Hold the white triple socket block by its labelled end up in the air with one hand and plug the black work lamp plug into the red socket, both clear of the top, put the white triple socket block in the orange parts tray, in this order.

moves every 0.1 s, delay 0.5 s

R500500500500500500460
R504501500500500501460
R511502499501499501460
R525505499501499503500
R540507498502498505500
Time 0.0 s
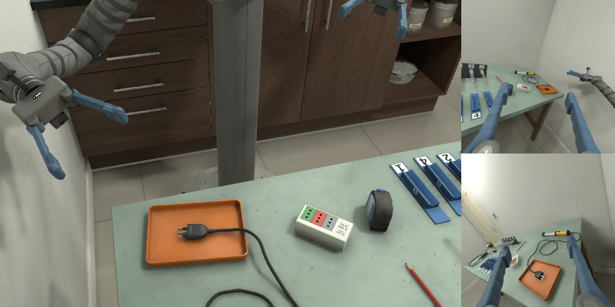C543 R445619383573507432433529432124e406641507 L581612478454507412412486545124e623635613

R553510497503497507467
R561511497504497509500
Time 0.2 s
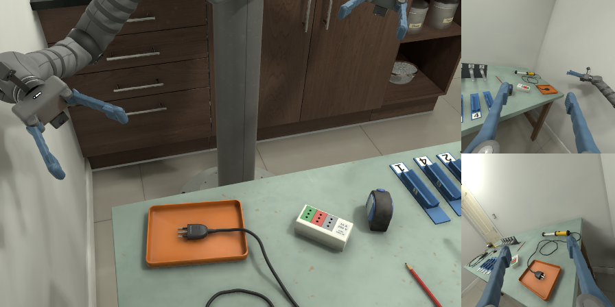C543 R445619383573507432433529432124e406641507 L581612478454507412412486545124e623635613

R564512497504496510500
R566513497504496510500e500495474
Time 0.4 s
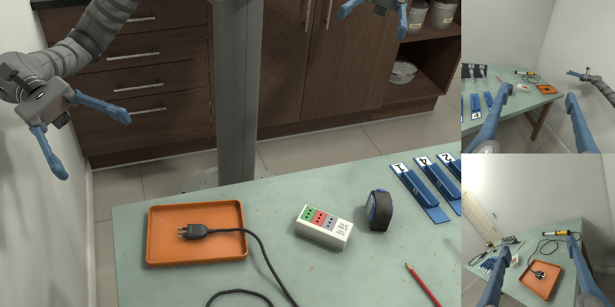C543 R448620383573509432433528431113e406641506 L581612478454507412412486545124e623635613

R566514497504496510500
R566515497504496511500
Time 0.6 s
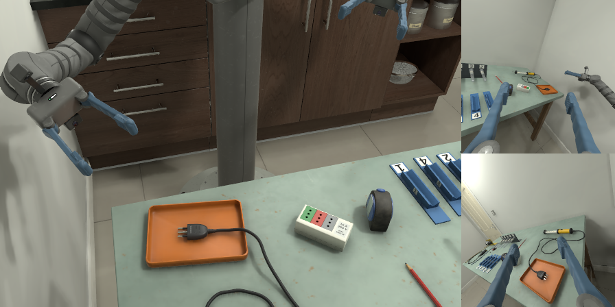C543 R456622383574512434433527431080e406641505 L581612478454507412412486545124e623635613

R565515497504496511500
R565516497505495512500
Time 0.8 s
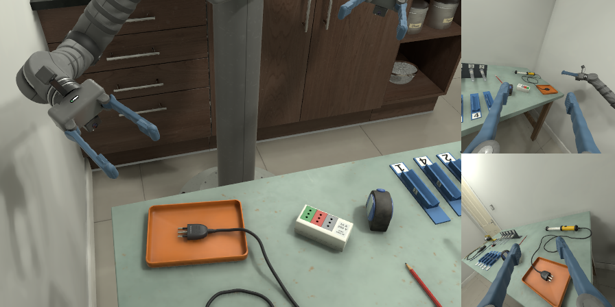C543 R467624382574518435433525430080e405640502 L581612477454507412412486545124e623635613

R564517497505495512500
R564518497505495513500e520490448
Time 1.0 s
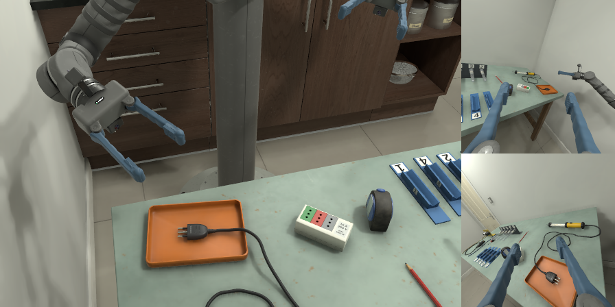C543 R479626382575524438433523429080e406639497 L581612477454507412412486545124e623635613

R563519497505495513500
R563519497506495514500
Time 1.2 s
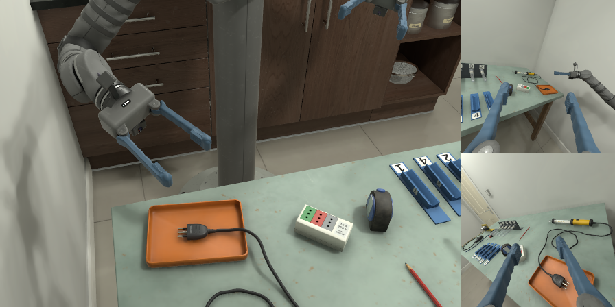C543 R490629381574530440434520428080e406638490 L581612477454507412412486545124e623635613

R563521496507494516500
R562523496507494517500
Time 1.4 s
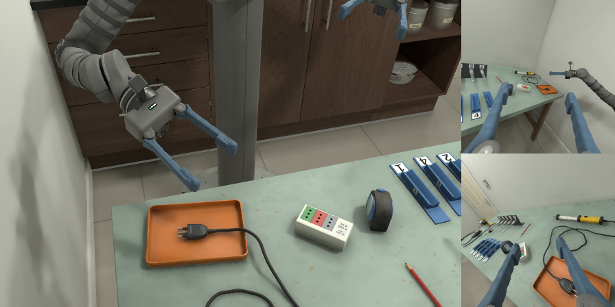C543 R501632381574537443435518426080e408636482 L581612477454507412412486545124e623635613

R560526496508493518500
R556527496508492519500
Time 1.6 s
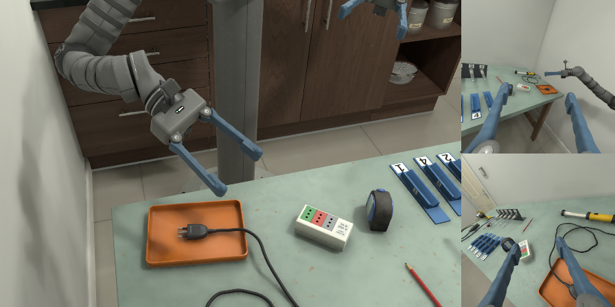C543 R512635380572544447436515425080e412635473 L581612477454507412412486545124e623635613

R551528497508492520500e560484457
R544528497508492520500e558481461
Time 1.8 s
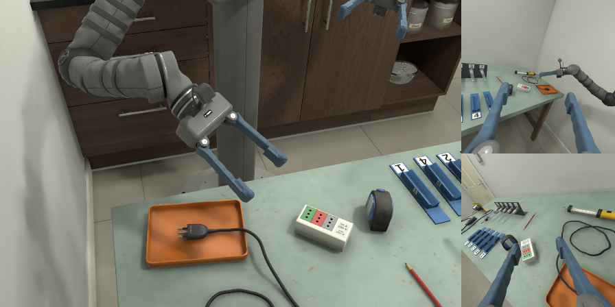C543 R523638379570552451437512423080e418632464 L581612477454507412412486545124e623635613

R536528498508492520500e551475465
R526526498508492519500e543470468
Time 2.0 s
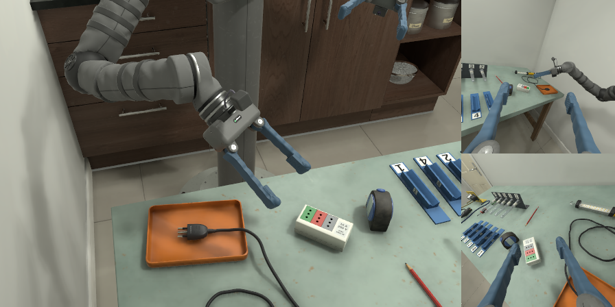C543 R533643379566561455439509422080e426630454 L581612477454507412412486545124e623635613

R516522498507494516500e533471475
R508516499505495512500e522477483
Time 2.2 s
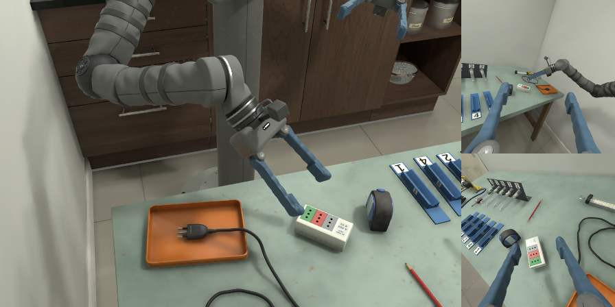C543 R542647378560570462442506419080e436627447 L581612477454507412412486545124e623635613

R503509499503497508500
hold
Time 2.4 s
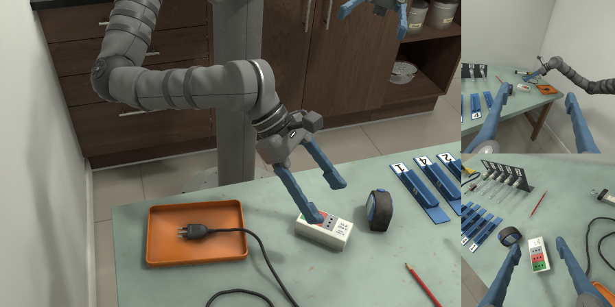C543 R549652378553578468445503417080e445623441 L581612477454507412412486545124e623635613

hold
R500501501
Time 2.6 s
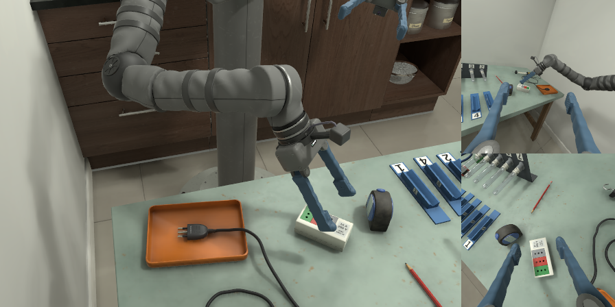C543 R552657377546585473448501414080e452618436 L581612477454507412412486545124e623635613

hold
hold
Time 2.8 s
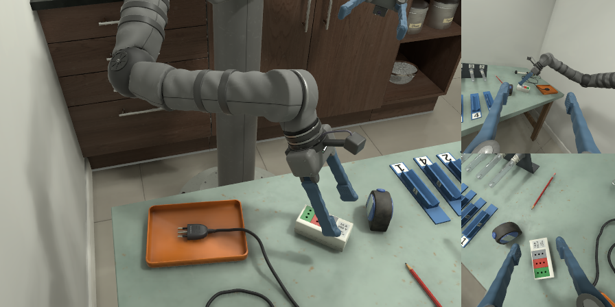C543 R553659377542588476450500413080e455615434 L581612477454507412412486545124e623635613

R500500500
hold
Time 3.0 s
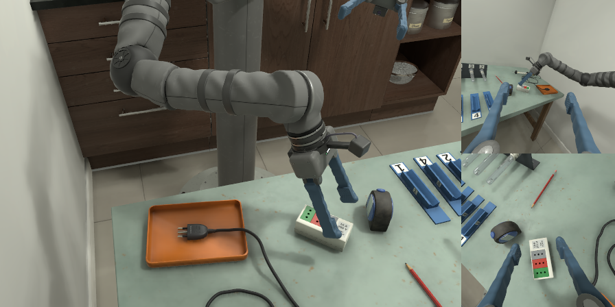C543 R553659377541588477450500413080e455615433 L581612478454507412412486545124e623635613

R500504499
R500509499
R502518499
R504526498
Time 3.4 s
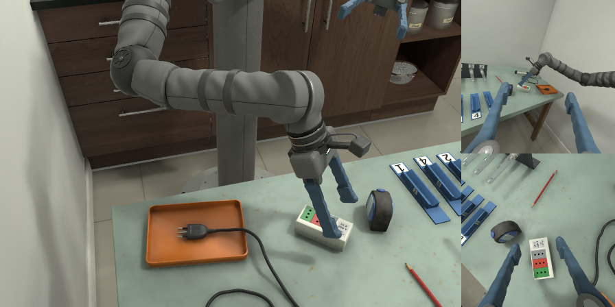C543 R553659377541588477450500413080e455615433 L581612478454507412412486545124e623635613

R505528497
R505525497
R504518497e503503501
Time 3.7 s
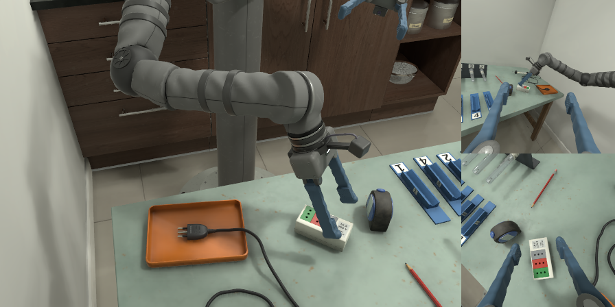C543 R553660377541588477450500413080e455615434 L581612478454507412412486545124e623635613

R503512499e500498499
R501506499e498496498
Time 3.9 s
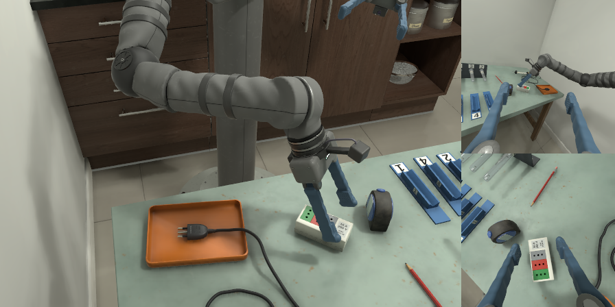C543 R554664377541588477451500413080e456617434 L581612478454507412412486545124e623635613

hold
hold
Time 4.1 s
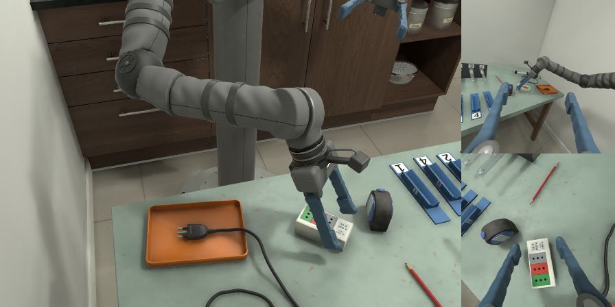C543 R555669376541588477451500413080e458618435 L581612477454507412412486545124e623635613

R500500499500500500460
R500500499500500500460
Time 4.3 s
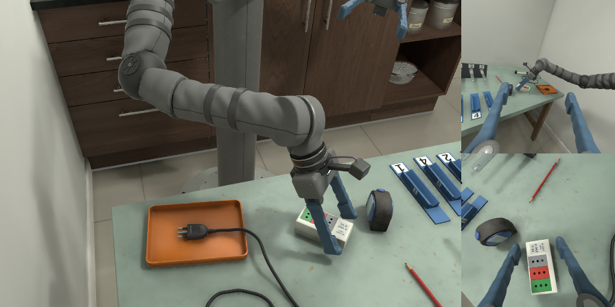C543 R555671376541588477451500413080e458618435 L581612478454507412412486545124e623635613

R500500500500500500460
hold
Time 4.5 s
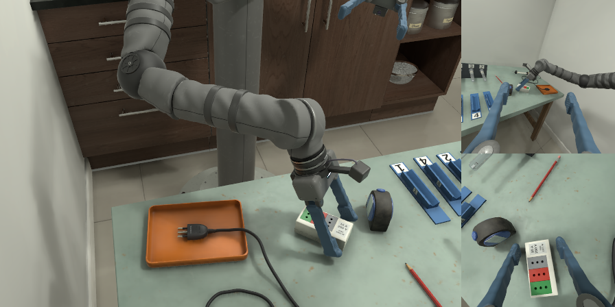C543 R555672376541588477450500413080e458618435 L581612478454507412412486545124e623635613

R500500500500500500460
R500500500500500500460
R500500500500500500490 L500500500500500500460
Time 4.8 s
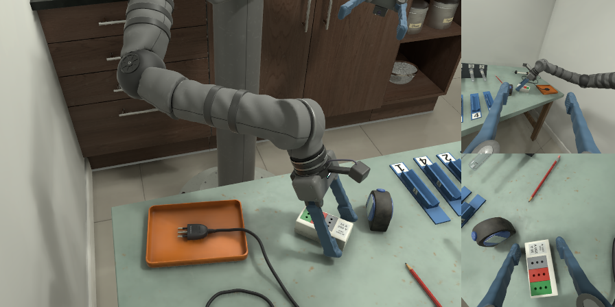C543 R555672376541588477450500413080e458618435 L581612478454507412412486545124e623635613

R500498500500500500490 L500500499500500500460
R500495500500500499490 L500501497501500500460
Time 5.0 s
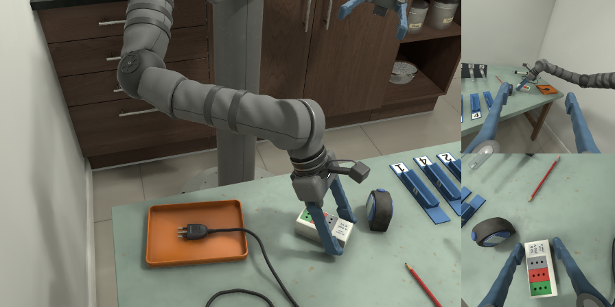C543 R555672376541588477450500413049e458618435 L581612478454507412412486545124e623635613

R502486502498499498500 L500501494501500500460
R504475505496497496500 L500502492502500500470
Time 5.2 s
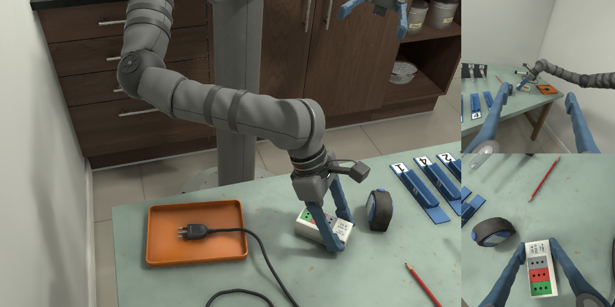C543 R555672376541588477450500413049e458618435 L581612478454507412412486545124e623635613

R506467509493493494500 L501502487503500500500
R508465512491489490500 L501504480504501501500
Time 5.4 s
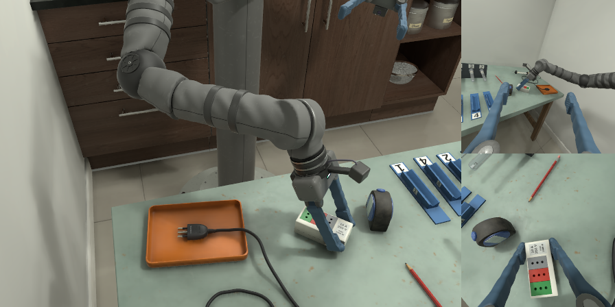C543 R555672376541588477450500413049e458618435 L581612477454507412412486545117e623635613

R510467516489486488500 L501505471506501501500
R511470519488485487500 L501507464507501501500
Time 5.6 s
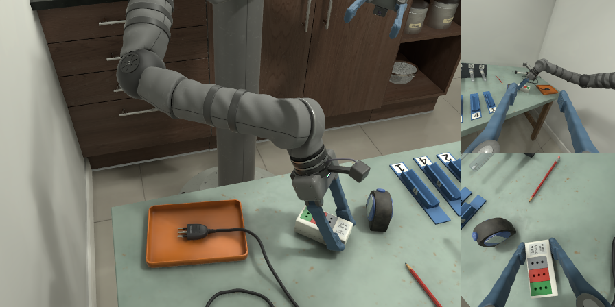C543 R555670376541588477451500413049e457617435 L581612477454508412412486545084e623635612

R513471521487485486500 L501508460509501501500
R514473523487485486500 L501509458510501501500
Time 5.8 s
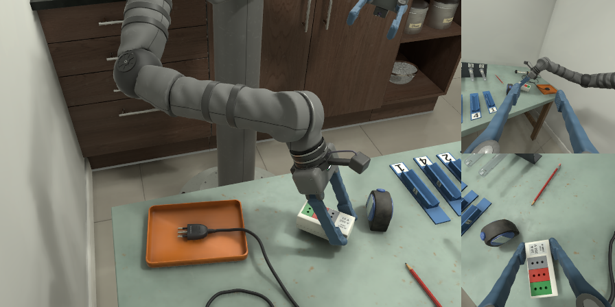C543 R556665377545586475453498412049e455616434 L581612475453509412412485545062e624636610

R515474526487484486500 L501509457510501501500
R515475527487484486500 L501509457511501501500
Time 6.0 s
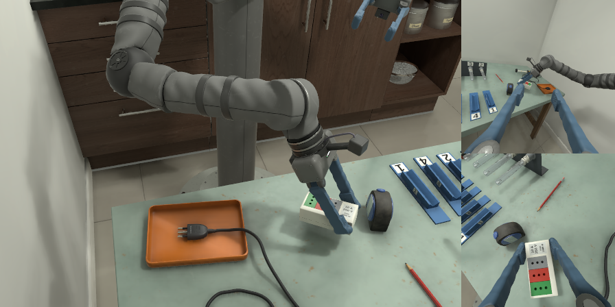C543 R558659379552581473460496409049e450617435 L581613471453511413412483545062e624637604

R516477528487485486500 L501509457511502501500
R516478529487485486500 L501509458512502501500
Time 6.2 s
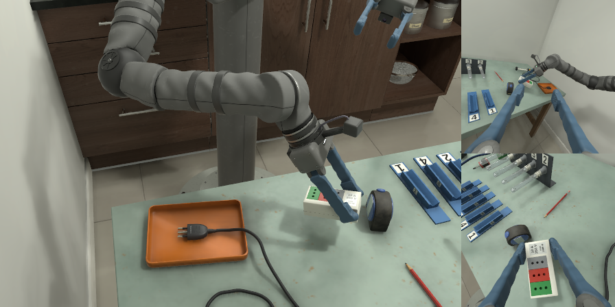C543 R560654383560575472467491406049e446618437 L581614464452514413413481545062e626637596

R516479529487485486500 L501510458513502501500
R515481529487485486500 L501510459514501501500
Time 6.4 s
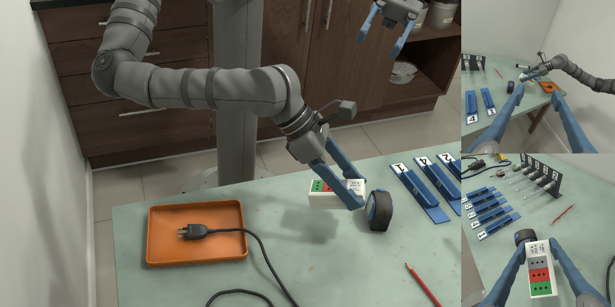C543 R563650387569567472475486404049e443619439 L581616457451519415413477545062e627637587

R515482528487485486500 L500510460515501501500
R515484527487484486500 L500510463515502502500
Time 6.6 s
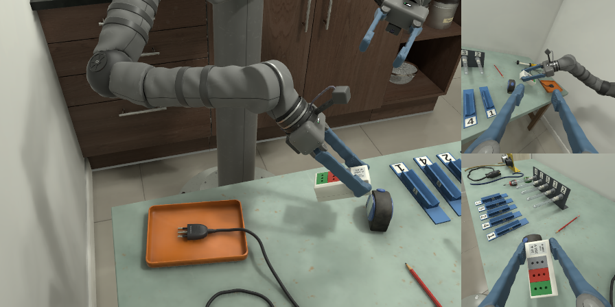C543 R565646392576560474482480404049e440621441 L582618449450524417414474544062e628636579

R514485526487484486500e496508508 L499509468515502502500
R512487524487484486500 L499508472515502502500
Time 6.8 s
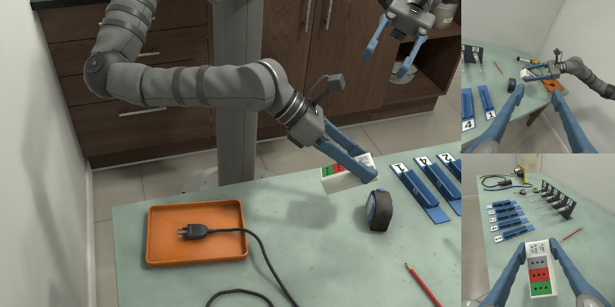C543 R568642397583551477489474404049e438623443 L582619442448529420415470543062e628633570

R511489521487485486500 L498507477515502501500
R509490518487485486500 L498507481515502501500
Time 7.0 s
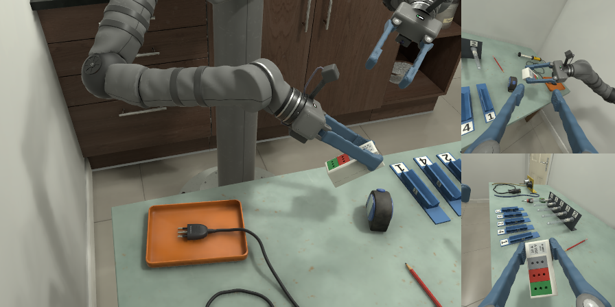C543 R571639401588543480495467406049e436624444 L582621435447536423416465541062e629630562

R508492515487486486500 L498506486513501501500
R506494512487486486500 L498505491511501501500
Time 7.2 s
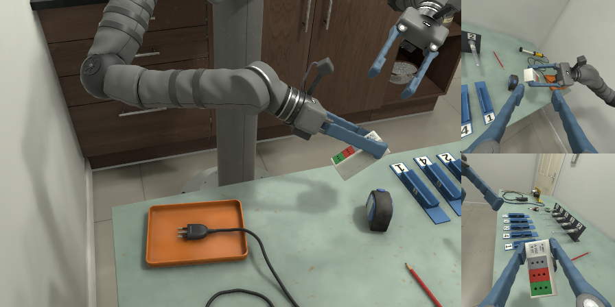C543 R573637406593534486501460408049e435625445 L582623429445541427417461540062e629626554

R503495508489488488500 L499504495509501501500
R502497505491491491500 L499502497506501500500
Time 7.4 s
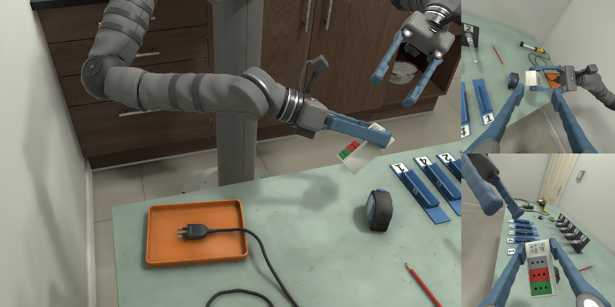C543 R575635410596526492506453412049e435627447 L581624425444547432418456537062e628622547

R501497503494494494500 L500501499504500500500
hold
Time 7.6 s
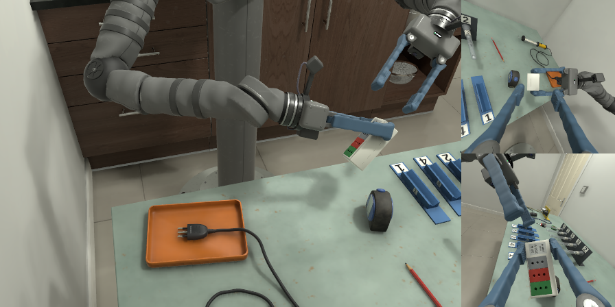C543 R576633413598518499509446416049e437629448 L581625422443552437419453534062e628618542

L500501500501500500500
R500500500
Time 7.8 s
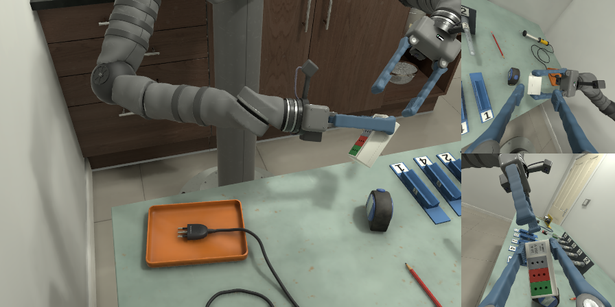C543 R577632414599509507511439422049e440634451 L581626421442556441420450532062e628616539

hold
hold
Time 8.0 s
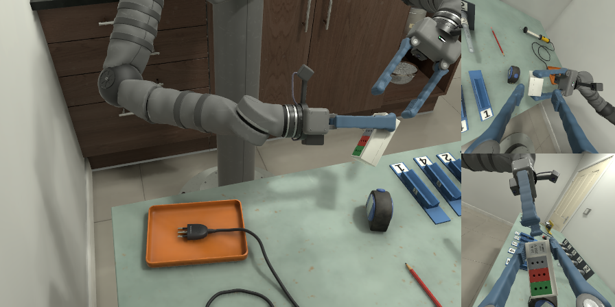C543 R577632415599507509512436424049e442636452 L581626421442557442420449531062e628614538

L497503496
L494508491
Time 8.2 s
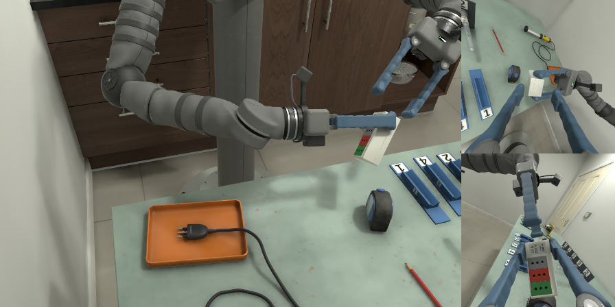C543 R577632415599506510512436424049e442636453 L581626421442557442420449530062e628614538

L490515485
L487520481500500499500
L487520481
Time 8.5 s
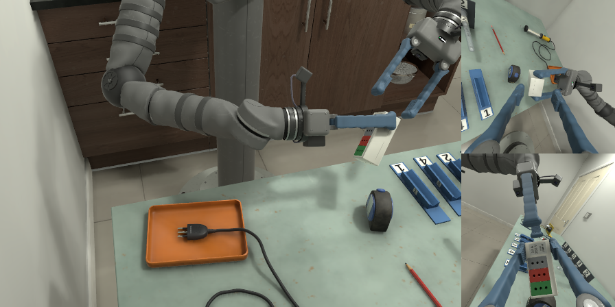C543 R577632415599506510512436424049e443636453 L581626421442557442420449530062e628614538

L488517483
L492512489
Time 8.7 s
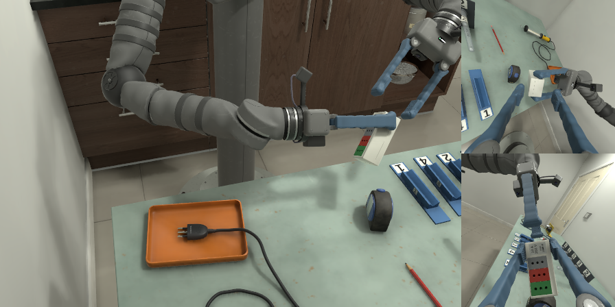C543 R577632415599506510512436424049e443636453 L580627420442557442420449531062e627614537

L496508493
hold
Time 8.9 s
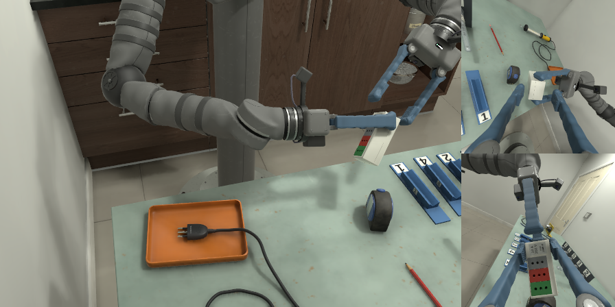C543 R577632415599506510512436424049e443636453 L578630417442557442420449531062e624615534

hold
hold
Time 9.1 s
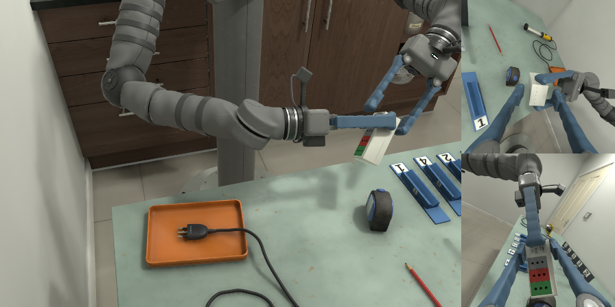C543 R577632415599506510512436424049e443636453 L576633413442558443419449531062e622615532

L500500500500500500460
L500500500500500500460
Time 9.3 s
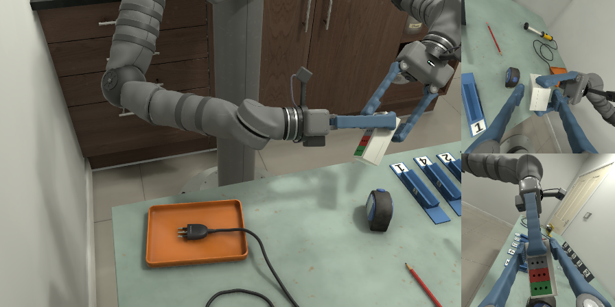C543 R577632415599506510512436424049e443636453 L575635412442558442419450531062e621616531

L500500500500500500460
L500500500500500500460
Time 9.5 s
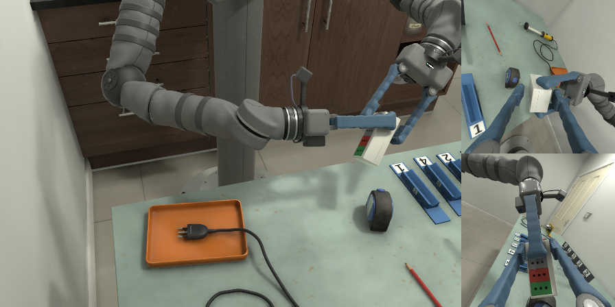C543 R577632415599506510512436424049e443636453 L575636412442558442419450531062e620616531

L500500500500500500464
L500500500
R500500500500500500519
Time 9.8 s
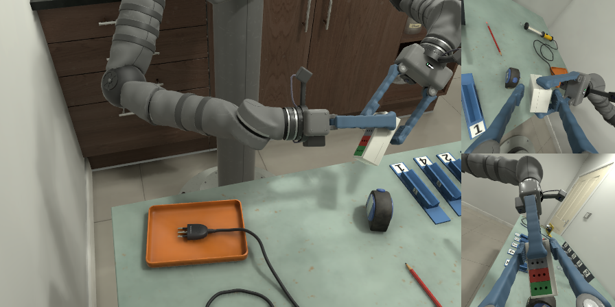C543 R577632415599506510512436424049e443636453 L575636412442558442419450531059e620616531

hold
hold
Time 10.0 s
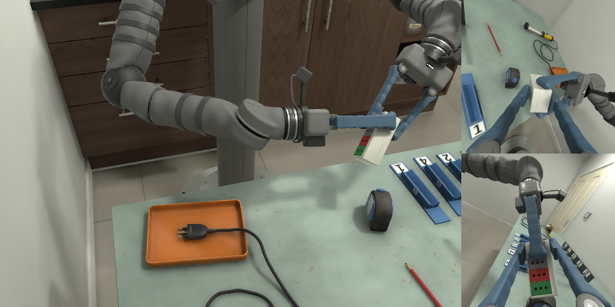C543 R577632415599506510512435425049e443636453 L574635412442558442419450531034e620616530

hold
R499500500
R495500499
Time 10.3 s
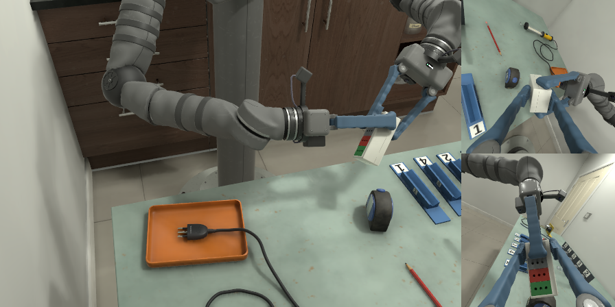C543 R577632415599506511512436424049e443636453 L574636412442558442419450531034e620616530

R489500498500501501500
R477501494501502505500
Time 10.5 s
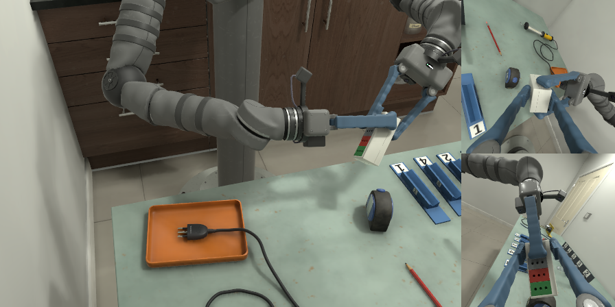C543 R577632415599506511512436424068e443636453 L574636412442558442419450531034e620616530

R466503491501504510500
R460506488502506516500
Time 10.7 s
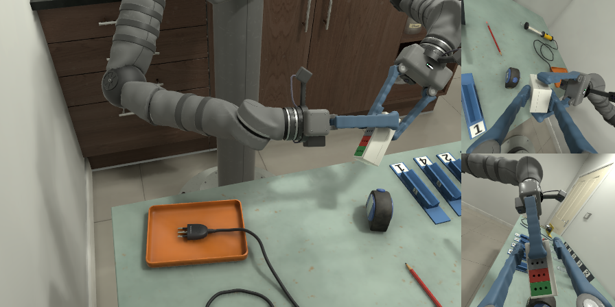C543 R577632415599506511512435425068e443636453 L574636412442558442419450531034e620616530

R462507487502507520500
R464507486502508522500
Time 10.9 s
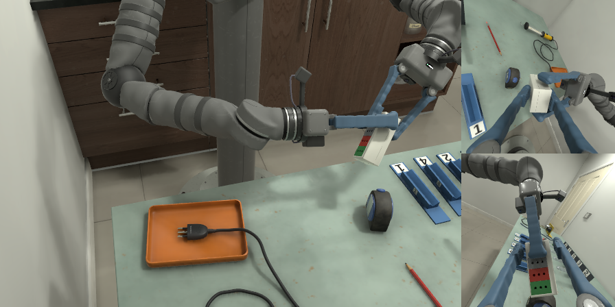C543 R576632415599506510512436424068e441636453 L574636412442558442419450531034e620616530

R464508486502508523500
R463508485503509523500
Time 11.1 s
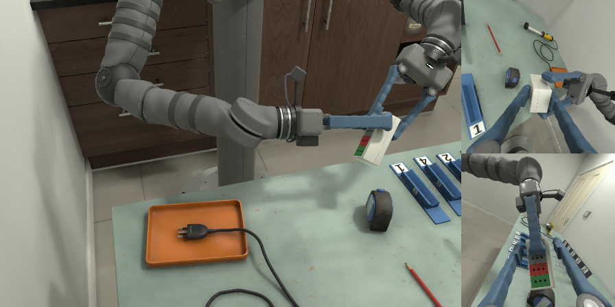C543 R571632413599511508513437424068e436633452 L574636412442558442419450531034e620616530

R462509484503509523500
R461510483503509524500
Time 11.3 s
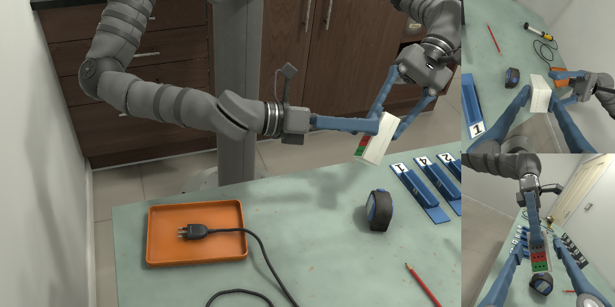C543 R564634411598521504517439422068e428626449 L574636412442558442419450531034e620616530

R460510482502509524500
R459510481502509524500
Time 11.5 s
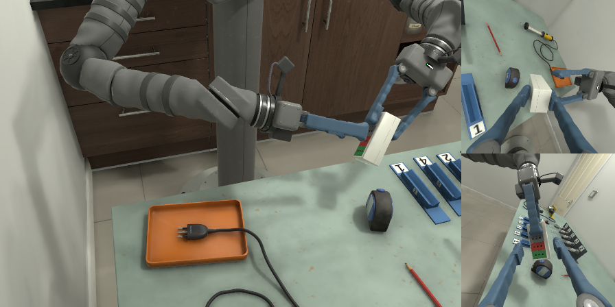C543 R558635409594534500521442421068e423616446 L574636412442558442419450531034e620616530

R458511482502509523500
R458512482503509523500
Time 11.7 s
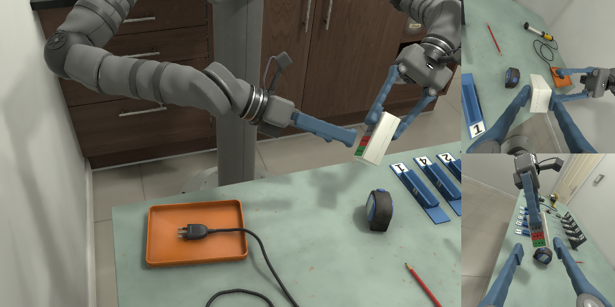C543 R552636406589546496524447419068e419609444 L574636412442558442419450531034e620616530

R458512482503509523500
R458511481502509524500
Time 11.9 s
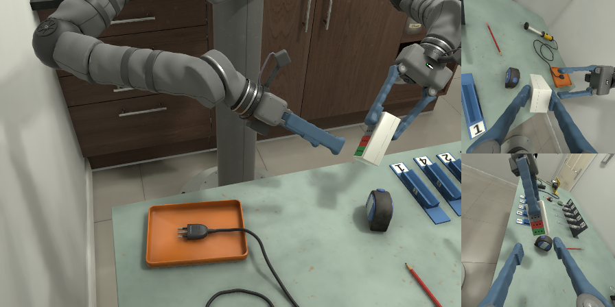C543 R546638403581558493527451417068e416603443 L574636412442558442419450531034e620616530

R459512482502509524500
R460512483502509524500
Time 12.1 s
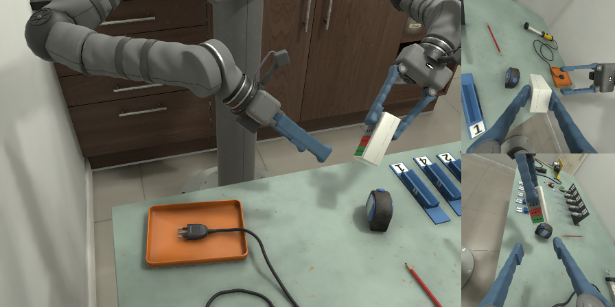C543 R539640400572568489529456415068e415598442 L574636412442558442419450531034e620616530

R461513483503509524500
R462512484503509524500
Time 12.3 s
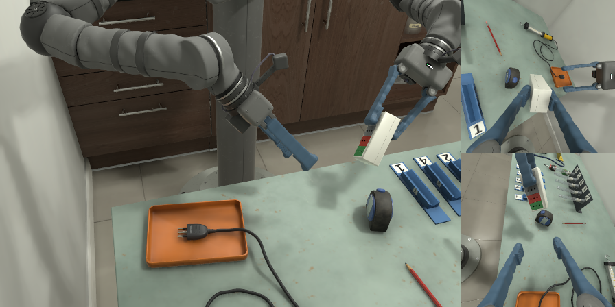C543 R531642397562577487529461413068e415595441 L574636412442558442419450531034e620616530

R463513484503509524500
R464513485502509524500
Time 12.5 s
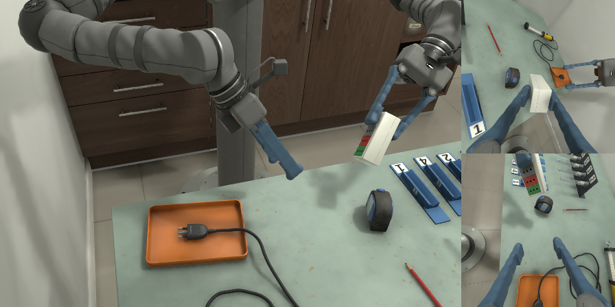C543 R524644394550585485530466411068e416593439 L574636412442558442419450531034e620616530

R466513486502508524500
R468512487502508524500
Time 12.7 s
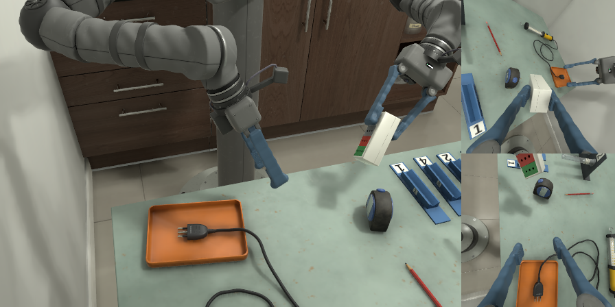C543 R518646391538591484529472409068e418592438 L574636412442558442419450531034e620616530

R471512488503508524500
R473513489503509524500
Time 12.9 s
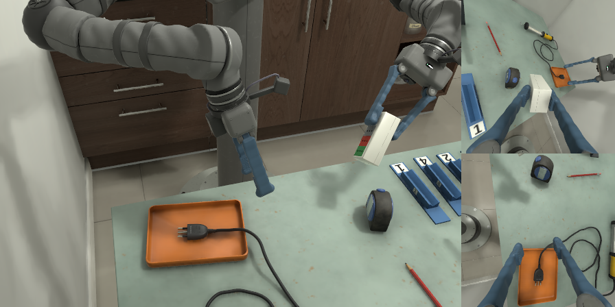C543 R511648388524596484528477407068e421591436 L574636412442558442419450531034e620616530

R475513491502509524500e533490485
R478513493502508524500e536485485
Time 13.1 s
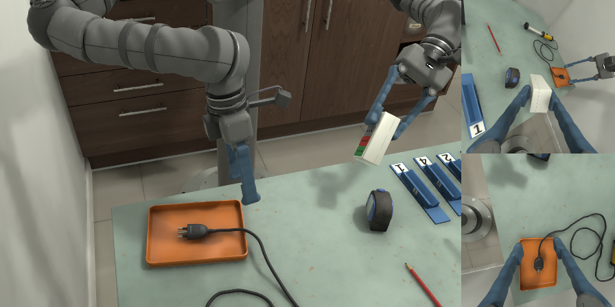C543 R505650386510598484525482405068e424590434 L574636412442558442419450531034e620616530

R481512493502508523500e539482485
R484511495502508523500e542483486
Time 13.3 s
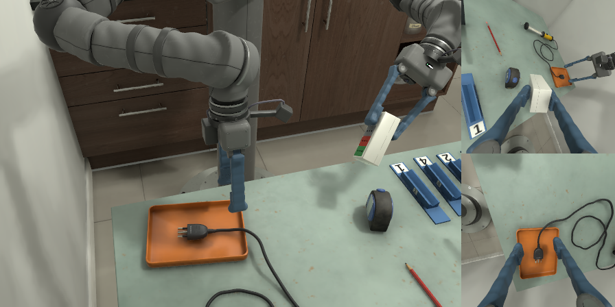C543 R500652384496599486523487404068e428589432 L574636412442558442419450531034e620616530

R486510496502508521500e543486488
R491507498501506517500e538489491
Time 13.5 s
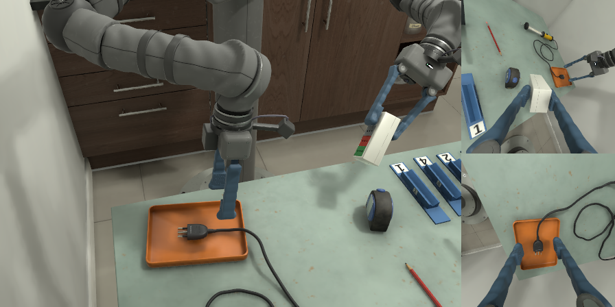C543 R495655382482598488519492402068e434588429 L574636412442558442419450531034e620616530

R494505498501505513500e529493494
Re517496497
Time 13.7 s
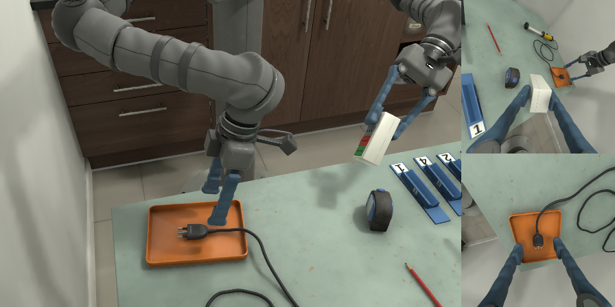C543 R492657381468594490515495401068e440585427 L574636412442558442419450531034e620616530

R499501500
hold
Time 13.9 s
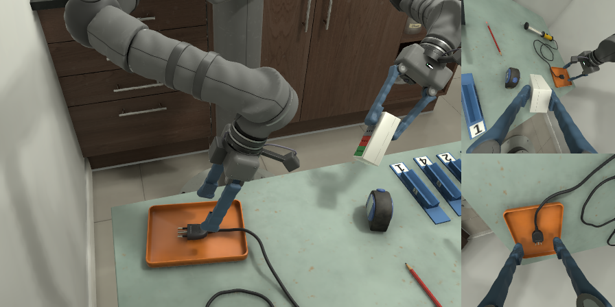C543 R489659380456590494511498401068e447583425 L574636412442558442419450531034e620616530

hold
hold
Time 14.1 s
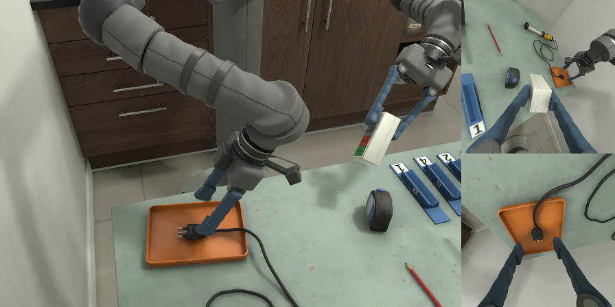C543 R488660380448586496508500400068e453581423 L574636412442558442419450531034e620616530

R499505500500500500480
R498512500
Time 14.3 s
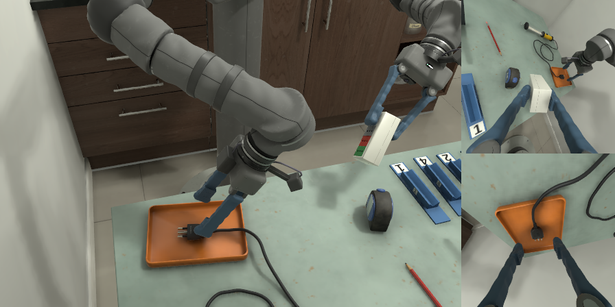C543 R488660380446584497507500400068e455581423 L574636412442558442419450531034e620616530

R495521500e500505501
R493526499e501505500
R492526499e501503500
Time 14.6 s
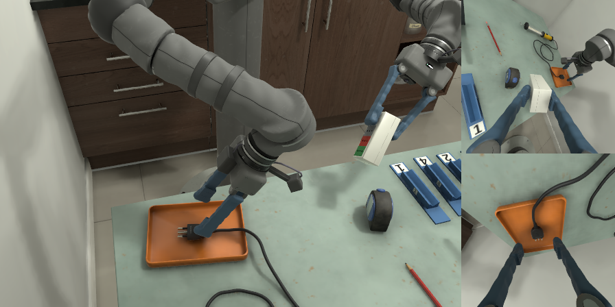C543 R488660380446584497507500400068e455581423 L574636412442558442419450531034e620616530

R494522499
R496515499499499499500
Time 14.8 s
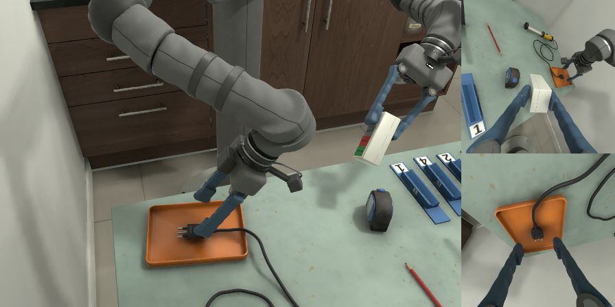C543 R487662380446584497507500400068e455581423 L574636412442558442419450531034e620616530

R497509500
R498504500
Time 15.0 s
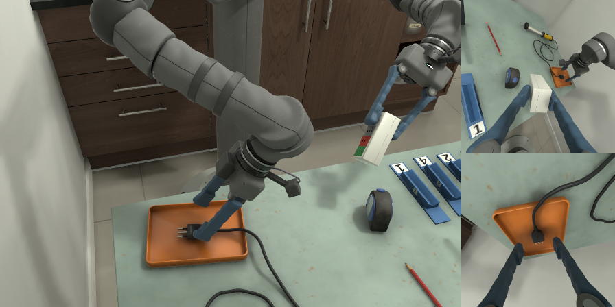C543 R486666380446584497507500400048e455582423 L574636412442558442419450531034e620616530

R499502500500500500500
hold
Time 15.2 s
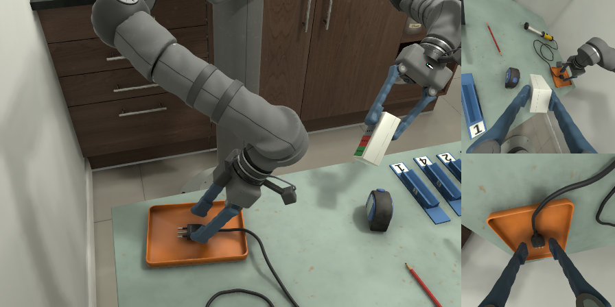C543 R485670380446584497507500400048e456583423 L574636412442558442419450531034e620616530

R500500500500500500460
R500500500500500500460
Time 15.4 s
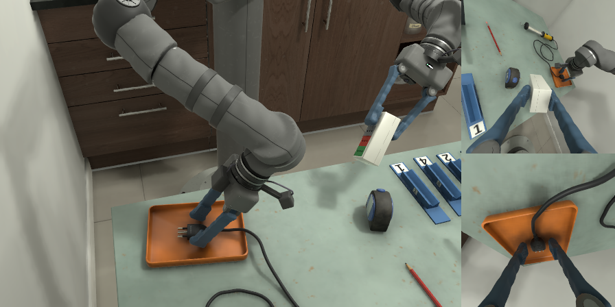C543 R485672379446584496507500400048e455584423 L574636412442558442419450531034e620616530

R500500500500500500460
hold
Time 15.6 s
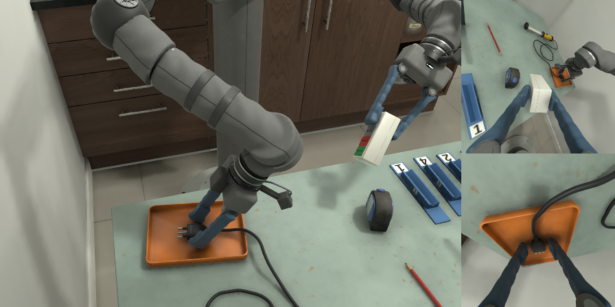C543 R485672379446584496507500400048e455584423 L574636412442558442419450531034e620616530

R500500500500500500460
R500500500500500500490
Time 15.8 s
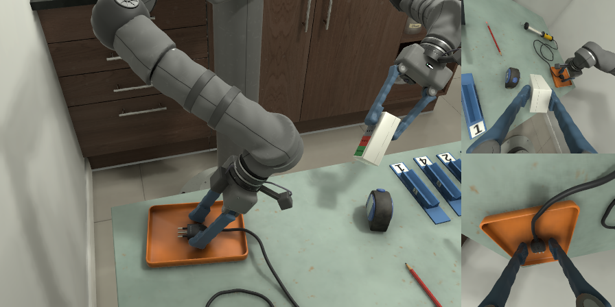C543 R485672379446584496507500400048e455584423 L574636412442558442419450531034e620616530

R500500500500500500490
R500497500500500500490
R501493501 L500499501500500501500
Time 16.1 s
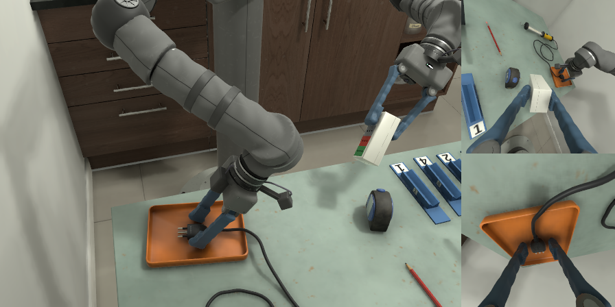C543 R485672379446584496507500400033e455584423 L574636412442558442419450531034e620616530

R504483502501500496500 L499499501501499501500
R508475504502499492500 L499499502502499502500
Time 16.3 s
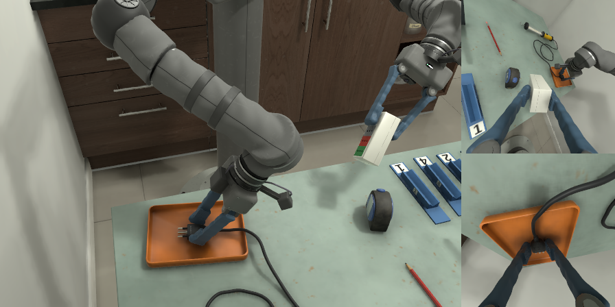C543 R485672379446584496507500400032e455584423 L574636412442558442419450531034e620616530

R513471506504499486500 L498498502503499502500
R516472509505498481500 L498498503503499503500
R519475509506498478500 L498497503504499503500
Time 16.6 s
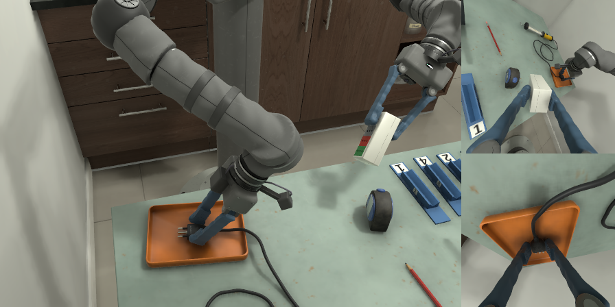C543 R485672379446584496507500400032e455584423 L574636412442558442419450531034e620616530

R520477510506498477500 L497497504504499503500
R522478511507498477500 L497497504505498504500
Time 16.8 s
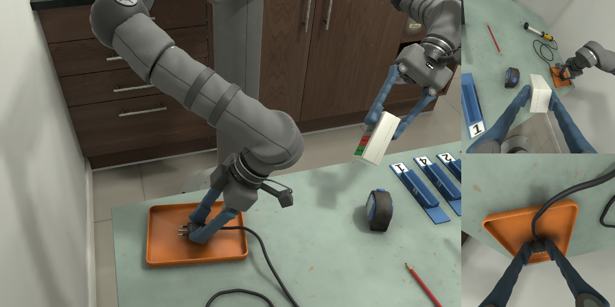C543 R485669380448585496507500400032e453581423 L574635412442558442419449530034e620616531

R523478512507498477500 L496497505506498505500
R524478513506498477500 L496496505507498505500
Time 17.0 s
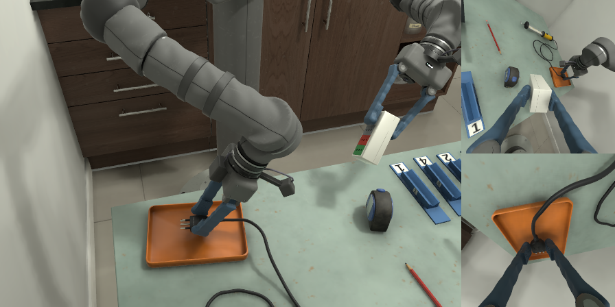C543 R488664381455589497508501400032e448579424 L574635412441558443420447529034e620616531

R526478514506498476500 L496496505507498505500
R527478515506498476500 L496496505507498505500
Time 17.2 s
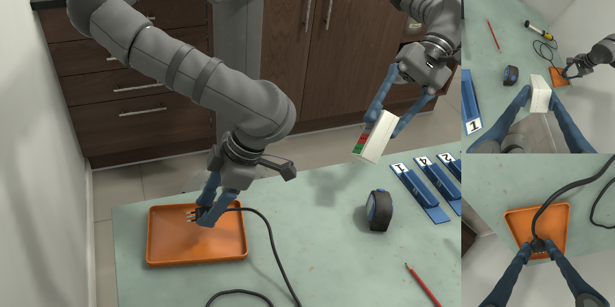C543 R491660383467594500510503401032e442578425 L574635413441558444421445527034e621615530

R528478515507498476500 L496497505506498505500
R529478515507498476500 L497496504506498505500e497501498
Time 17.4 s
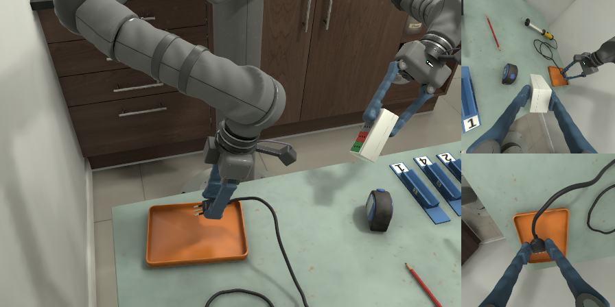C543 R494656384480598503512506401032e437578427 L573634414440558445422443524034e621615530

R530479516506498476500 L497497504507498505500
R530480516506498476500 L496497504507498505500
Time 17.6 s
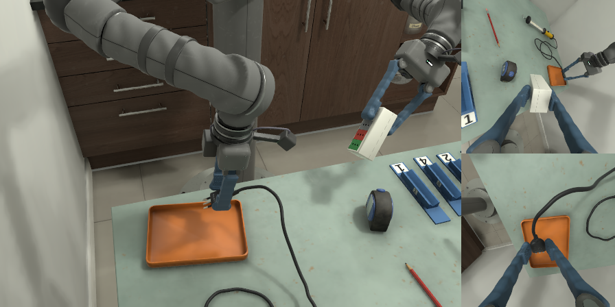C543 R499653387493600507514508401032e433578428 L572634414439559447423439521034e621614530

R531480517506498476500 L496497504507498505500
R531480516506498476500 L496496504506498505500
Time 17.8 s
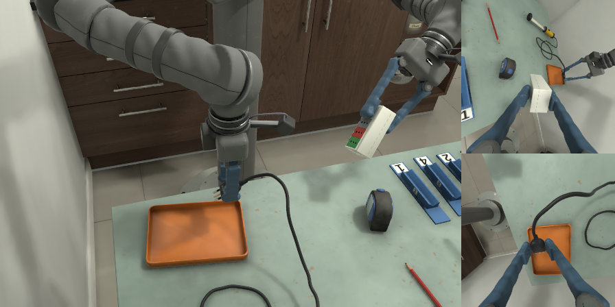C543 R503649389506599510516509402032e429578430 L572633415438559448425436517034e621614530

R531480516506498476500 L496496504506498505500
R530481516506498476500 L496496504507498505500
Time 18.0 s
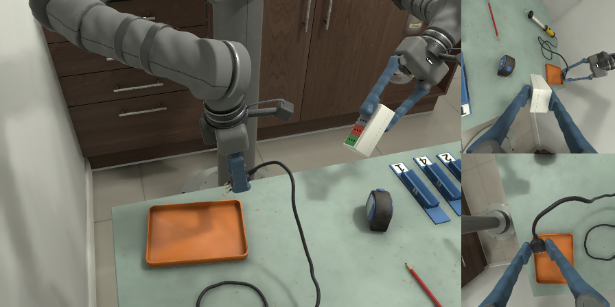C543 R508645392520597514519511402032e426579431 L571632416437559450427433514034e620614529

R530481517506497476500 L496496503507498505500
R529482516506497476500 L496496503507498505500
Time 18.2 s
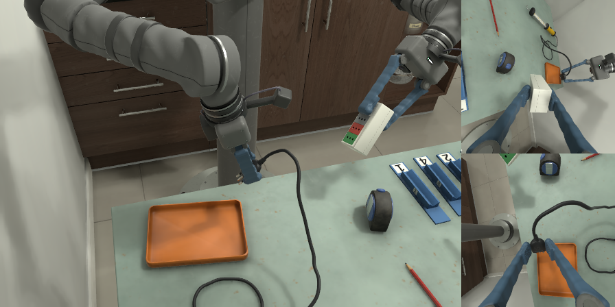C543 R513642395532593518522511403032e424580432 L571632417436559451429431510034e620614529

R529482516506498477500 L496497504506498505500
R528484515506498477500 L497497504506497505500
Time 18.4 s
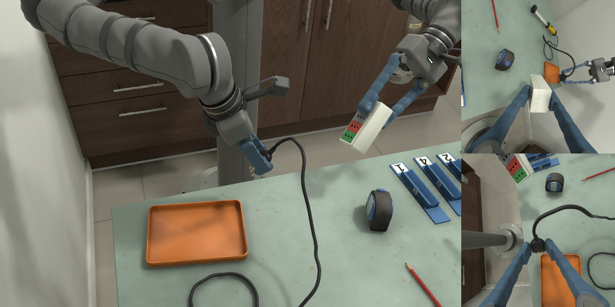C543 R519639397544587521524511404032e422582434 L570632417435559453431428507034e620614529

R527484515506498476500 L497497503506497505500
R526486514506498476500 L497497503507498505500
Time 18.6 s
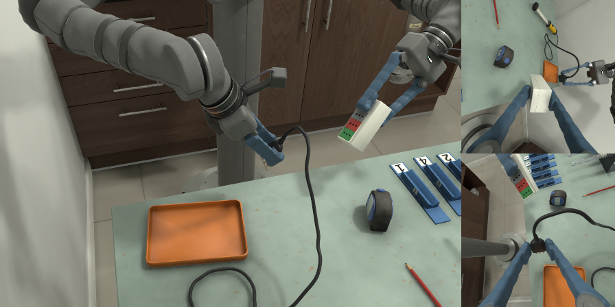C543 R524635400555579525527511404032e421583435 L569631418433559454433426503034e620613528

R524486513507498476500 L497497503507498505500
R523487512506498476500 L497496503507498505500
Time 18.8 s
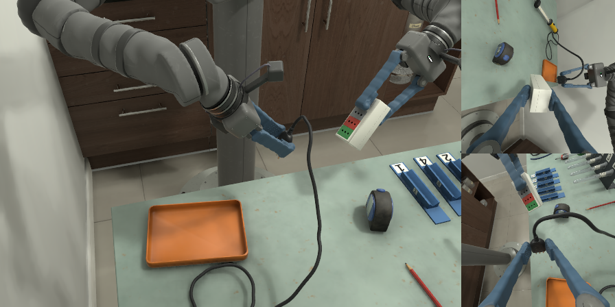C543 R529632403565570529530510405032e420585435 L569630419432559456435424499034e620613528

R521488511506498476500 L497496503506498505500
R519490511506498477500 L497496502506498505500
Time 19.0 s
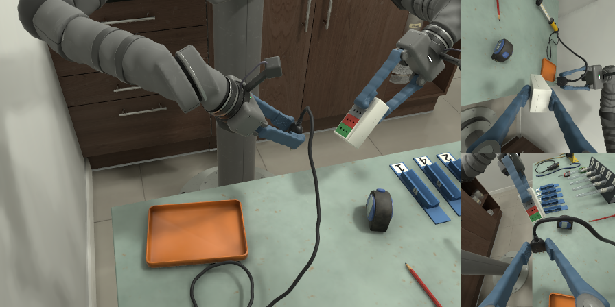C543 R534629406573560532533510406032e420588436 L568630419431558457437422496034e620613528

R517491509506498477500 L497497502506498505500
R515492509506498477500 L497498501505498504500
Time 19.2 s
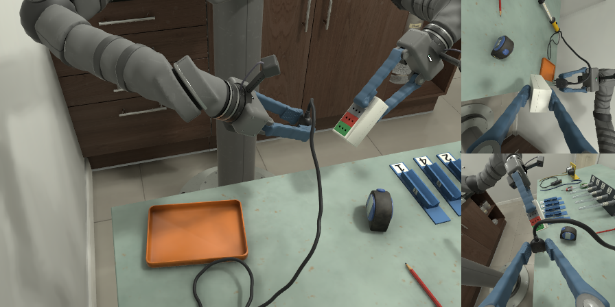C543 R538627408580548535535508407032e420591437 L567629420430558458439421492034e619613527

R513493507506498476500 L498498501504499503500
R510495506506498477500 L498498501503499503500
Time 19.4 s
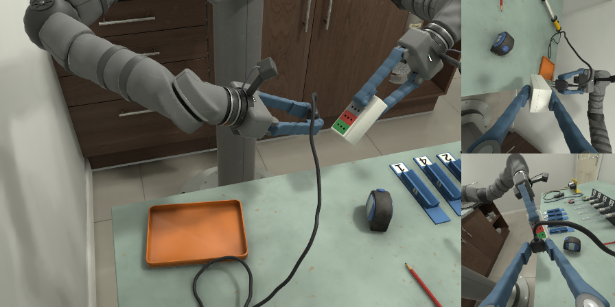C543 R542625410586535538538507408032e421595437 L567629420429557459442420488034e619613527

R508497504506498478500 L499498501503499502500
R505498503505499483500 L499499501
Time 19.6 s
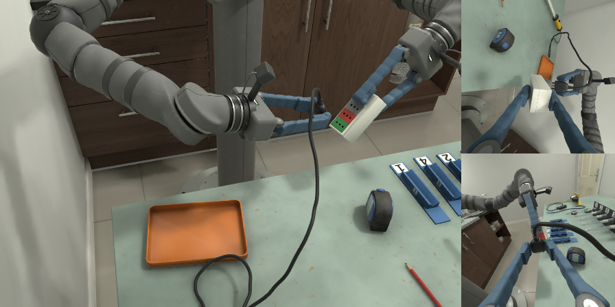C543 R545623412589522540540505408032e422600438 L566628421428557461445418484034e619612527

R502499502503499488500 L499499501501500501500
R501499500502500493500
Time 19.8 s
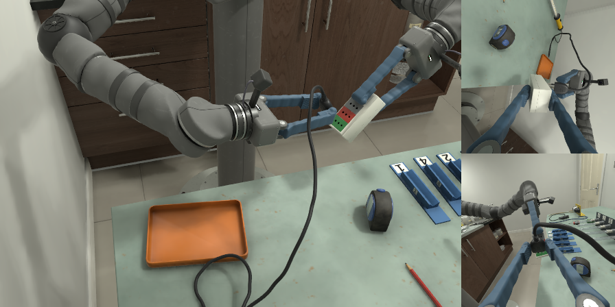C543 R547622413591509541541503409032e425605439 L566628421427556461447418481034e619612526

hold
R500500500
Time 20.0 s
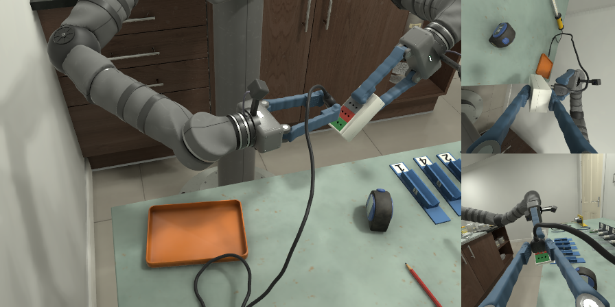C543 R549621414590495543543500410032e428611440 L566627421426556462448417479034e619612526

hold
hold
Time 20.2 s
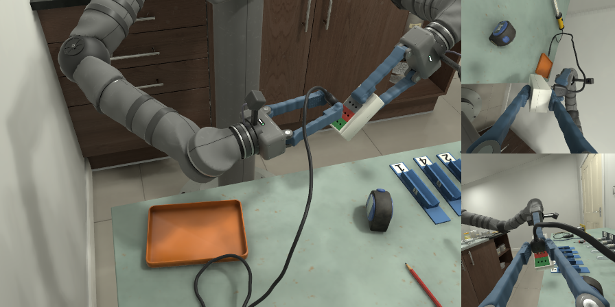C543 R550621415589485543543499410032e430615441 L566627421426556462449417478034e619612526

hold
R501502501499500500500e501498498
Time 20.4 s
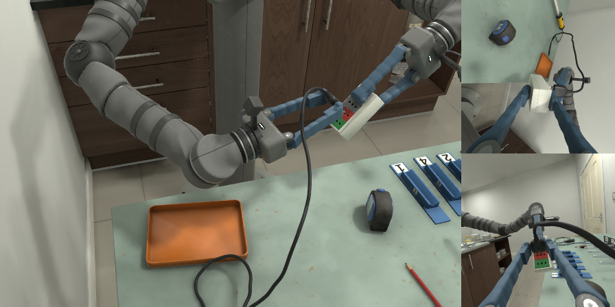C543 R550621415588481543543498410032e431616441 L565627421426556463449417478034e618612526

R503504502499500499500e502500499
R504505502
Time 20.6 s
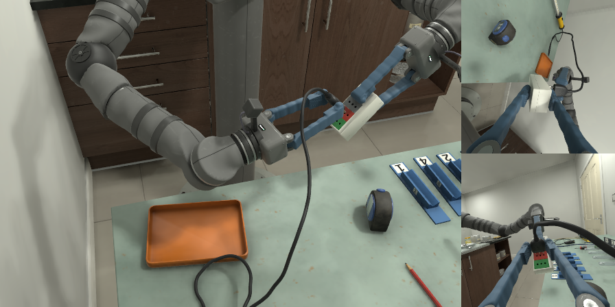C543 R550621415588480543543498410032e431616441 L565627421426555463449417478034e618612526

R505506502
R504505502
R505506503
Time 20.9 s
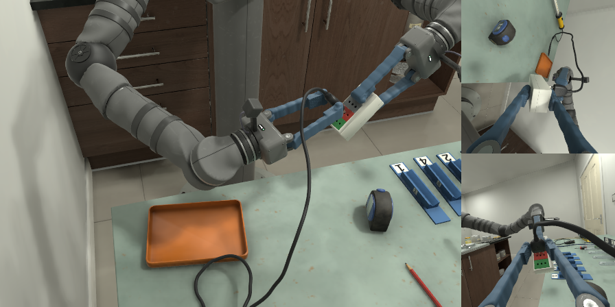C543 R550621415588481543543498410032e431616441 L565627421426555463449417478034e618612526

R505507503 L499499500500500501500
R506508503 L498497499
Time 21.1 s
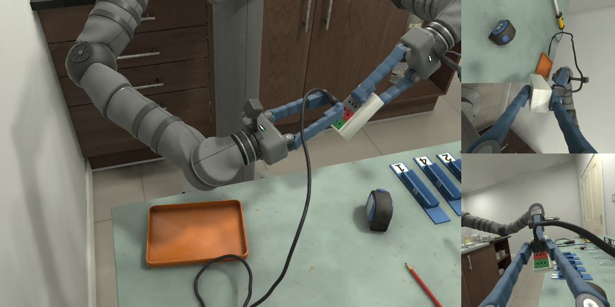C543 R551622415588480543543497410032e432616441 L565627421426555463449417478034e618612526

R506508504 L498496499
R507509505499500501500 L496495499499500502500
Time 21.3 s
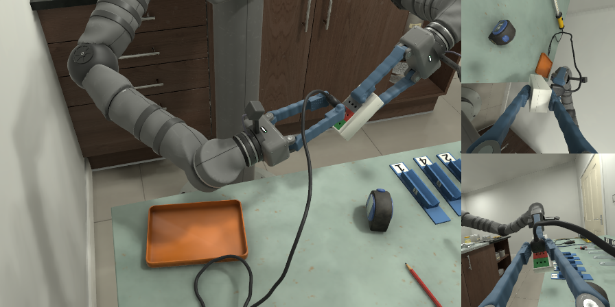C543 R551623416588480543543497410032e433617441 L565627421426555463449417478034e618612526

R507509505 L495493499498500503500
R506509505 L494493498498500504500
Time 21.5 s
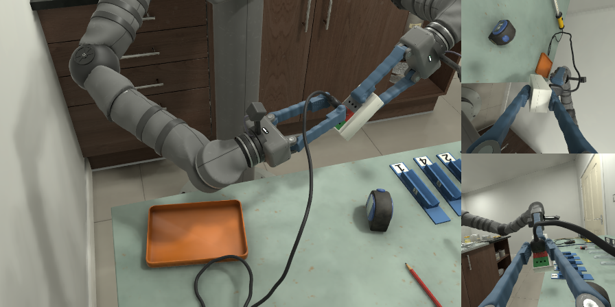C543 R552624416588480543543497410032e433617441 L565627421426555463449417478034e618612526

R506510505 L493491498497501505500
R507511506500499502500 L492490498
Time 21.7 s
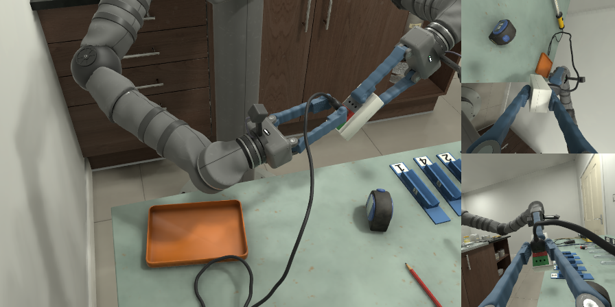C543 R553624416588480543543497410032e434618441 L566627421426556463449417477034e619612526

R508512507500499503500 L491489498497501505500
R509513507 L490488498497501506500
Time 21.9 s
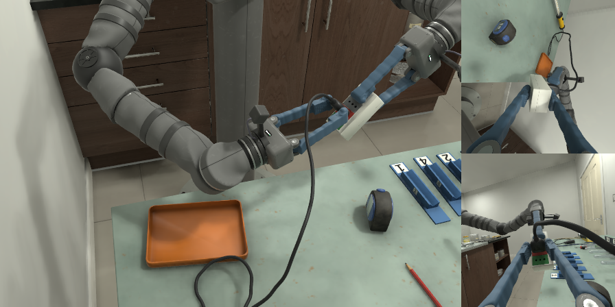C543 R554625416588480542543496410032e434619441 L565627421426556463449417477034e619612526

R508512507 L490488497
R506511506 L491488497497501505500
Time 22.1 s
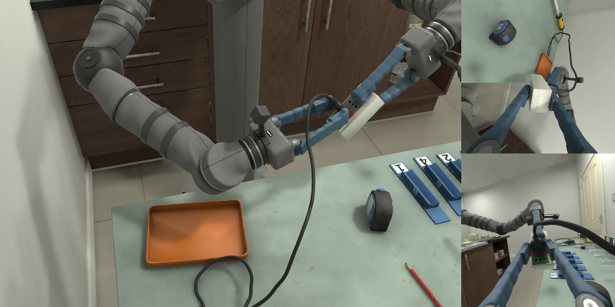C543 R554626417588480542543496410032e435619441 L566627421426555462450417477034e618612526

R504508505499500502500 L492490498498501504500
R503506504499500501500 L494493499498501502500
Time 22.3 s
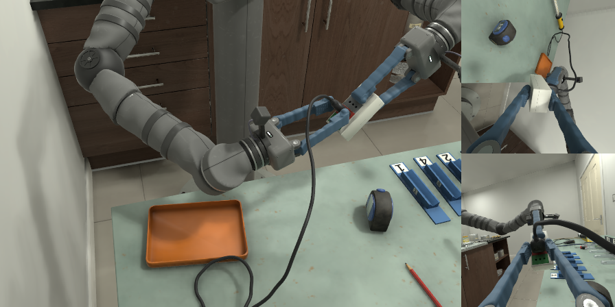C543 R554626417588480543543497410032e435619441 L566627421425555462450417478034e619612526

R502503502 L497497499499500501500
R500501501499500500500 L499500500500500500500
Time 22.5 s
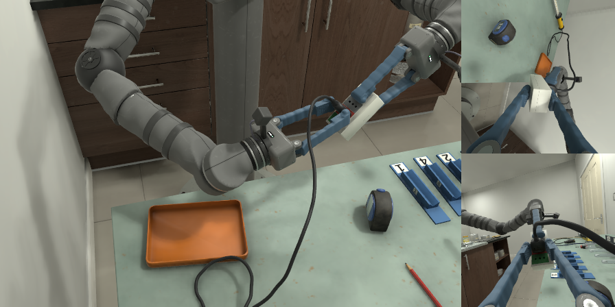C543 R555626417588480543543497410032e435619441 L566627421425555462450416478034e618613526

R499499500 L501501500501500500500
R499497499500500499500 L502503500501500499500
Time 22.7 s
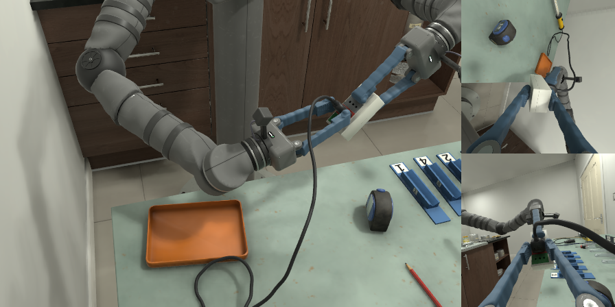C543 R555626417588480542543497410032e435620442 L566627421426555463449417478034e619612526

L503503500
R499497499
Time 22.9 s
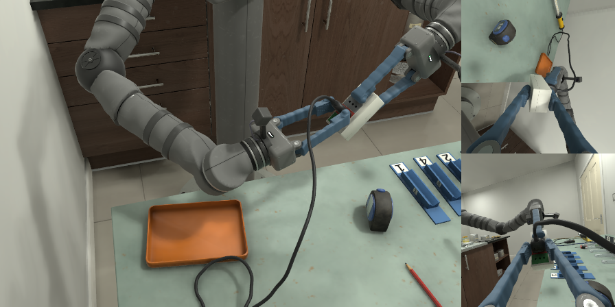C543 R555626417588479542543497410032e435620442 L566627421426556463449417478034e619612526

hold
hold
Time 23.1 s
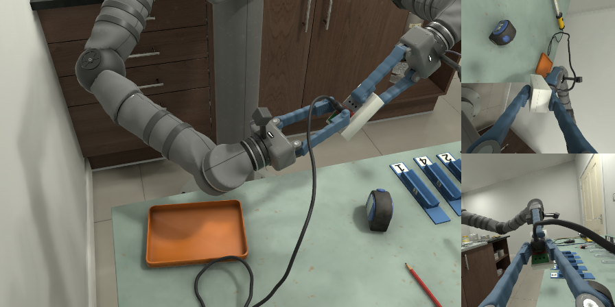C543 R555626417588479542543497410032e435620442 L565627421426556463449417478034e619612526

R499498500500499500500 L501502500
R500499500 L500500500501500500528
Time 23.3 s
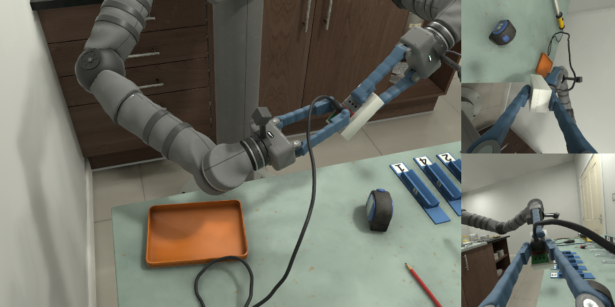C543 R555626417588480542542497410032e435620442 L566627421426556463449417478034e619612526

R500500500
R500500500499500500500 L500500500500500500500
hold
L500500500
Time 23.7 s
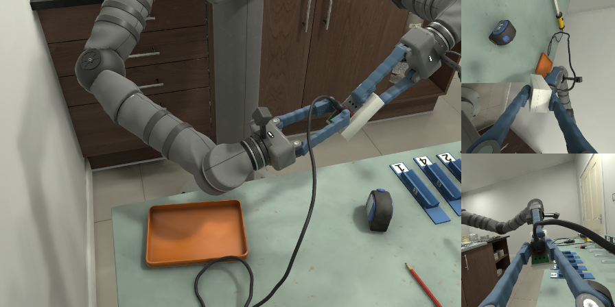C543 R555626417588480542543497410032e435620442 L566627421426556463449417478034e619612526

hold
L501499500
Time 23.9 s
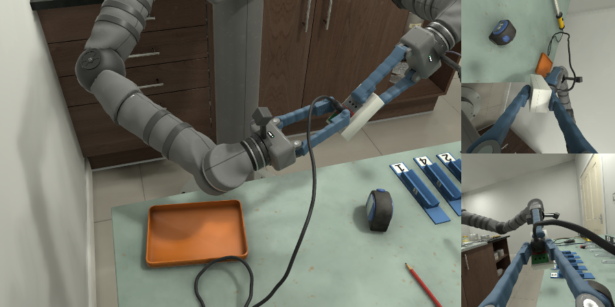C543 R555626417588480543543497410032e435620442 L566627421426555463449417477034e619612526

L504496502
R499500500 L509491505
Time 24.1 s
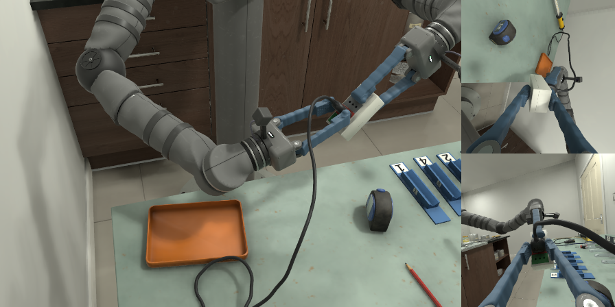C543 R555626417588480543543496410032e435620442 L566627421426555463449417478055e619612526

R494500497500500501500 L519481511
R486500493500501502500 L527473517
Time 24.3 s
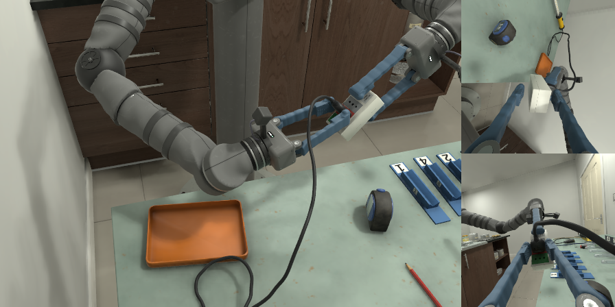C543 R555626417588480543543496410032e435620442 L566627421426556463449417478062e619612526

R471500485499502504500 L532469524e522490518
R458501478499503505500 L531470528
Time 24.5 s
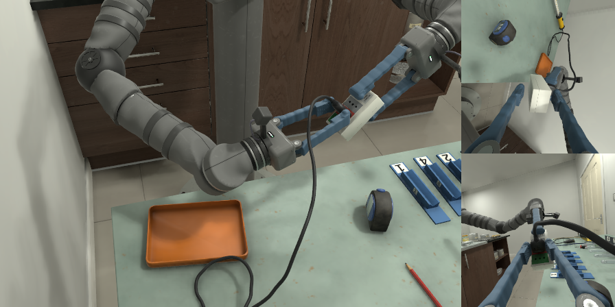C543 R555626417588480543543496410032e435619442 L566627421426556463449417478062e619612526

R448502472498504507500 L524478527
R443503469498504508500 L516487522
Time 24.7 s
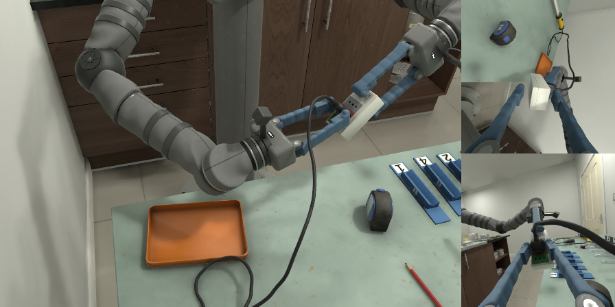C543 R554627417588480543543496410032e435619442 L568625422426556463449417478062e621611527

R441503468497504510500e470470502 L508495513
R439504468497505510500e472469502
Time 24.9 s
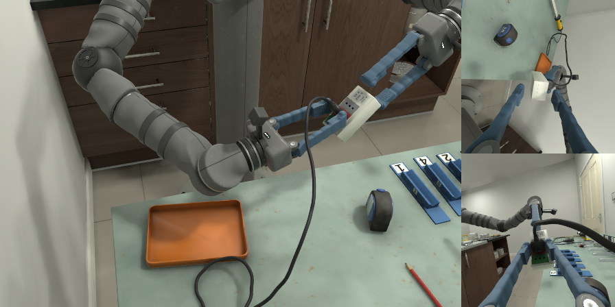C543 R551627415589482542542497409032e432618442 L574619426426556462449417478062e625609530

R439506467497506511500
R439508468497506512500
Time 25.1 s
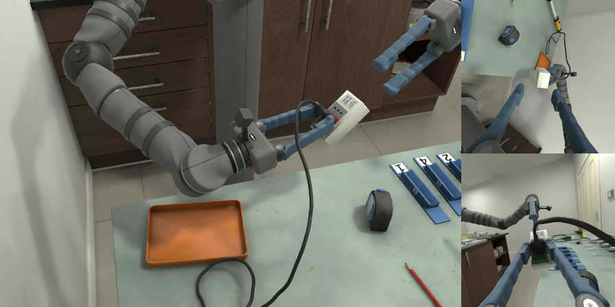C543 R542627410591486540540498408032e427614442 L578615431426556462449417478062e628608534

R440512468497507514500
R441515468496508516500
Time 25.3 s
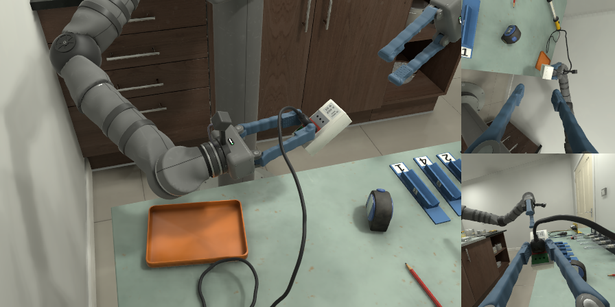C543 R532628405592492538538498407032e422609443 L580614434426556462449417478062e630608536

R444519469496509518500
R448522471495510519500
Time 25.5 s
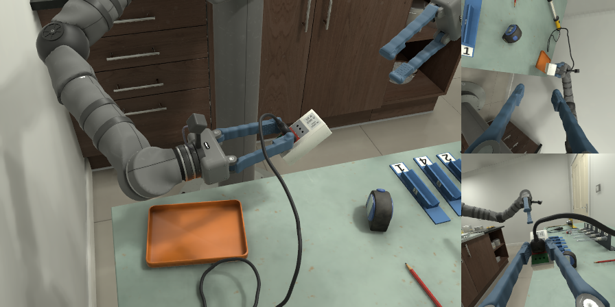C543 R522628399594498534534499406032e417604443 L580614434426556463449417478062e630608536

R456526475495510520500
R464531480495511520500
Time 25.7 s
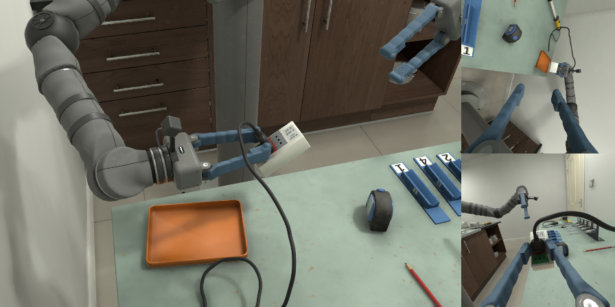C543 R512630394595506531531500405032e413600444 L581614434426556463449417478062e630608536

R472535485495511521500
R479539488495510520500
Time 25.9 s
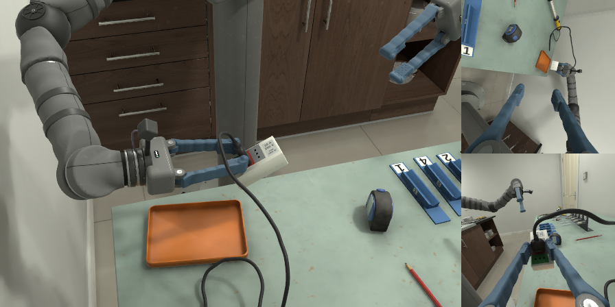C543 R502633388595517526526501403032e410596445 L580614434426556463449417478062e630608536

R486540492496508515500
R492541495
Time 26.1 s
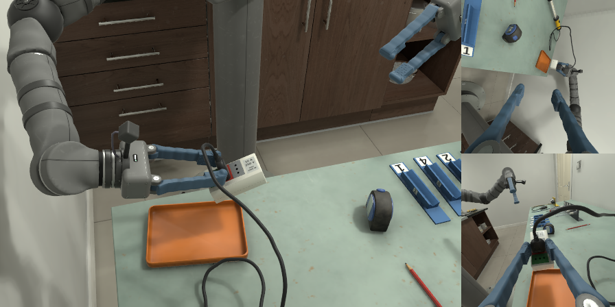C543 R494637384594528519520500402032e407592446 L580614434426556463449417478062e630608536

R495535497
R498526499500501501500
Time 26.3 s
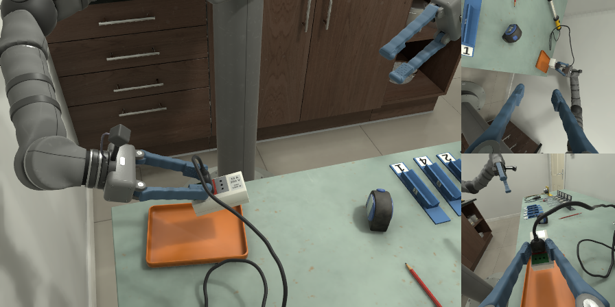C543 R489643381591540513514500401032e405589447 L580614434426556463449417478062e630608536

R500516500
R500510500500500501540
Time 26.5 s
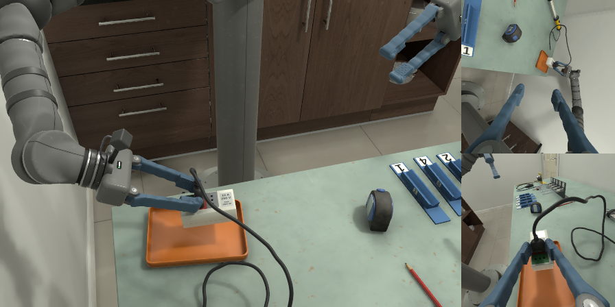C543 R486650379587549507509498400032e403588448 L580614434426556463449417478062e630608536

R500505500500500500540
R500502500500500500540
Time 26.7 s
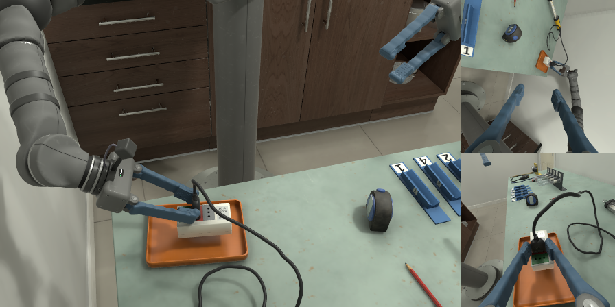C543 R485657379586551505507498400032e404590448 L580614434426556463449417478062e630608536

R500500500500500500540
R500500500500500500540
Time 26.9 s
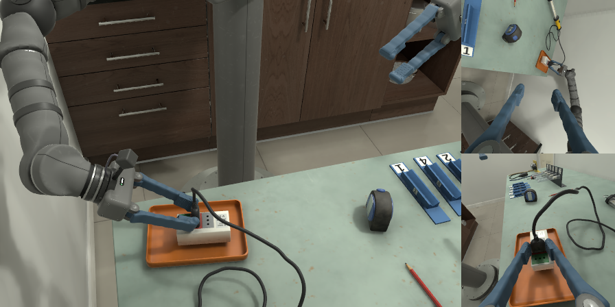C543 R485660379585552505507498400032e405592448 L580614434426556463449417478062e630608536

R500500500500500500540
R500500500500500500515
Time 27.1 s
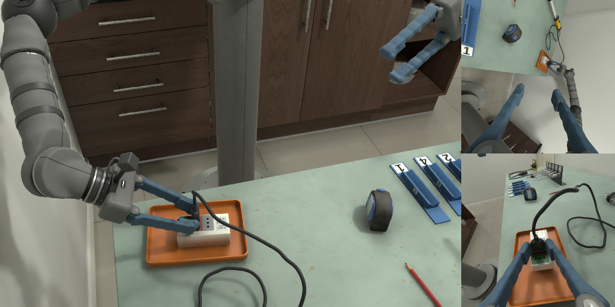C543 R485661379585552505507498400032e406593448 L580614434426556463449417478062e630607536

hold
hold
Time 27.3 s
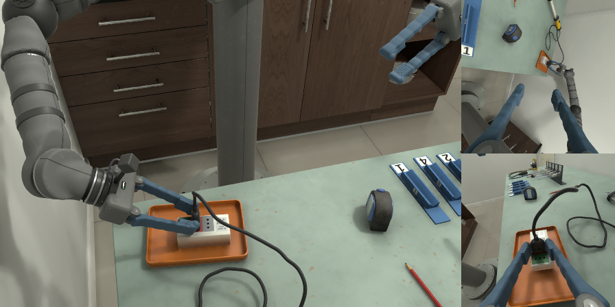C543 R485661379585552505507498400056e406593448 L580614434426556463449417478062e630607536

hold
R499499500
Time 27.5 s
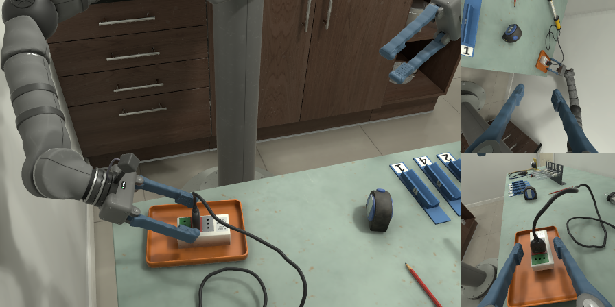C543 R485661379585552505507498400072e406593448 L580614434426556463449417478062e630607536

R496495500
R491489500
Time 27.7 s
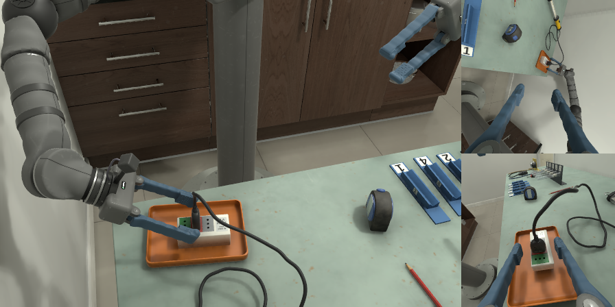C543 R485661379585552505507498400081e406593448 L580614434426556463449417478062e630607536

R484477499
R479465499
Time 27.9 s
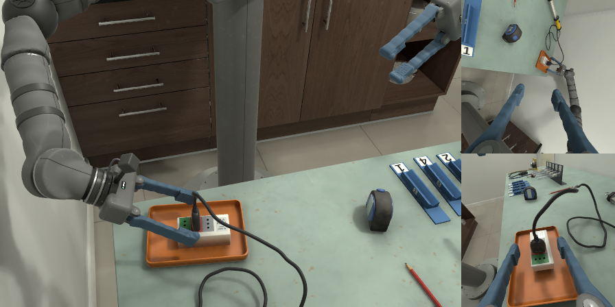C543 R485661379585552505507498400085e406593448 L580614434426556463449417478062e630608536

R478455498
R481452499
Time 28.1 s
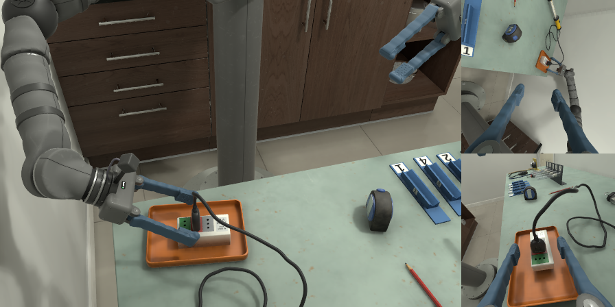C543 R484661379585552505507498400085e405592448 L580614434426556463449417478062e630608536

R486459499
R492470500
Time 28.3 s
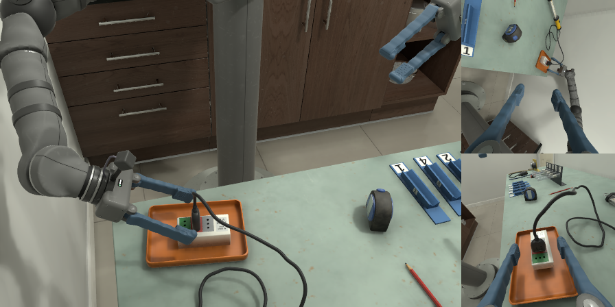C543 R482658379585552505507498400085e404590448 L580614434426556463449417478062e630608536

R496483501
hold
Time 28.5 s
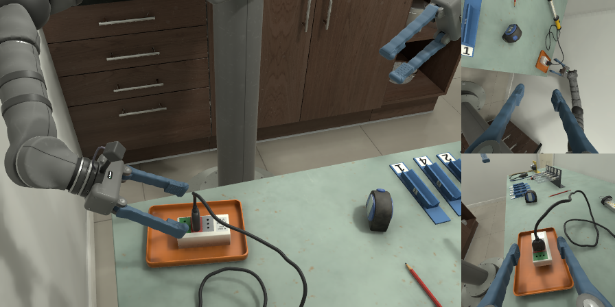C543 R478651378585552505507498400085e402585449 L580614434426556463449417478062e630608536

hold
hold
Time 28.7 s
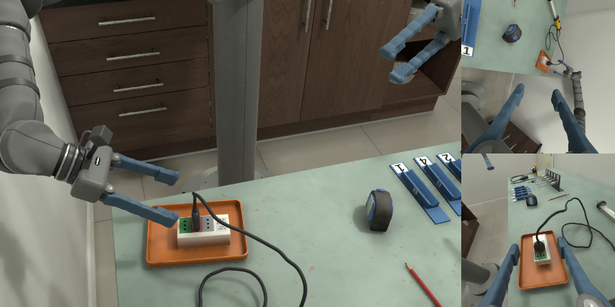C543 R475643378585552505507498400085e399581451 L580614434426556463449417478062e630608536

hold
hold
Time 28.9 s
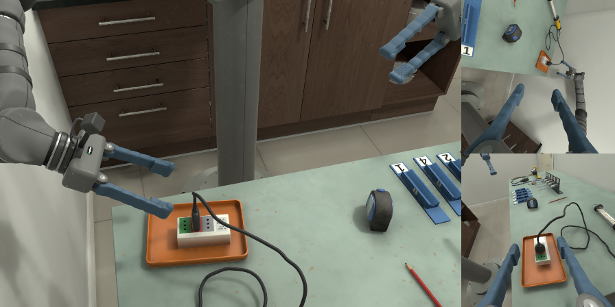C543 R475639378585552505507498400085e399579451 L580614434426556463449417478062e630608536

hold
hold
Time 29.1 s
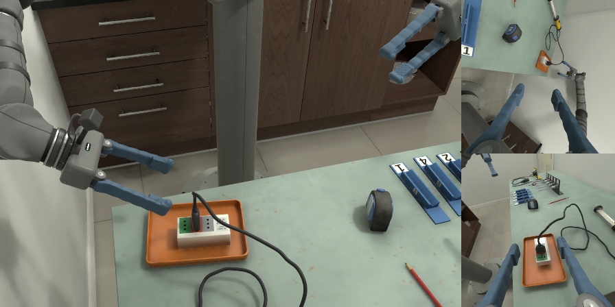C543 R474639378585552505507498400085e399578451 L580614434426556463449417478062e630608536

hold
hold
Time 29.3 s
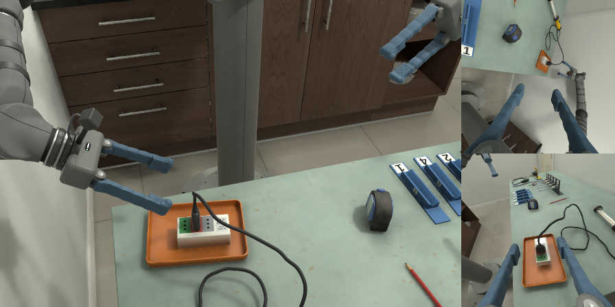C543 R474639378585552505507498400085e399578451 L580614434426556463449417478062e630608536

hold
hold
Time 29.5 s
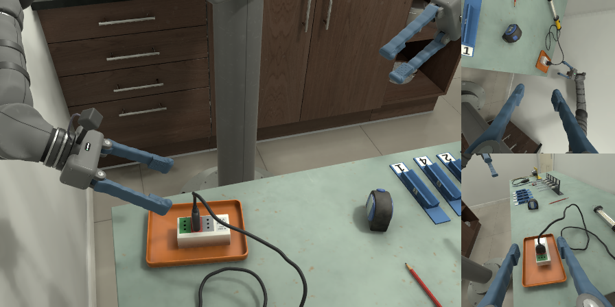C543 R474639378585552505507498400085e399578451 L580614434426556463449417478062e630608536

hold
hold
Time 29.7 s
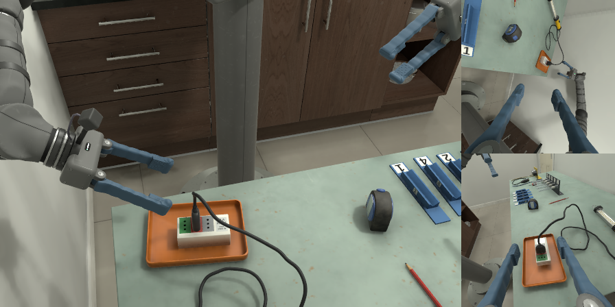C543 R474639378585552505507498400085e399578451 L580614434426556463449417478062e630608536

hold
hold
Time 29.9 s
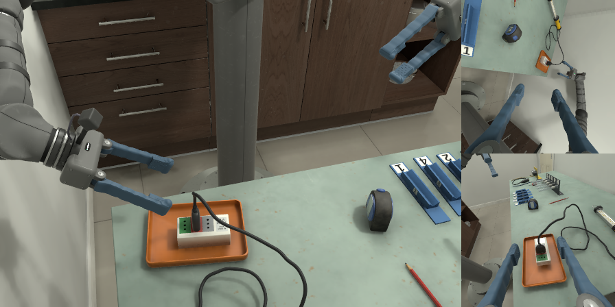C543 R474639378585552505507498400085e399578451 L580614434426556463449417478062e630608536

done
